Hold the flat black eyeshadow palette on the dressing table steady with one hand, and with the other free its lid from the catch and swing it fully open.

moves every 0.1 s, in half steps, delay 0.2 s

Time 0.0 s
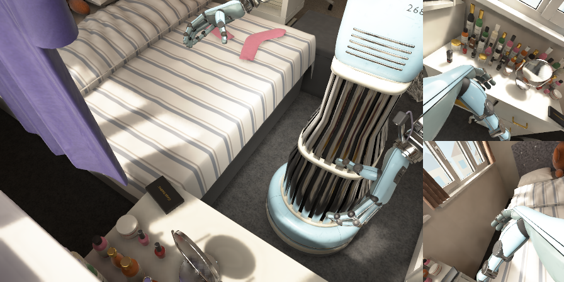C551 R490648476483546413407521530108t516523626i525655627m507655627r489656622l472656603e607626525 L572669349426551544524459588108t516477626i525345627m507345627r489344622l472344603e672656406

hold
Ri499500500m500498500
Ri497500500m499478502r500488503l500497502
Ri494500500m498444491r499453501l502470515
Ri493500500m500428471r500422477l507429508
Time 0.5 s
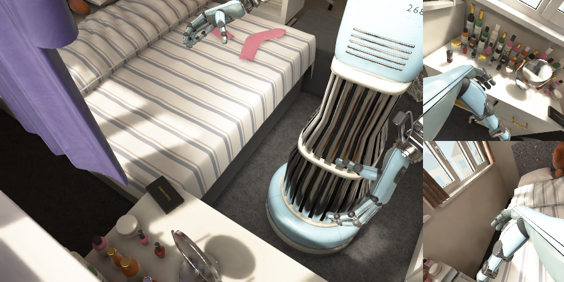C551 R490648476483546413407521530108t516523626i525655627m507655627r489656622l472656603e607626525 L572669349426551544524459588108t516477626i525345627m507345627r489344622l472344603e672656406

Rm502442455r502427450l509414472
Rr502460454l504443448
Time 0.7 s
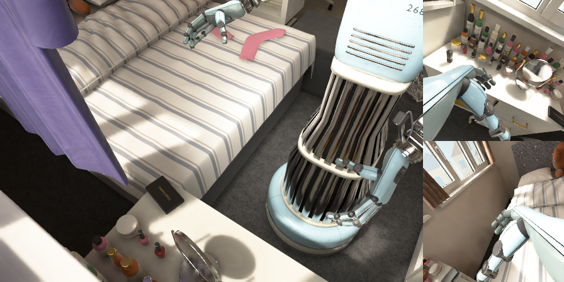C551 R490648476483546413407521530102t516523626i522655627m505627628r488636626l472646610e607626525 L572669349426551544524459588108t516477626i525345627m507345627r489344622l472344603e672656406

Ri499500500m501491484r501488478l502480459
Rm500498495r501499496l500498481
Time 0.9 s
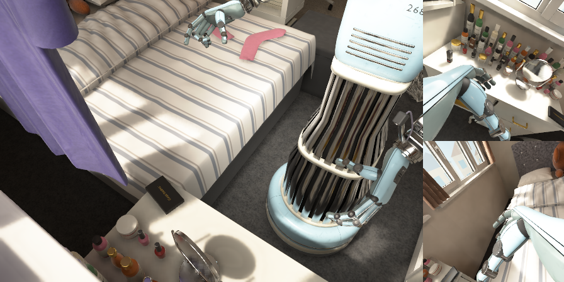C551 R490648476483546413407521530078t516522627i517655627m506578599r489575599l478581609e607626525 L572669349426551544524459588108t516477626i525345627m507345627r489344622l472344603e672656406

Rr501499497l501499493
Rl501501496
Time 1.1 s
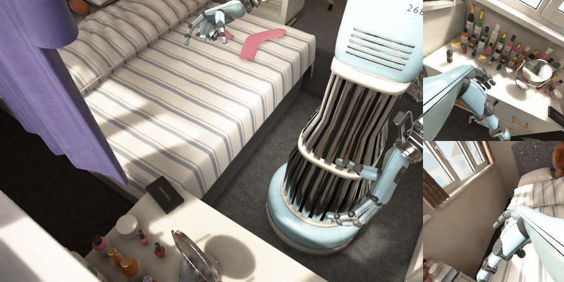C551 R490648476483546413407521530073t516523627i517655627m507569584r490564576l479561570e607626525 L572669349426551544524459588108t516477626i525345627m507345627r489344622l472344603e672656406

Rl501500498 Lt501500500i500499500
Rr500500498l501500499 Lt521491502i501490496m500494500r500499500
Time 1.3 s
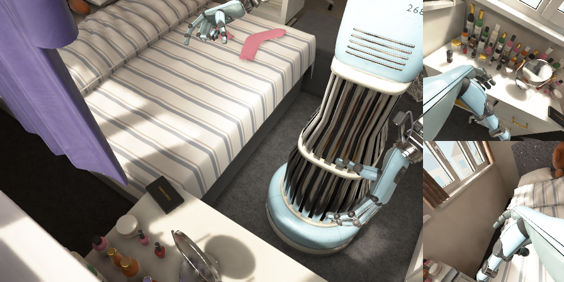C551 R490648476483546413407521530072t516523627i516655627m507569582r491564576l479561565e607626525 L572669349426551544524459588108t516477626i525345627m507345627r489344622l472344603e672656406

Lt550458494i502475486m500475495r499491497l498498498
Lt560427470i503463474m499454482r496470487l493491491
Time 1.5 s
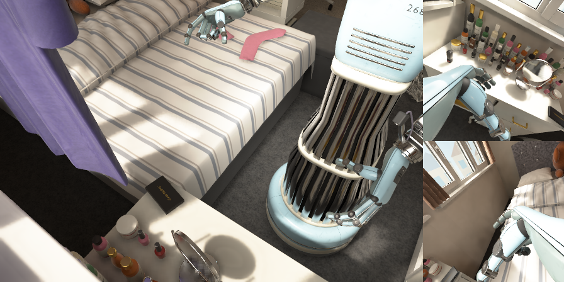C551 R490649476483546413407521530072t516523626i516655627m507569582r491563574l479561564e607626525 L572669349426551544524459588108t516477626i525344627m507345627r489344622l472344603e672656406

Lt535411445i503468472m498453474r493458473l487483480
Lt493423441m498470476r493465472l486483477
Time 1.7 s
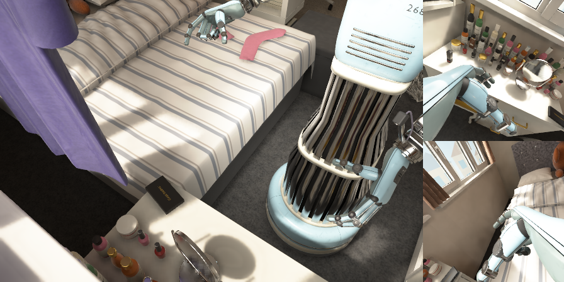C551 R490649476483546413407521530072t516523626i516655627m507569582r491563573l480561563e607626525 L572669349426551544524459588108t541464628i526332622m507335627r488341622l472344603e672656406

Lt475454463i501491487m499487485r496482480l491490484
Li500494491m500494491l496497494
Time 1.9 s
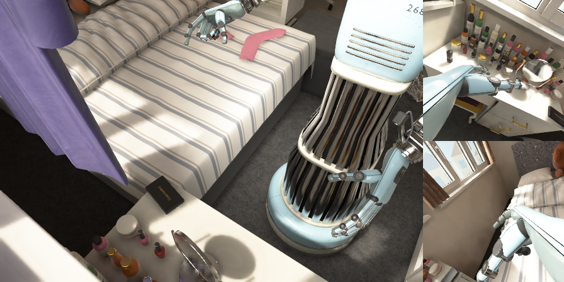C551 R490649476483546413407521530072t516523626i516655627m507569582r491563573l480561563e607626525 L572669349426551544524459588088t584407598i528306602m506298611r485313609l465336595e672656406

Lt492497502i501501502m500509511r500501502l499501500
Lt495506513i502515520m500563542r502537534l500510511
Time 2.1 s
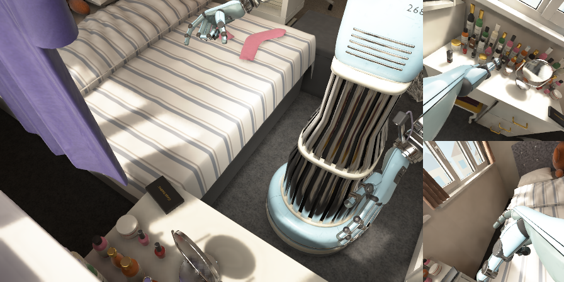C551 R490648476483546413407521530072t516523626i516655627m507569582r491563573l480561563e607626525 L572669349426551544524459588056t568366564i529300594m505287598r481296592l458328584e672656406

Lt489512519i503523527m501629523r507607537l509559529
Lt479516518i502525525m501631463r509637483l519601502
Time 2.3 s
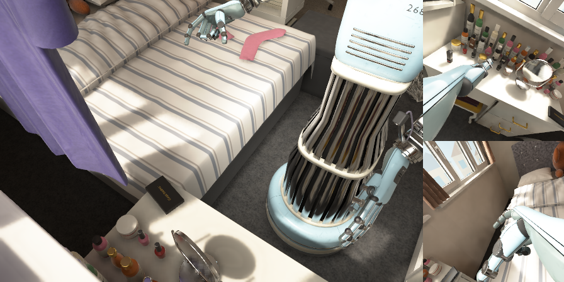C551 R490649476483546413407521530072t516523626i516655627m507569582r491563573l480561563e607626525 L572669349426551544524459588053t560361563i529297590m505287598r481296590l457329586e672656406

Lt480514513i501517515m500580436r507598438l519594459
Lt488506503r503536443l516547445
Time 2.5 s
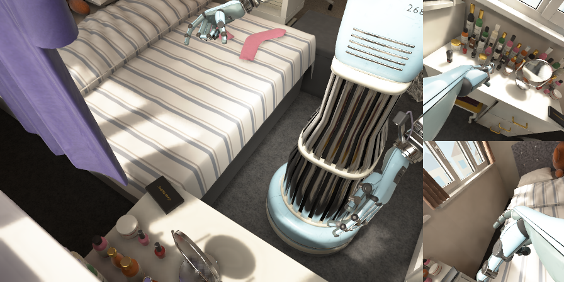C551 R490648476483546413407521530072t516523626i516655627m507569582r491563573l480561563e607626525 L572669349426551544524459588016t556367574i531312609m506358638r484344628l460348606e672656406

Lt494504502i500508506l506510469
Lt497502500m500501492l500500489
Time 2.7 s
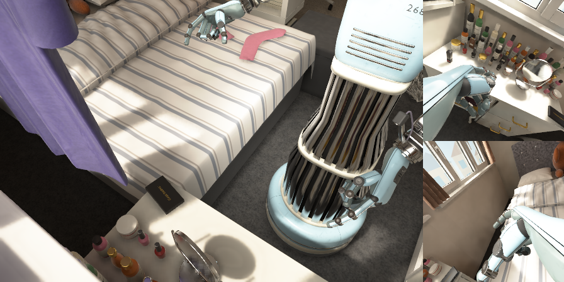C551 R490649476483546413407521530072t516523626i516655627m507569582r491563573l480561563e607626525 L572669349426551544524459588000t541377584i532326621m505434587r490438589l475433592e672656406

R499500497t500507500i500492500 L497500501t498501499r500500497l501500497
R493500486502496501500t500509502i500488500 L487498505494504500500t500501500l500500497
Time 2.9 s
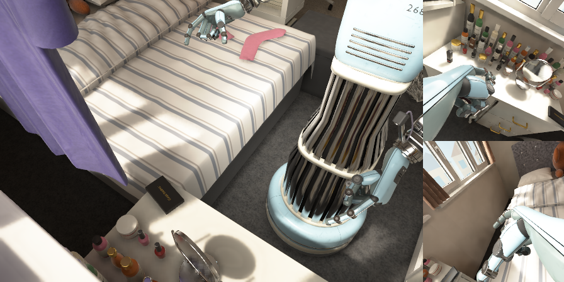C551 R490648476483546413407521530072t516523626i516655627m507569582r491563573l480561563e607626525 L572669349426551544524459588000t536379585i532330624m506437574r491442567l479443563e672656406

R485502472505490504500t500509500i500495500 L472498510486510498500m500500499r500500497l500500498
R477504456507484505500t500503502i500496500 L455496516479516498500r499500498l500500498
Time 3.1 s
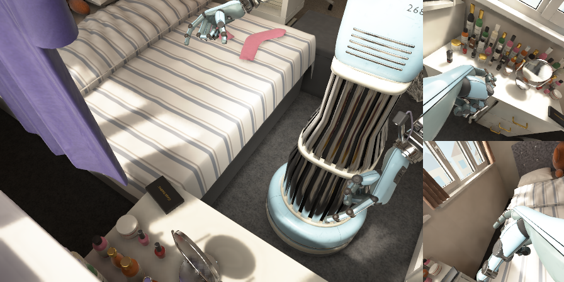C551 R490649476483546413407521530070t516525627i516653627m507569582r491563573l480561563e606626525 L572669349426551544524459588000t534381585i532333627m506438570r491442566l479442560e672656406

R471504440508478506500t500503499 L443494522474520496500l500500498
R466506425510472506500t500502501i500496501m500500499r499500498l500500499 L431492526467524495500
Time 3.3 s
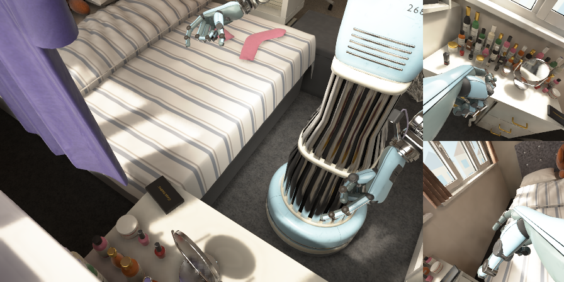C551 R489649473485548413406519527059t516531628i516646627m507569582r491563573l480561563e604627525 L569669350428554544527463589000t535381585i532333627m506438569r491442564l479442559e671656406

R462506419512470507500t500505501i500493502m500499496r499499496l500500497 L423494529463528496500
R459506416512470507500t500501499i499500500m500500501r500500499l501500500 L421494530460528497500
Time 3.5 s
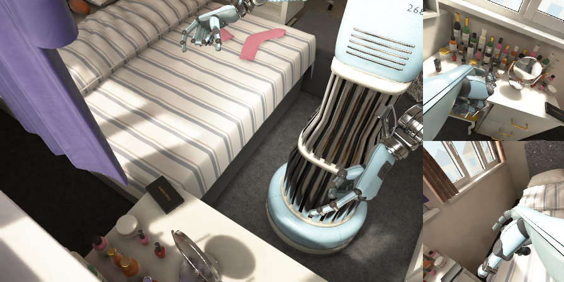C551 R486649467491550414403517519057t516532628i516644627m507569582r491563573l480561563e597629526 L563668352432559544533472590000t535381585i532333627m506438569r490442563l478442558e668656404

R460506414511470509500t500501500i500498500m500500501 L422492531460528497500
R460504414511470509500t500498499i500504499l501500502 L422492531461528495500
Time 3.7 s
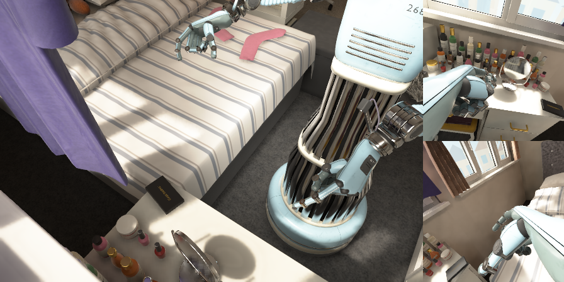C551 R482650458500554416401513509054t516534629i516641628m507569580r490563571l479561562e587631527 L554668355438567542542484589000t535381585i532333627m506438569r490442563l478442557e664657401

R459504416511470509500t500500498 L420492532461528495500e457494456
R460506414512470507500t500500498 L420494532460530497500e459486438
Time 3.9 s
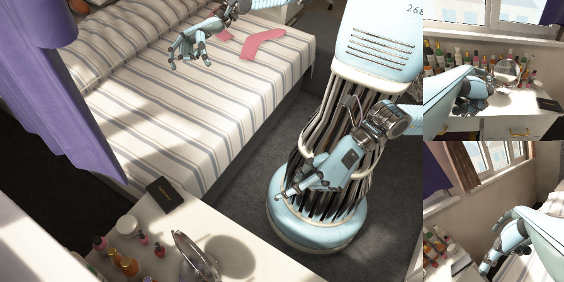C551 R478651448508557419401510497054t516534628i516641628m507569581r491563571l480561562e576632527 L546668359444574537552496586000t535381585i532333627m506438569r490442563l478442557e660657399

R461506415512470507500 L422494531463530496500e454482438
R461504415511470509500 L424494532463528496500e446482452
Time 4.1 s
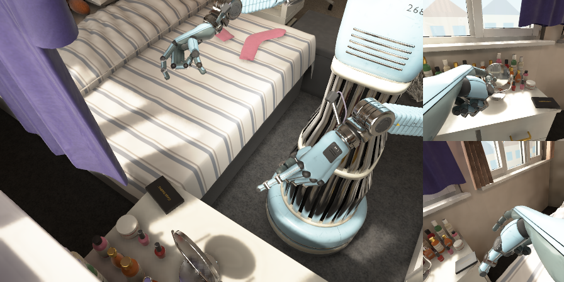C551 R474652439515561422401507486056t516533628i516643628m507569581r491563572l480561562e564632526 L537667362449580531561508579000t535381585i532333627m506438569r490442563l478442557e654656394

R460504414511470509500 L424494533460528497500e441482460
R460504414511470509500 L421494534460528497500
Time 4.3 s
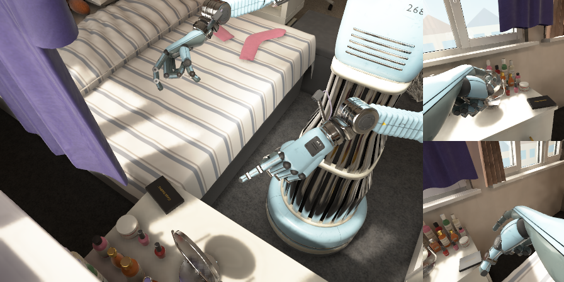C551 R470653430523565428403505475055t516534627i516644628m507569581r491563572l480561563e552631523 L529667365454586524570517570000t535381585i532333627m506438569r490442563l478442557e649654387

R462506413511470509500 L422494533463530496500
R462506413511472509500 L424494533463530496500
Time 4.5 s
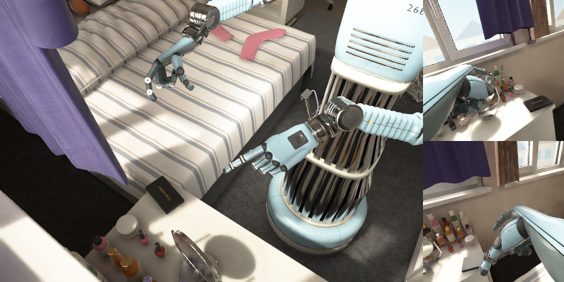C551 R466654420529569434407503464055t516535627i516644628m507569581r491563572l480561563e540629519 L520667368458590515577526559000t535381585i532333627m506438569r490442563l478442557e643652383

R462504413512472507500 L424496532463528496500
R462504413512470507500 L424496533463528496500
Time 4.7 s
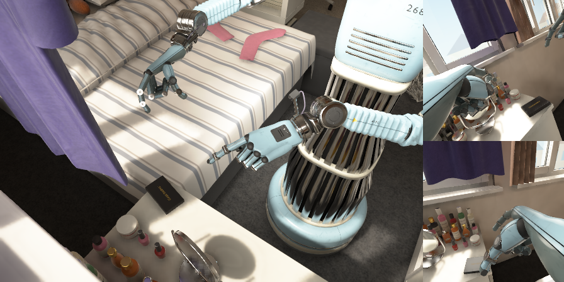C551 R462655411534573440412502453055t516535627i516644628m507569581r491563572l480561563e530626513 L511666372461592506583532545000t535381585i532333627m506438569r490442563l478442557e635650379

R461506415511470509500 L425496534463528496500
R466506421511474509500 L434496529467526497500
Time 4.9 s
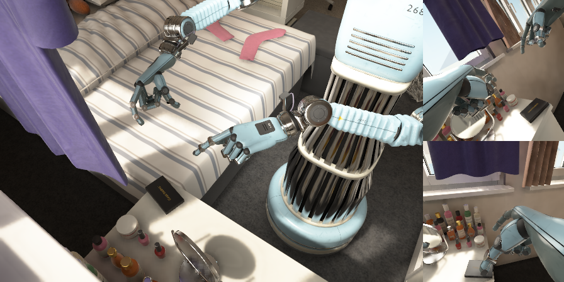C551 R458656402538576448418502443055t516535627i516644628m507569581r491563572l480561563e521624504 L503666375463593497588536531000t535381585i532333627m506438569r490442563l478442557e628646376

R474504433510478508500 L444496525471522497500
R482502449506484507500 L457496519479516498500
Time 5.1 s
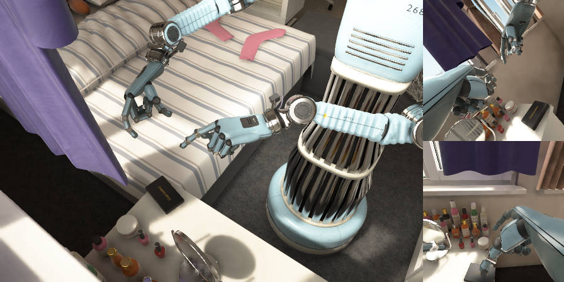C551 R454657393542580456425503434055t516535627i516644628m507569581r491563572l480561563e513622493 L494666378465593487591537516000t535381585i532333627m506438569r490442563l478442557e619642374

R488500465503490503500 L471496512487512499500e469472492
R496500483 L487498505494506500500e484482491
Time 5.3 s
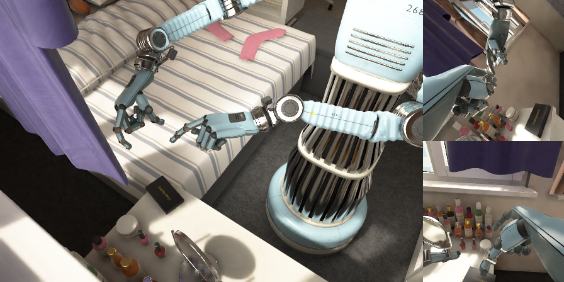C551 R451658385543582463431503427055t516535627i516644628m507569581r491563572l480561563e509621483 L488665380465591479593537504000t535381585i532333627m506438569r490442563l478442557e613637373

hold
R503500499501500503500 L502498501
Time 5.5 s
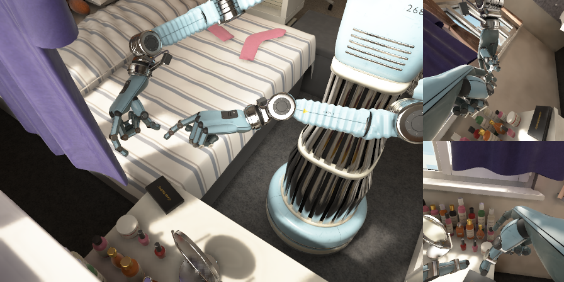C551 R449658382544583466435504424055t516535627i516644628m507569581r491563572l480561563e507620478 L484665382464590476593536497000t535381585i532333627m506438569r490442563l478442557e609634372

hold
R500498500500500500500
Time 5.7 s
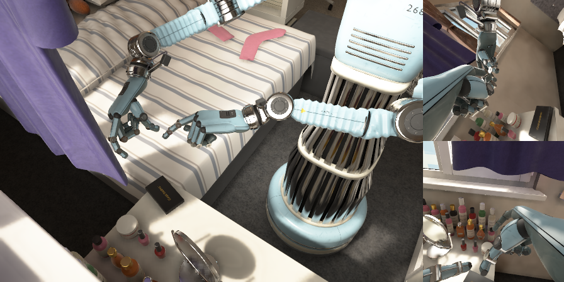C551 R449658381544584466435504424055t516535627i516644628m507569581r491563572l480561563e507620477 L484665382464590475593536496000t535381585i532333627m506438569r490442563l478442557e609634372

hold
L502500501
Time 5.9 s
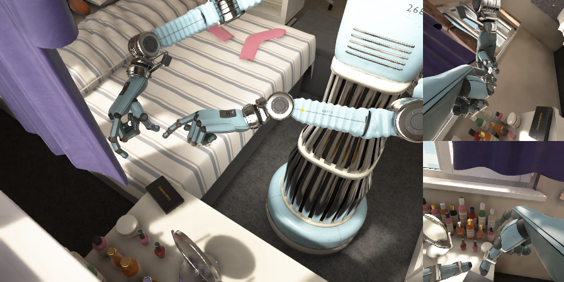C551 R449658381543584467435503424055t516535627i516644628m507569581r491563572l480561563e507620477 L484665382464590475593536496000t535381585i532333627m506438569r490442563l478442557e609634372

R500506500e502512496 L502506501e502514505
R501518498e504524495 L502516501e504530512
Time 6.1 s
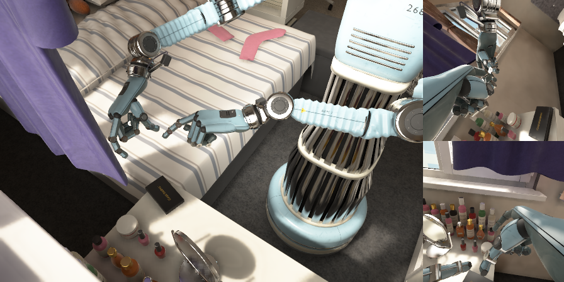C551 R449658381543584467435504424055t516535627i516644628m507569581r491563572l480561563e507620477 L484665382464590475593536496000t535381585i532333627m506438569r490442563l478442557e609634372

R503528499e503534497 L500528500e503542514
R502536501e501542498 L500536500e502550512
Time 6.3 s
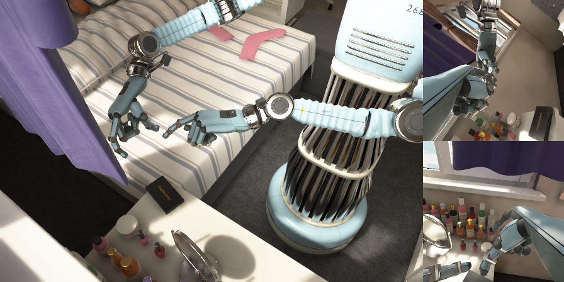C551 R449658381543584467435503424055t516535627i516644628m507569581r491563572l480561563e507621477 L484665382464590475593536496000t535381585i532333627m506438569r490442563l478442557e609635373

R502546501e502550496 L502546501e504556512
R500554500e502552494 L500552500e502558516
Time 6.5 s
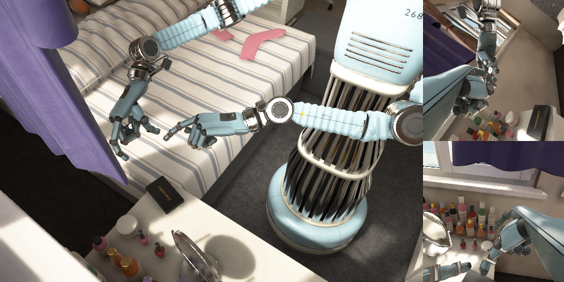C551 R449662381543584467435503424055t516535627i516644628m507569581r491563572l480561563e508625476 L484669382464590475593536496000t535381585i532333627m506438569r490442563l478442557e609639374

R500552500e502550496 L500550500500500500500e501556513
R500544500e501546498 L503544499e501552507
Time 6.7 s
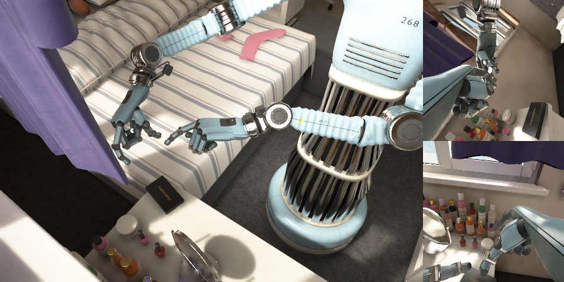C551 R449667381543584467435504424055t516535627i516644628m507569581r491563572l480561563e508630476 L484674382464590475593536496000t535381585i532333627m506438569r490442563l478442557e609645375

R502538501e500544500 L502538501e502548505
R502536501e498542499 L500538500e500548504
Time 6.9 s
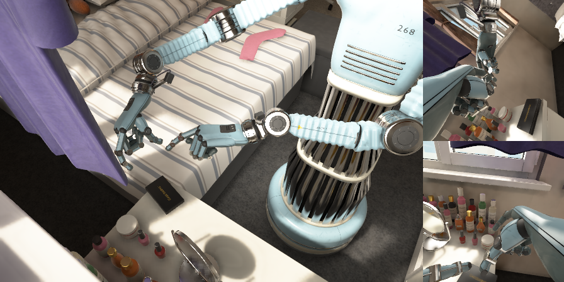C551 R449673381543584467435504424055t516535627i516644628m507569581r491563572l480561563e508636475 L484680382464590475593536496000t535381585i532333627m506438569r490442563l478442557e610651377

R501538498e498542499 L500540500e500550504
R501538498e498542499 L500538500e501550503
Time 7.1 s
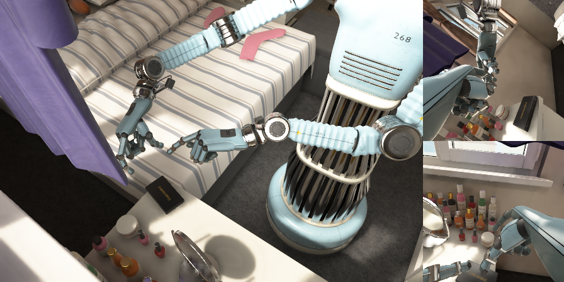C551 R449677381543584467435504424055t516535627i516644628m507569581r491563572l480561563e508641475 L484684382464590475593536496000t535381585i532333627m506438569r490442563l478442557e610657377

R502540501501500498500e498544499 L502540501e501550503
R502540501e498544499 L502540501e500550504
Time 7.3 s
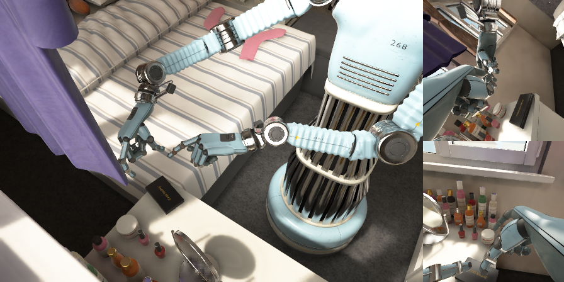C551 R449682381543584467435504424055t516535627i516644628m507569581r491563572l480561563e508646476 L484689382464590475593536496000t535381585i532333627m506438569r490442563l478442557e610662378

R500538500500500500500e497544501 L501538498e500550504
R500538500e497544501 L500538500e499548502
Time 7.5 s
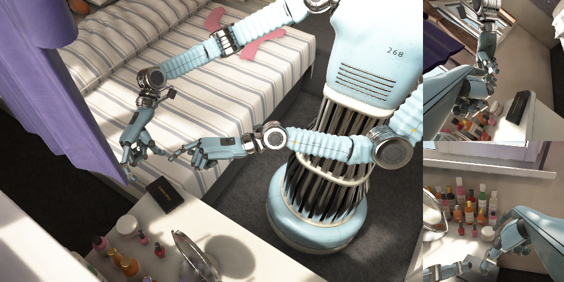C551 R449686381544584467435504424055t516535627i516644628m507569581r491563572l480561563e508651476 L484693382464590476593536496000t535381585i532333627m506438569r490442563l478442557e610668378

R502540501e499544502 L502540501e499548502
R502540501e499542502 L502538501e500548504
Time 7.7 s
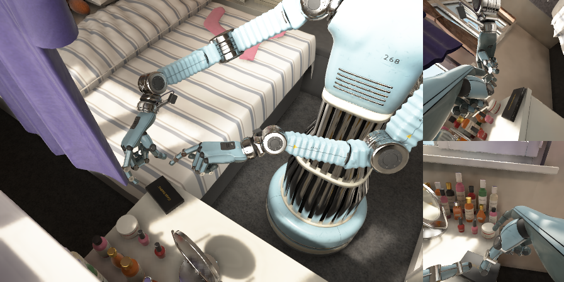C551 R449691381544584467435504424055t516535627i516644628m507569581r491563572l480561563e508656476 L484698382464590475593536496000t535381585i532333627m506438569r490442563l478442557e610673379

R500536500e497542501 L500538500e500548504
R500538500e497544501 L500540500e500550506
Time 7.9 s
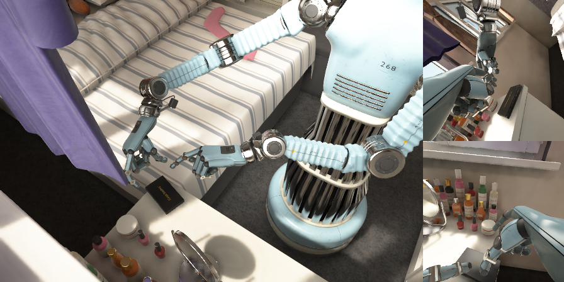C551 R449695381544584467435504424055t516535627i516644628m507569581r491563572l480561563e508661476 L484702382464590476593536496000t535381585i532333627m506438569r490442563l478442557e610679379

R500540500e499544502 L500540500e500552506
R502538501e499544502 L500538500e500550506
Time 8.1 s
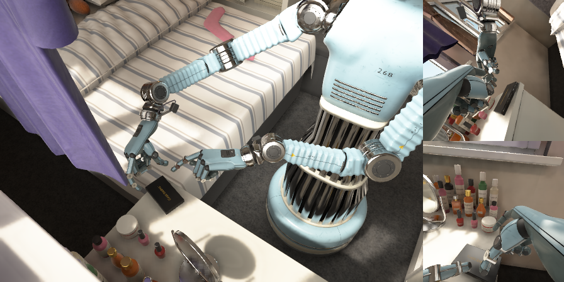C551 R449700381544584467435504424055t516535627i516644628m507569581r491563572l480561563e507665476 L484707382464590475593536496000t535381585i532333627m506438569r490442563l478442557e610684379

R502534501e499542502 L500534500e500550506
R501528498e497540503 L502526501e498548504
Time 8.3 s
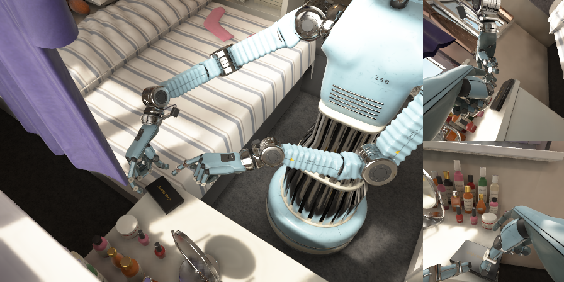C551 R449704381544584467435504424055t516535627i516644628m507569581r491563572l480561563e507670476 L484711382464590476593536496000t535381585i532333627m506438569r490442563l478442557e610690380

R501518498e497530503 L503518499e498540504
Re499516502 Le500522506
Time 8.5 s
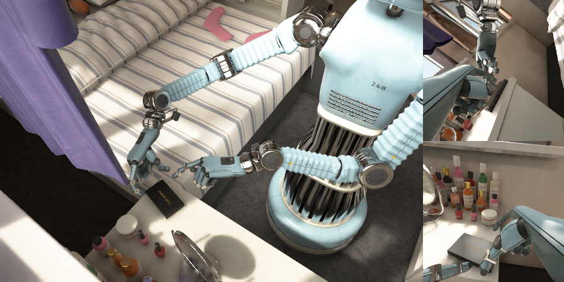C551 R449708381543584467435504424055t516535627i516644628m507569581r491563572l480561563e507675476 L484715382464590476593536496000t535381585i532333627m506438569r490442563l478442557e610695381

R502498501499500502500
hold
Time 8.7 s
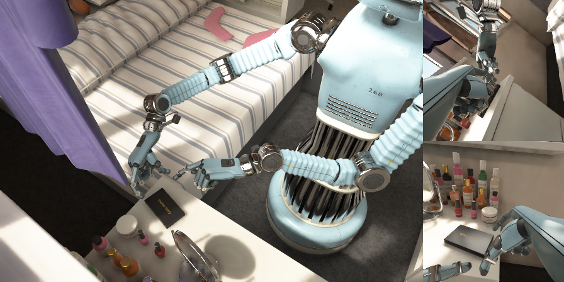C551 R449711381543584467435504424055t516535627i516644628m507569581r491563572l480561563e506679477 L484717382464590475593536496000t535381585i532333627m506438569r490442563l478442557e609700381

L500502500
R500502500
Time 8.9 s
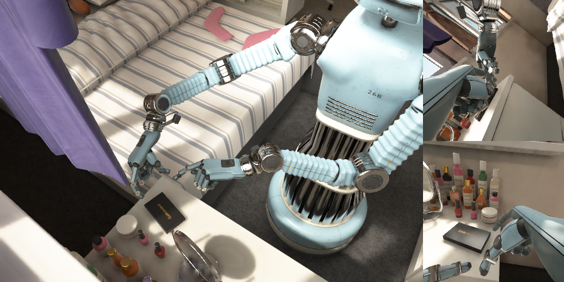C551 R449710381543584467435503424055t516535627i516644628m507569581r491563572l480561563e506679477 L484717382464590475593536496000t535381585i532333627m506438569r490442563l478442557e609700381

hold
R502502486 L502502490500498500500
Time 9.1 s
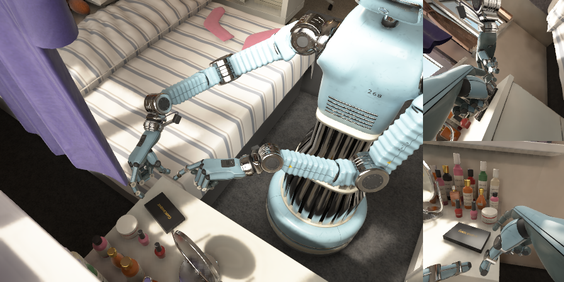C551 R449710381543584467435503424055t516535627i516644628m507569581r491563572l480561563e507679477 L484717382464590475593536496000t535381585i532333627m506438569r490442563l478442557e609700382

R502504468503500503500 L502504475502494501500e502496479
R502506458505500504500 L502508464502492501500e500492468
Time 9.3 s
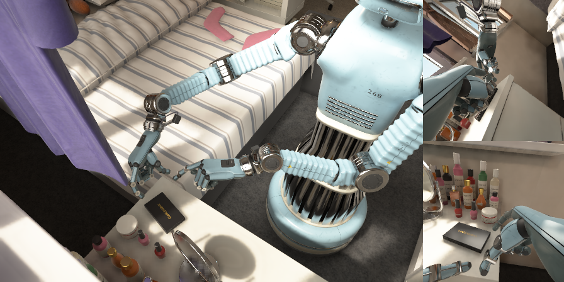C551 R449710381543584467435503424055t516535627i516644628m507569581r491563572l480561563e507679477 L484717382464590475593536496000t535381585i532333627m506438569r490442563l478442557e609700382

R502504458505500504500 L501506461502492501500e500490468
R501502470503502503500 L501504477e500492478
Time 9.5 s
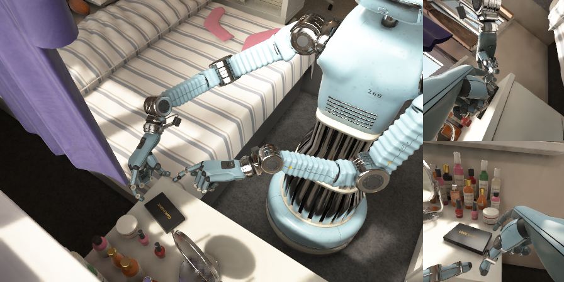C551 R449711378542585467435504424055t516535627i516644628m507569581r491563572l480561563e506679475 L484718379465590475593536499000t535381585i532333627m506438569r490442563l478442557e609700380

L501500492
hold
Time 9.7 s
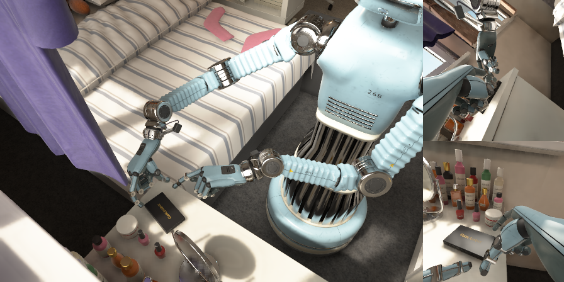C551 R449712373541586469435504424055t516535627i516644628m507569581r491563572l480561563e505679471 L484719375465590475593536502000t535381585i532333627m506438569r490442563l478442557e610699376

R502500501 L500500500
hold
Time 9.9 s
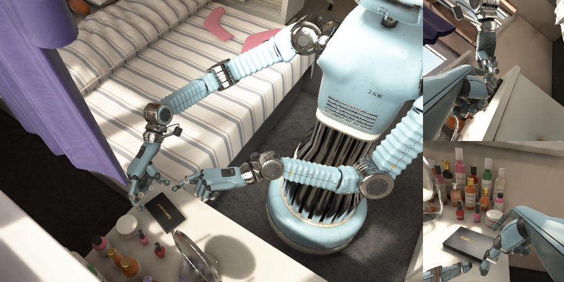C551 R449712371540586469434504425055t516535627i516644628m507569581r491563572l480561563e505679470 L484719374465590475593537502000t535381585i532333627m506438569r490442563l478442557e610698375

R502504501 L500502500500498500500
R501508503499498502500 L500506500
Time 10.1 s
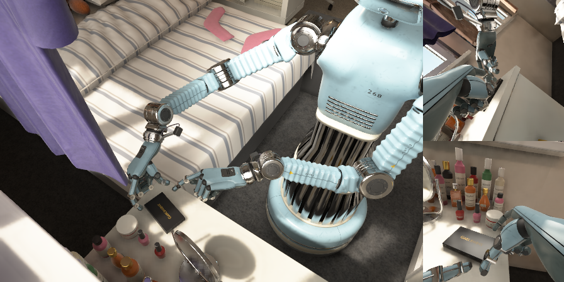C551 R449712371540586469434504425055t516535627i516644628m507569581r491563572l480561563e505679470 L484719374465590475593537502000t535381585i532333627m506438569r490442563l478442557e610698375

R501510503 L500508500
R500508500 L501506498e499496491
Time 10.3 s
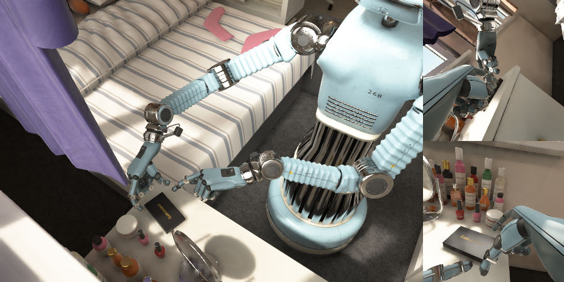C551 R449712372540586469434504425055t516535627i516644628m507569581r491563572l480561563e505679470 L484719374465590474593536503000t535381585i532333627m506438569r490442563l478442557e609698375

R500508500 L501506498e499494487
R502508501 L499506497e498494488
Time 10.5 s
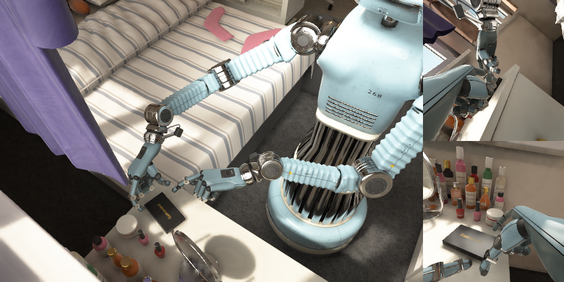C551 R449713372540586469435503424055t516535627i516644628m507569581r491563572l480561563e505680470 L484720374465590475593536503000t535381585i532333627m506438569r490442563l478442557e609699376

R502510501 L498508499e497496492
R500508500 L498506499
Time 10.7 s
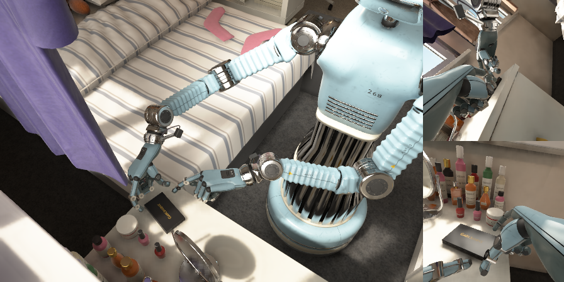C551 R449714372540586469435503424055t516535627i516644628m507569581r491563572l480561563e505680470 L484721373465590474593536503000t535381585i532333627m506438569r490442563l478442557e609698374

R500508500 L501506498
R502508501 L501506498
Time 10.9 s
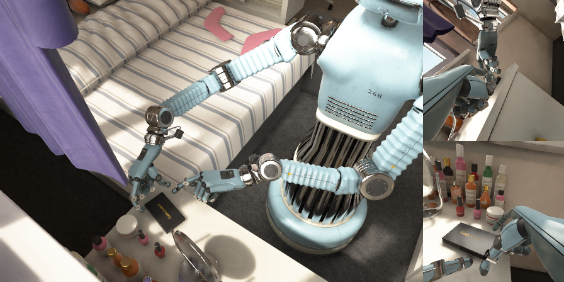C551 R449715372540586469435503424055t516535627i516644628m507569581r491563572l480561563e506681470 L484722373465590474593536503000t535381585i532333627m506438569r490442563l478442557e609697374

R502508501 L501508498
R500508500 L498506499
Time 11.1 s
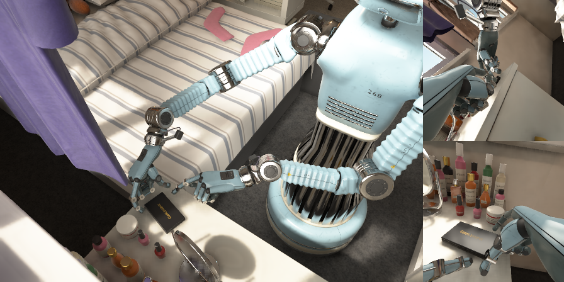C551 R449716372540586469435503424055t516535627i516644628m507569581r491563572l480561563e506681470 L484722373465590474593536503000t535381585i532333627m506438569r490442563l478442557e609697374

R500506500 L498506499
R500506500 L500504500
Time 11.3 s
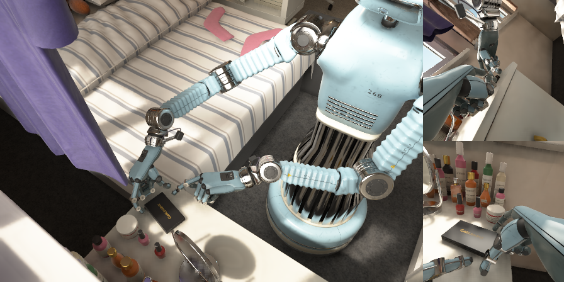C551 R449717372540586469435503424055t516535627i516644628m507569581r491563572l480561563e506681470 L483723373465590474593537503000t535381585i532333627m506438569r490442563l478442557e609698374

R502508501 L502504501
R503508499 L500506500
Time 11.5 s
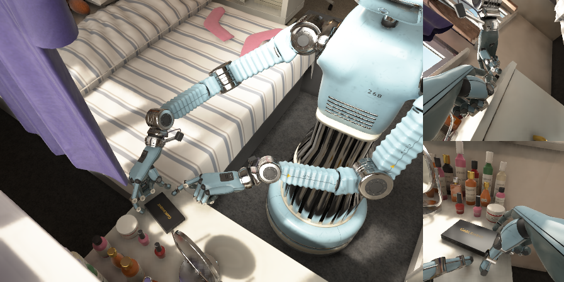C551 R449718372540586469435503424055t516535627i516644628m507569581r491563572l480561563e506682469 L483724373466590474593536503000t535381585i532333627m506438569r490442563l478442557e609698374

R503512499 L500506500
R500500500500500500500 L500500500
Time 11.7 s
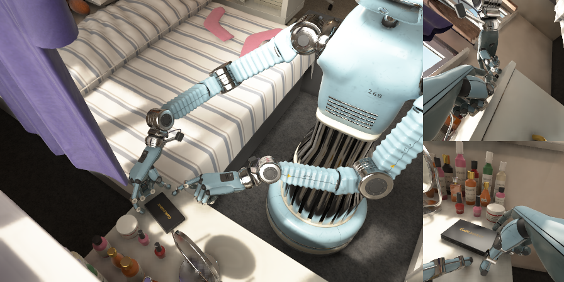C551 R449718372539586469435502424055t516535627i516644627m507569581r491563572l480561563e507682469 L483724373465590474593536503000t535381585i532333627m506438569r490442563l478442557e609698374

R502500501503500499500
hold
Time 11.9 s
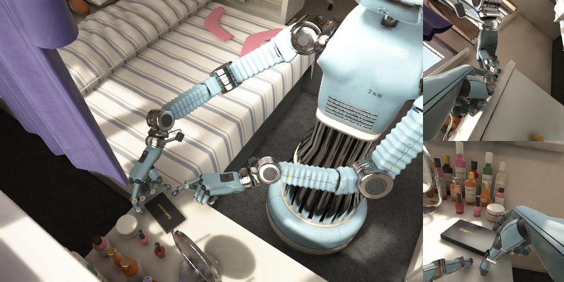C551 R449718372539586468434502425055t516535627i517643627m507569581r491563572l480561563e507682469 L483725373465590474593537503000t535381585i532333627m506438569r490442563l478442557e609698375

hold
hold
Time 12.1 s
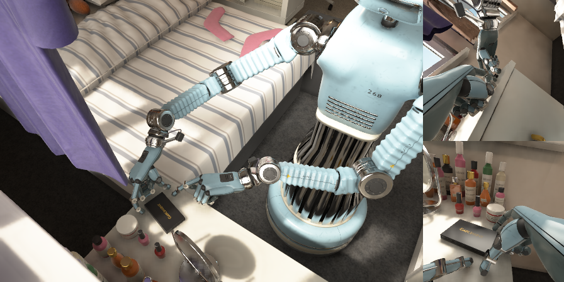C551 R449718372539587469434502425055t516535627i516644627m507569581r491563572l480561563e507682469 L483725373465590474593536503000t535381585i532333627m506438569r490442563l478442557e609698375

hold
R504500500501500498500i500499500 L495496491
R509500499502500496500 L489494485
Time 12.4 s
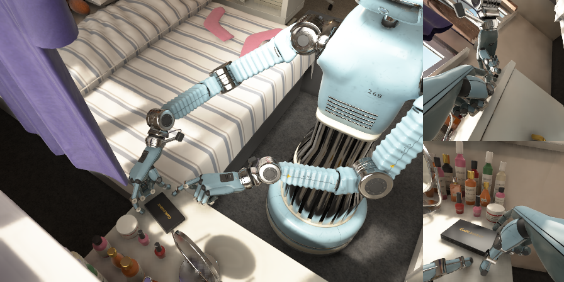C551 R449718372539587469434502425055t516535627i516644627m507569581r491563572l480561563e507682469 L483725373465590474593536503000t535381585i532333627m506438569r490442563l478442557e609698375

R510500502 L486496486
R509500504i499499500 L489498491
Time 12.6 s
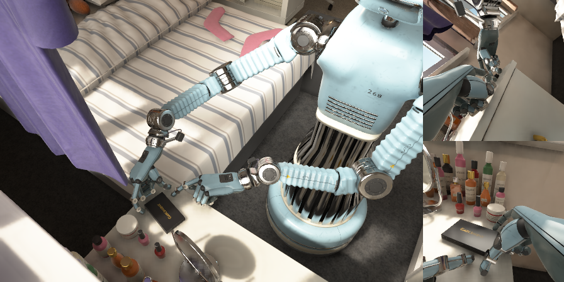C551 R450718372540586469434503425055t516535627i516644627m507569581r491563572l480561563e507682469 L482724372465590474593537503000t535381585i532333627m506438569r490442563l478442557e608697374

R507500505 L490498494
L493500495
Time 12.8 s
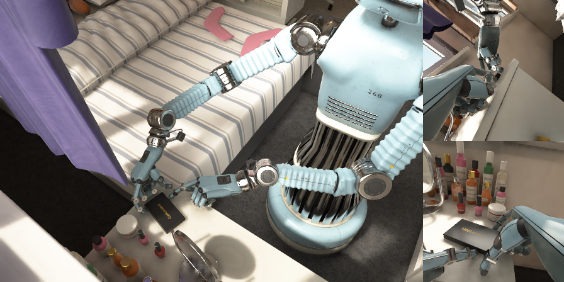C551 R451718372540586469434504425055t516535627i516644627m507569581r491563572l480561563e507682470 L481724370466590474593536503000t535381585i532333627m506438569r490442563l478442557e607696373

R502502501i500497501 L495498496
L499496497
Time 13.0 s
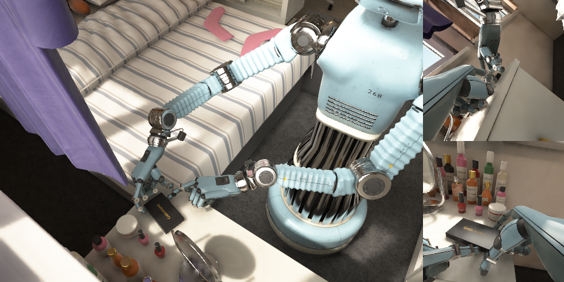C551 R451718372540586469434504425056t516535627i515646626m507569581r491563572l480561563e507682471 L480724370465590475593537503000t535381585i533334628m506438569r490442563l478442557e606695373

Ri501495501 L499494497i498498499
L499488497i498497498
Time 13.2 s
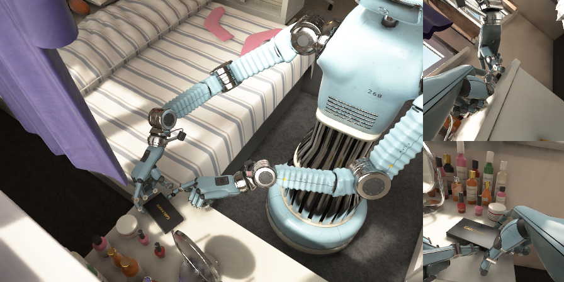C551 R451718372540586469434504425056t516535627i515646626m507569581r491563572l480561563e507682471 L479724370465590475593537502000t535381585i533335628m506438569r490442563l478442557e605695373

Ri501494502 L499482497
L497476497i498496498
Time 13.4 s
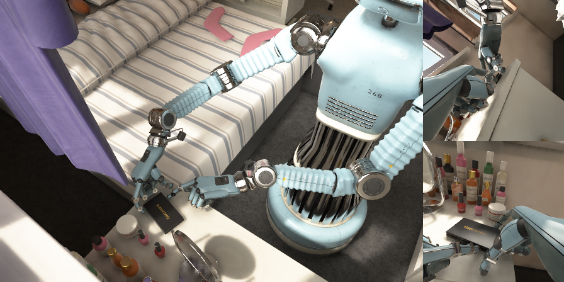C551 R451718372540586469434504425056t516535627i516646626m507569581r491563572l480561563e507682471 L479723369465590475593537502000t535381585i533335628m506438569r490442563l478442557e605695372

R503500499i501493502 L494472493
L491472490
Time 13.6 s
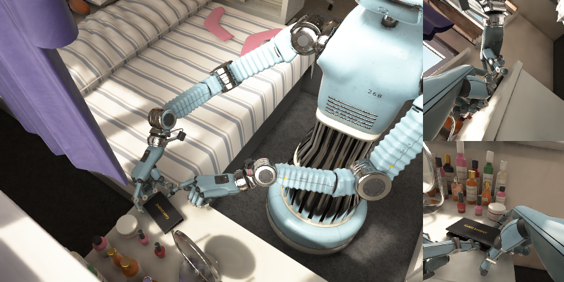C551 R451718372540586469434504425056t516535627i516646626m507569581r491563572l480561563e507682471 L479721369465590475593537502000t535381585i532334627m506438569r490442563l478442557e605694371

Ri501493502 L489474489
R502500501i501493502 L488476487
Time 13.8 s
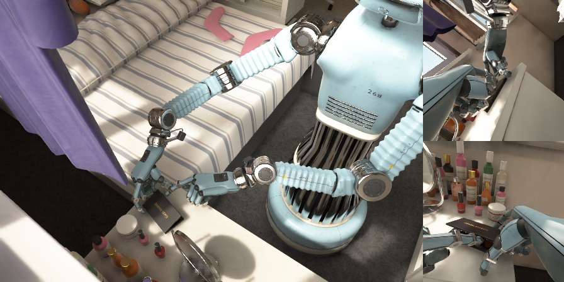C551 R451718372540586469434504425056t516535627i516645627m507569581r491563572l480561563e507682471 L478717369465590475593537502000t535381585i532332627m506438569r490442563l478442557e605694370

L487478484
R503500499i500493502 L487482484
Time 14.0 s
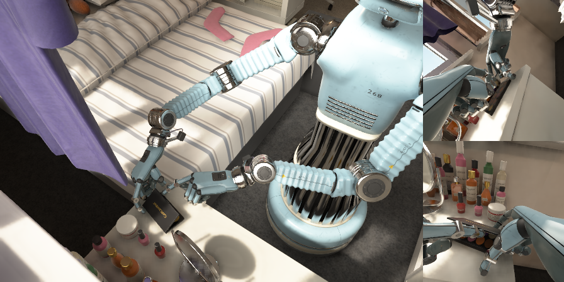C551 R451718372540586469434504425056t516535627i516645627m507569581r491563572l480561563e507682471 L477714368465590475593537502000t535381585i531331626m506438569r490442563l478442557e603692369

Ri500493502 L491490490i500501500
R503500499 Li500502501
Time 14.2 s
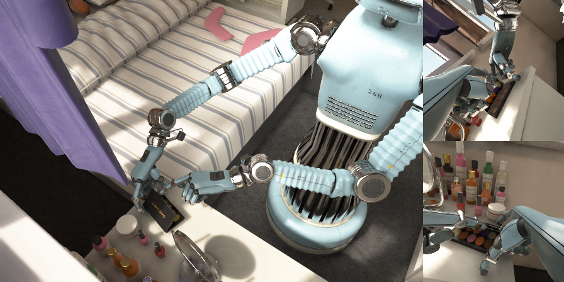C551 R451718372540586469434504425055t516535627i516644627m507569581r491563572l480561563e507682470 L476712366464590475593537502000t535381585i531330626m506438569r490442563l478442557e602690368

L501502498501500498500i501503501
Li501503502
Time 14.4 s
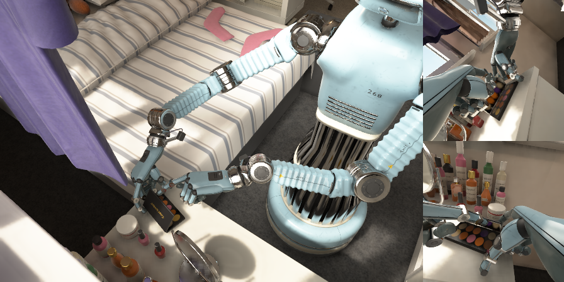C551 R451718372540586469434504425055t516535627i516643628m507569581r491563572l480561563e507682470 L475711366465590475593537502000t535381585i531330625m506438569r490442563l478442557e601689367

Li501503502
Li500503502
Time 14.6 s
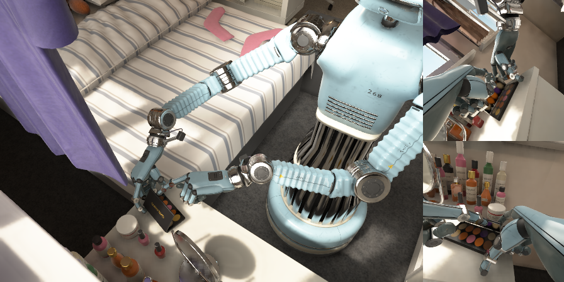C551 R451718372540586469434504425054t516535627i516643628m507569581r491563572l480561563e507682470 L475711366464590475593537502000t535381585i532331625m506438569r490442563l478442557e601689367

L500502500i500504502
R501498498i501496501 L504498502
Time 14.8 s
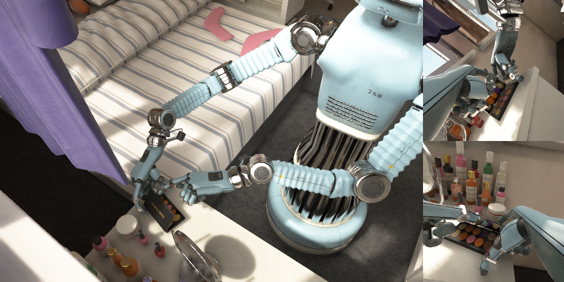C551 R451718372540586469434504425054t516535627i516643628m507569581r491563572l480561563e507682470 L475711366464590475593537502000t535381585i532332626m506438569r490442563l478442557e601689367

R497496497500502500500 L505494504i499503502
R496492498493510506500 L507496505
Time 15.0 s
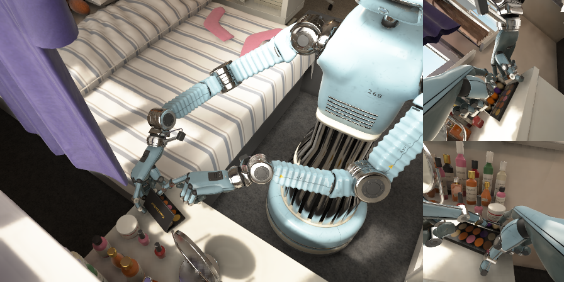C551 R451718372540586469434504425054t516535627i516642628m507569581r491563572l480561563e507682470 L475711366464590475593537502000t535381585i532333627m506438569r490442563l478442557e601689367

R495486502484518513500i500499500 L508498506
R494482504479520515500i499503499 L508500506i500499499
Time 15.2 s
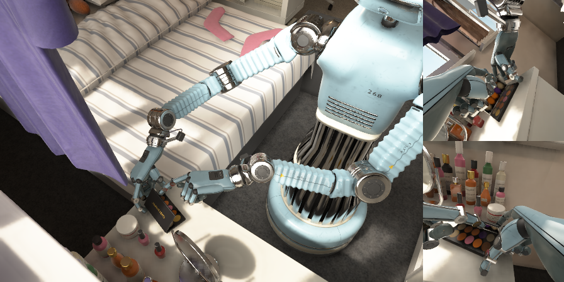C551 R450718372539586468433503426053t516535627i517639629m507569581r491563572l480561563e507682470 L476710366465590475593537502000t535381585i532335628m506438569r490442563l478442557e601689367

R490480503478522517500i499504499 L507504505i500498499
R489484500480522518500 L506508502
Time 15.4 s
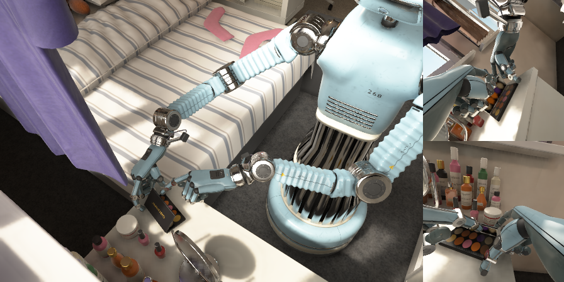C551 R449716372532586459428494431052t516535627i517639629m507569581r491563572l480561563e510684472 L477710367465590475593537502000t535381585i531335628m506438569r490442563l478442557e602690367

R490484498482522518500i500502499 L506510500
R491488496482522518500 L503510497
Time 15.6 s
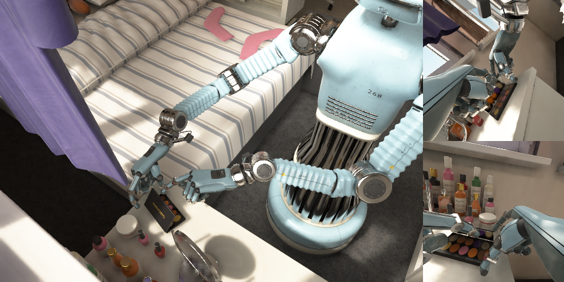C551 R447714371522584450423484439054t516535627i516642628m507569581r491563572l480561563e514688474 L477711367465590475593536502000t535381585i532334627m506438569r490442563l478442557e602690367

R491490496483522519500 L502510496
R493494497485522520500 L500508496
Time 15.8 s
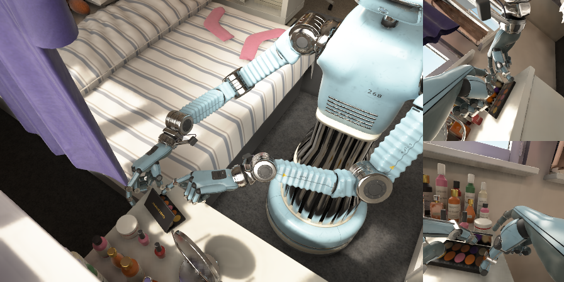C551 R446712371512581443419474447054t516535627i516643627m507569581r491563572l480561563e518692474 L478712367465590475593536502000t535381585i532333627m506438569r490442563l478442557e603691367

R496498498485520520500 L498506495
R498506499490512513500 L495502491
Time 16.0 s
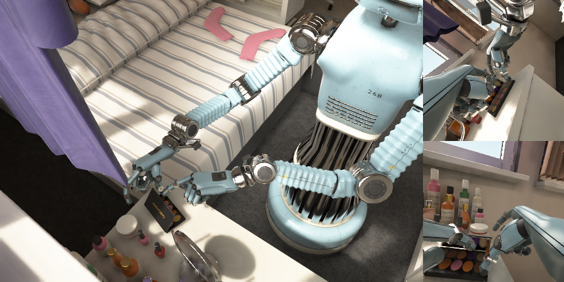C551 R444711370501578437418465455055t516535627i516643627m507569581r491563572l480561563e524697471 L478713367465590475593536502000t535381585i532333627m506438569r490442563l478442557e603691367

R500512500 L493500491
L490492492
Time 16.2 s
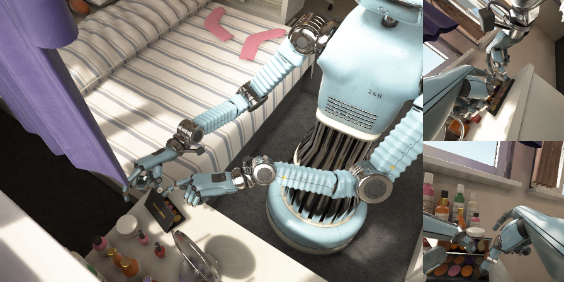C551 R443711370492574433417458463055t516535627i516643627m507569581r491563572l480561563e530702467 L477714366465590475593536503000t535381585i532333627m506438569r490442563l478442557e603691367

R503508499 L486486488
Rt499499500 L479484483
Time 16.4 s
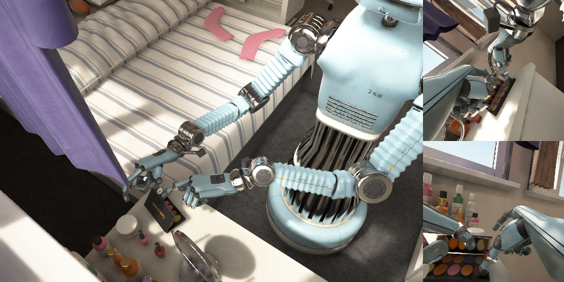C551 R443711370491574433418457464054t517535627i516643627m507569581r491563572l480561563e532703466 L476714365465590475593536502000t535381585i532333627m506438569r490442563l478442557e602690367

L474482479
L473486476
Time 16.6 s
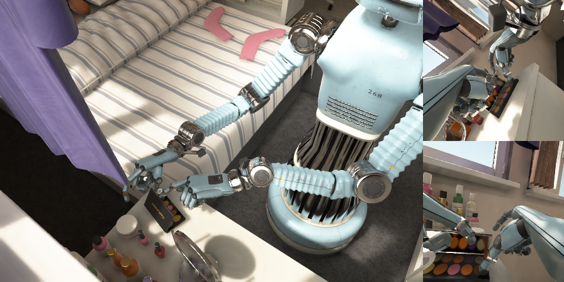C551 R443711370491574433417457464054t517535627i516643627m507569581r491563572l480561563e532703466 L475712363465590475593536502000t535381585i532334627m506438569r490442563l478442557e601689366

R501508498 L471490475
Rt498498499 L472496473
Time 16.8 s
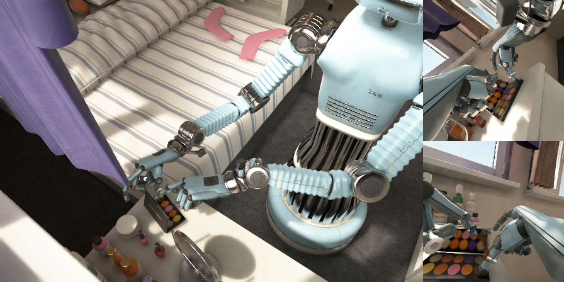C551 R443711370491574433417457464054t517535627i516643627m507569581r491563572l480561563e532703466 L471710361465590475593536502000t535381585i532334627m506438569r490442563l478442557e598686365

L473500476e474466489
L476504479e476466490
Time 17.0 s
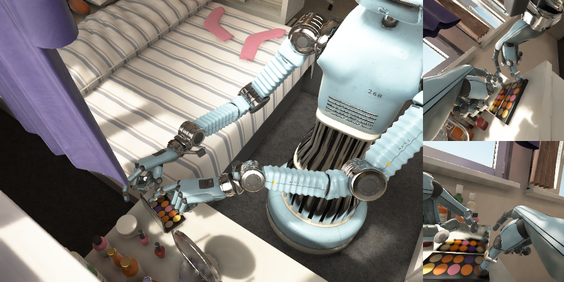C551 R443711370491574433417457464054t517535627i516643627m507569581r491563572l480561563e532703466 L468709358465590475593536502000t535381585i532334627m506438569r490442563l478442557e595683364

L481506483e480474496
L490504492
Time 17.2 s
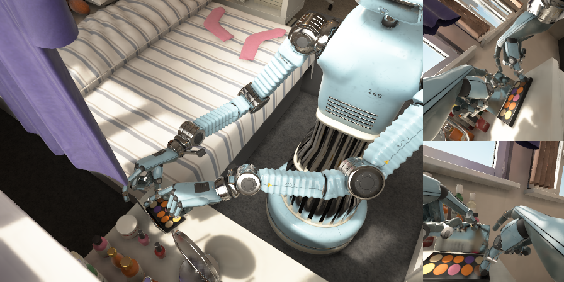C551 R443711370491574433417457464055t516535627i516643627m507569581r491563572l480561563e532703466 L465710355465590475593536502000t535381585i532334627m506438569r490442563l478442557e592679363

hold
hold
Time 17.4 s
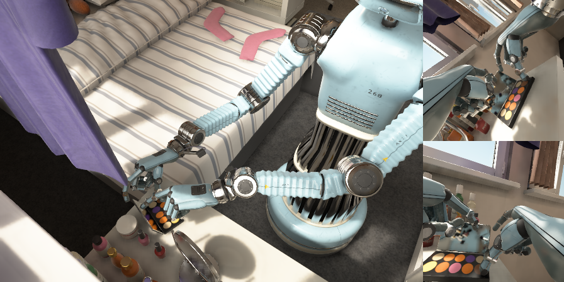C551 R443711370491574433417457464054t517535627i516643627m507569581r491563572l480561563e532703466 L464710354465590475593537502000t535381585i533333627m506438569r490442563l478442557e590676363

Rt498497499
R502506501 L501502498
R502498501 L507498503
R498488504 L516494509
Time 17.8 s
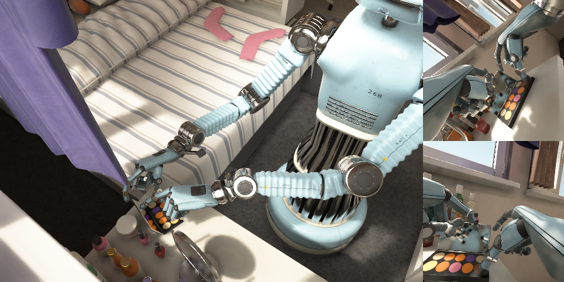C551 R443711370491574433417457464054t517535627i516643627m507569581r491563572l480561563e532703466 L464710354465590475593537502000t535381585i533333627m506438569r490442563l478442557e589676362

R493478512t499497499 L529484510
R486470523t501500500 L543478507
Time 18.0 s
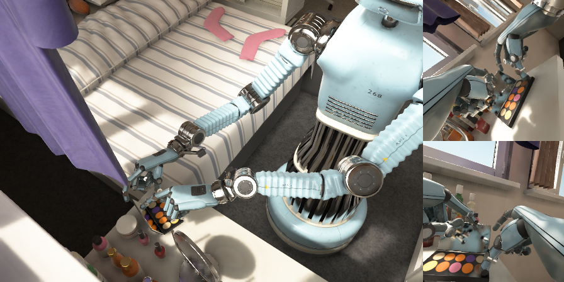C551 R443711370491574433417457464055t516535627i516643627m507569581r491563572l480561563e532703466 L464710354465590475593537502000t535381585i532333627m506438569r490442563l478442557e590676362

R486462535 L553474507
R487452549 L562470508
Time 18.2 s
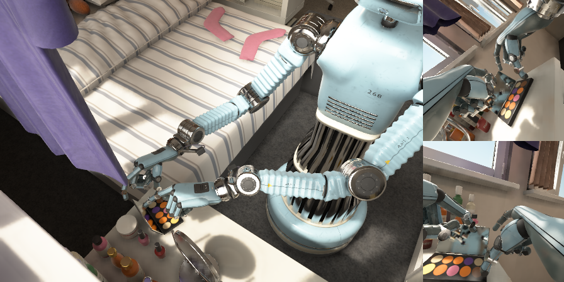C551 R442709371491574433417457464056t515534626i516643627m507569581r491563572l480561563e531702467 L467709355465590475593537502000t535381585i532333627m506438569r490442563l478442557e593678361

R495446560 L565468510
R506446563 L566470508
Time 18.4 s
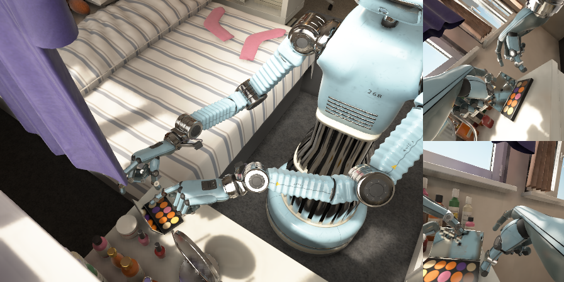C551 R440705375491574433417457463055t516534626i516643627m507569581r491563572l480561563e529701470 L473706356465590475593537503000t535381585i532333627m506438569r490442563l478442557e598681358

R517450559 L560472505
R523454550 L552476504
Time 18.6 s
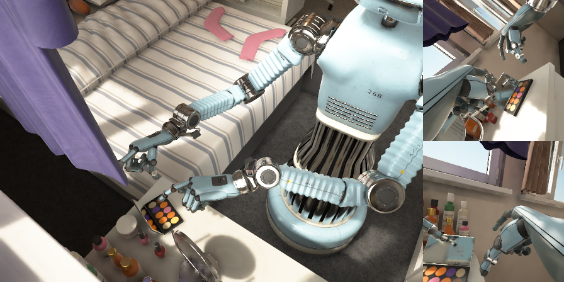C551 R440699381491574433417457464055t516534626i516643627m507569581r491563572l480561563e528699476 L480702357465590475593537503000t535381585i532333627m506438569r490442563l478442557e605683355

R521464539 L537484504
R516478524 L523490503
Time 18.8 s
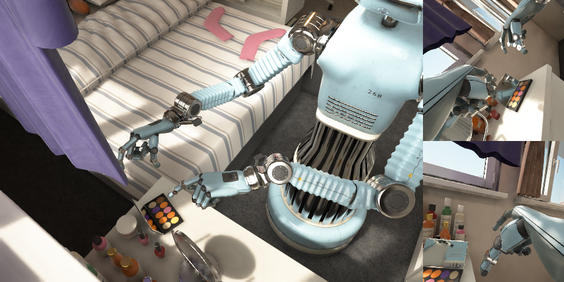C551 R441693388491574433417457464055t516534626i516643627m507569581r491563572l480561563e529697482 L486699358465590475593537503000t535381585i532333627m506438569r490442563l478442557e610685352

R507490509 L513496501
R501498503
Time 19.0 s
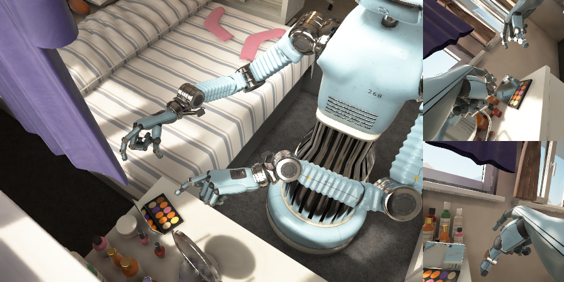C551 R444689393491574433417457464055t516534626i516643627m507569581r491563572l480561563e530696487 L491697358465590475593537502000t535381585i532333627m506438569r490442563l478442557e613686351

L500500500
hold
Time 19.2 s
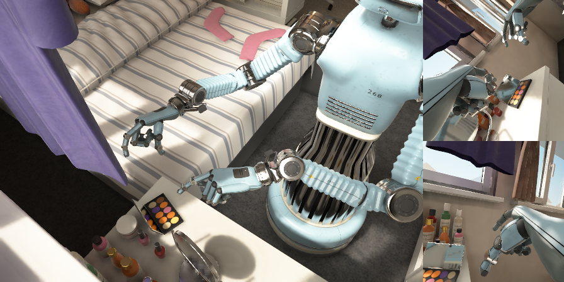C551 R444688394491574433417457464055t516534626i516643627m507569581r491563572l480561563e531696488 L492696359465590475593537502000t535381585i532333627m506438569r490442563l478442557e614686351

hold
hold
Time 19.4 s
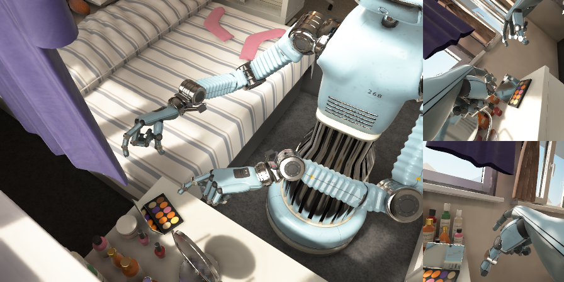C551 R444688394491574433418457463055t516534626i516643627m507569581r491563572l480561563e531695488 L492697358465590475593537503000t535381585i532333627m506438569r490442563l478442557e614686351

hold
hold
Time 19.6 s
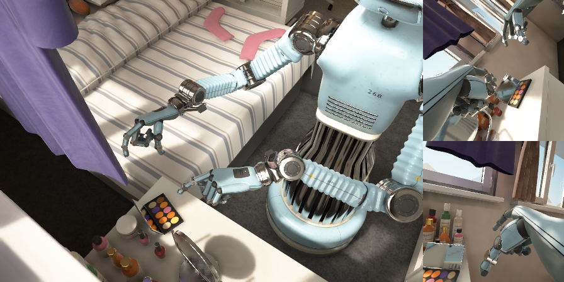C551 R444688394491574433418457463055t516534626i516643627m507569581r491563572l480561563e531695488 L492697359465590475593536502000t535381585i532333627m506438569r490442563l478442557e614686351

hold
hold
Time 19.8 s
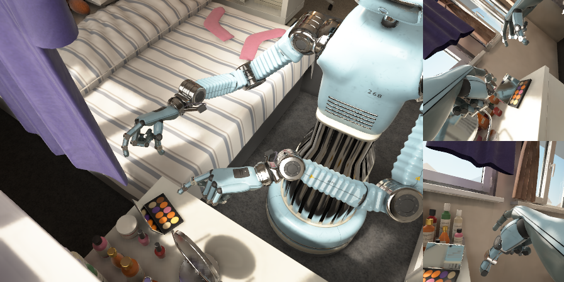C551 R444688394491574433418457463055t516534626i516643627m507569581r491563572l480561563e531695488 L492697359465590475593536502000t535381585i532333627m506438569r490442563l478442557e614686351

hold
hold
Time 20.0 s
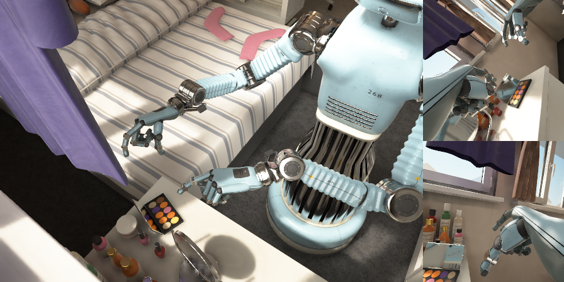C551 R444688394491574433418457463055t516534626i516643627m507569581r491563572l480561563e531695488 L492697359465590475593536502000t535381585i532333627m506438569r490442563l478442557e614686351

hold
hold
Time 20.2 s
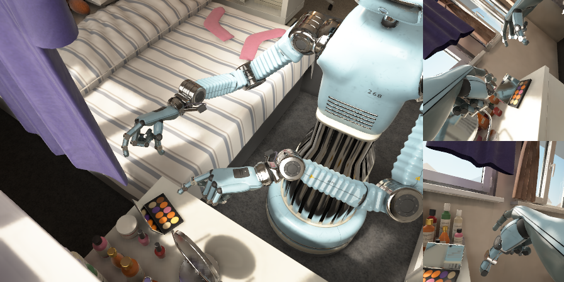C551 R444688394491574433418457463055t516534626i516643627m507569581r491563572l480561563e531695488 L492697359465590475593536502000t535381585i532333627m506438569r490442563l478442557e614686351

done
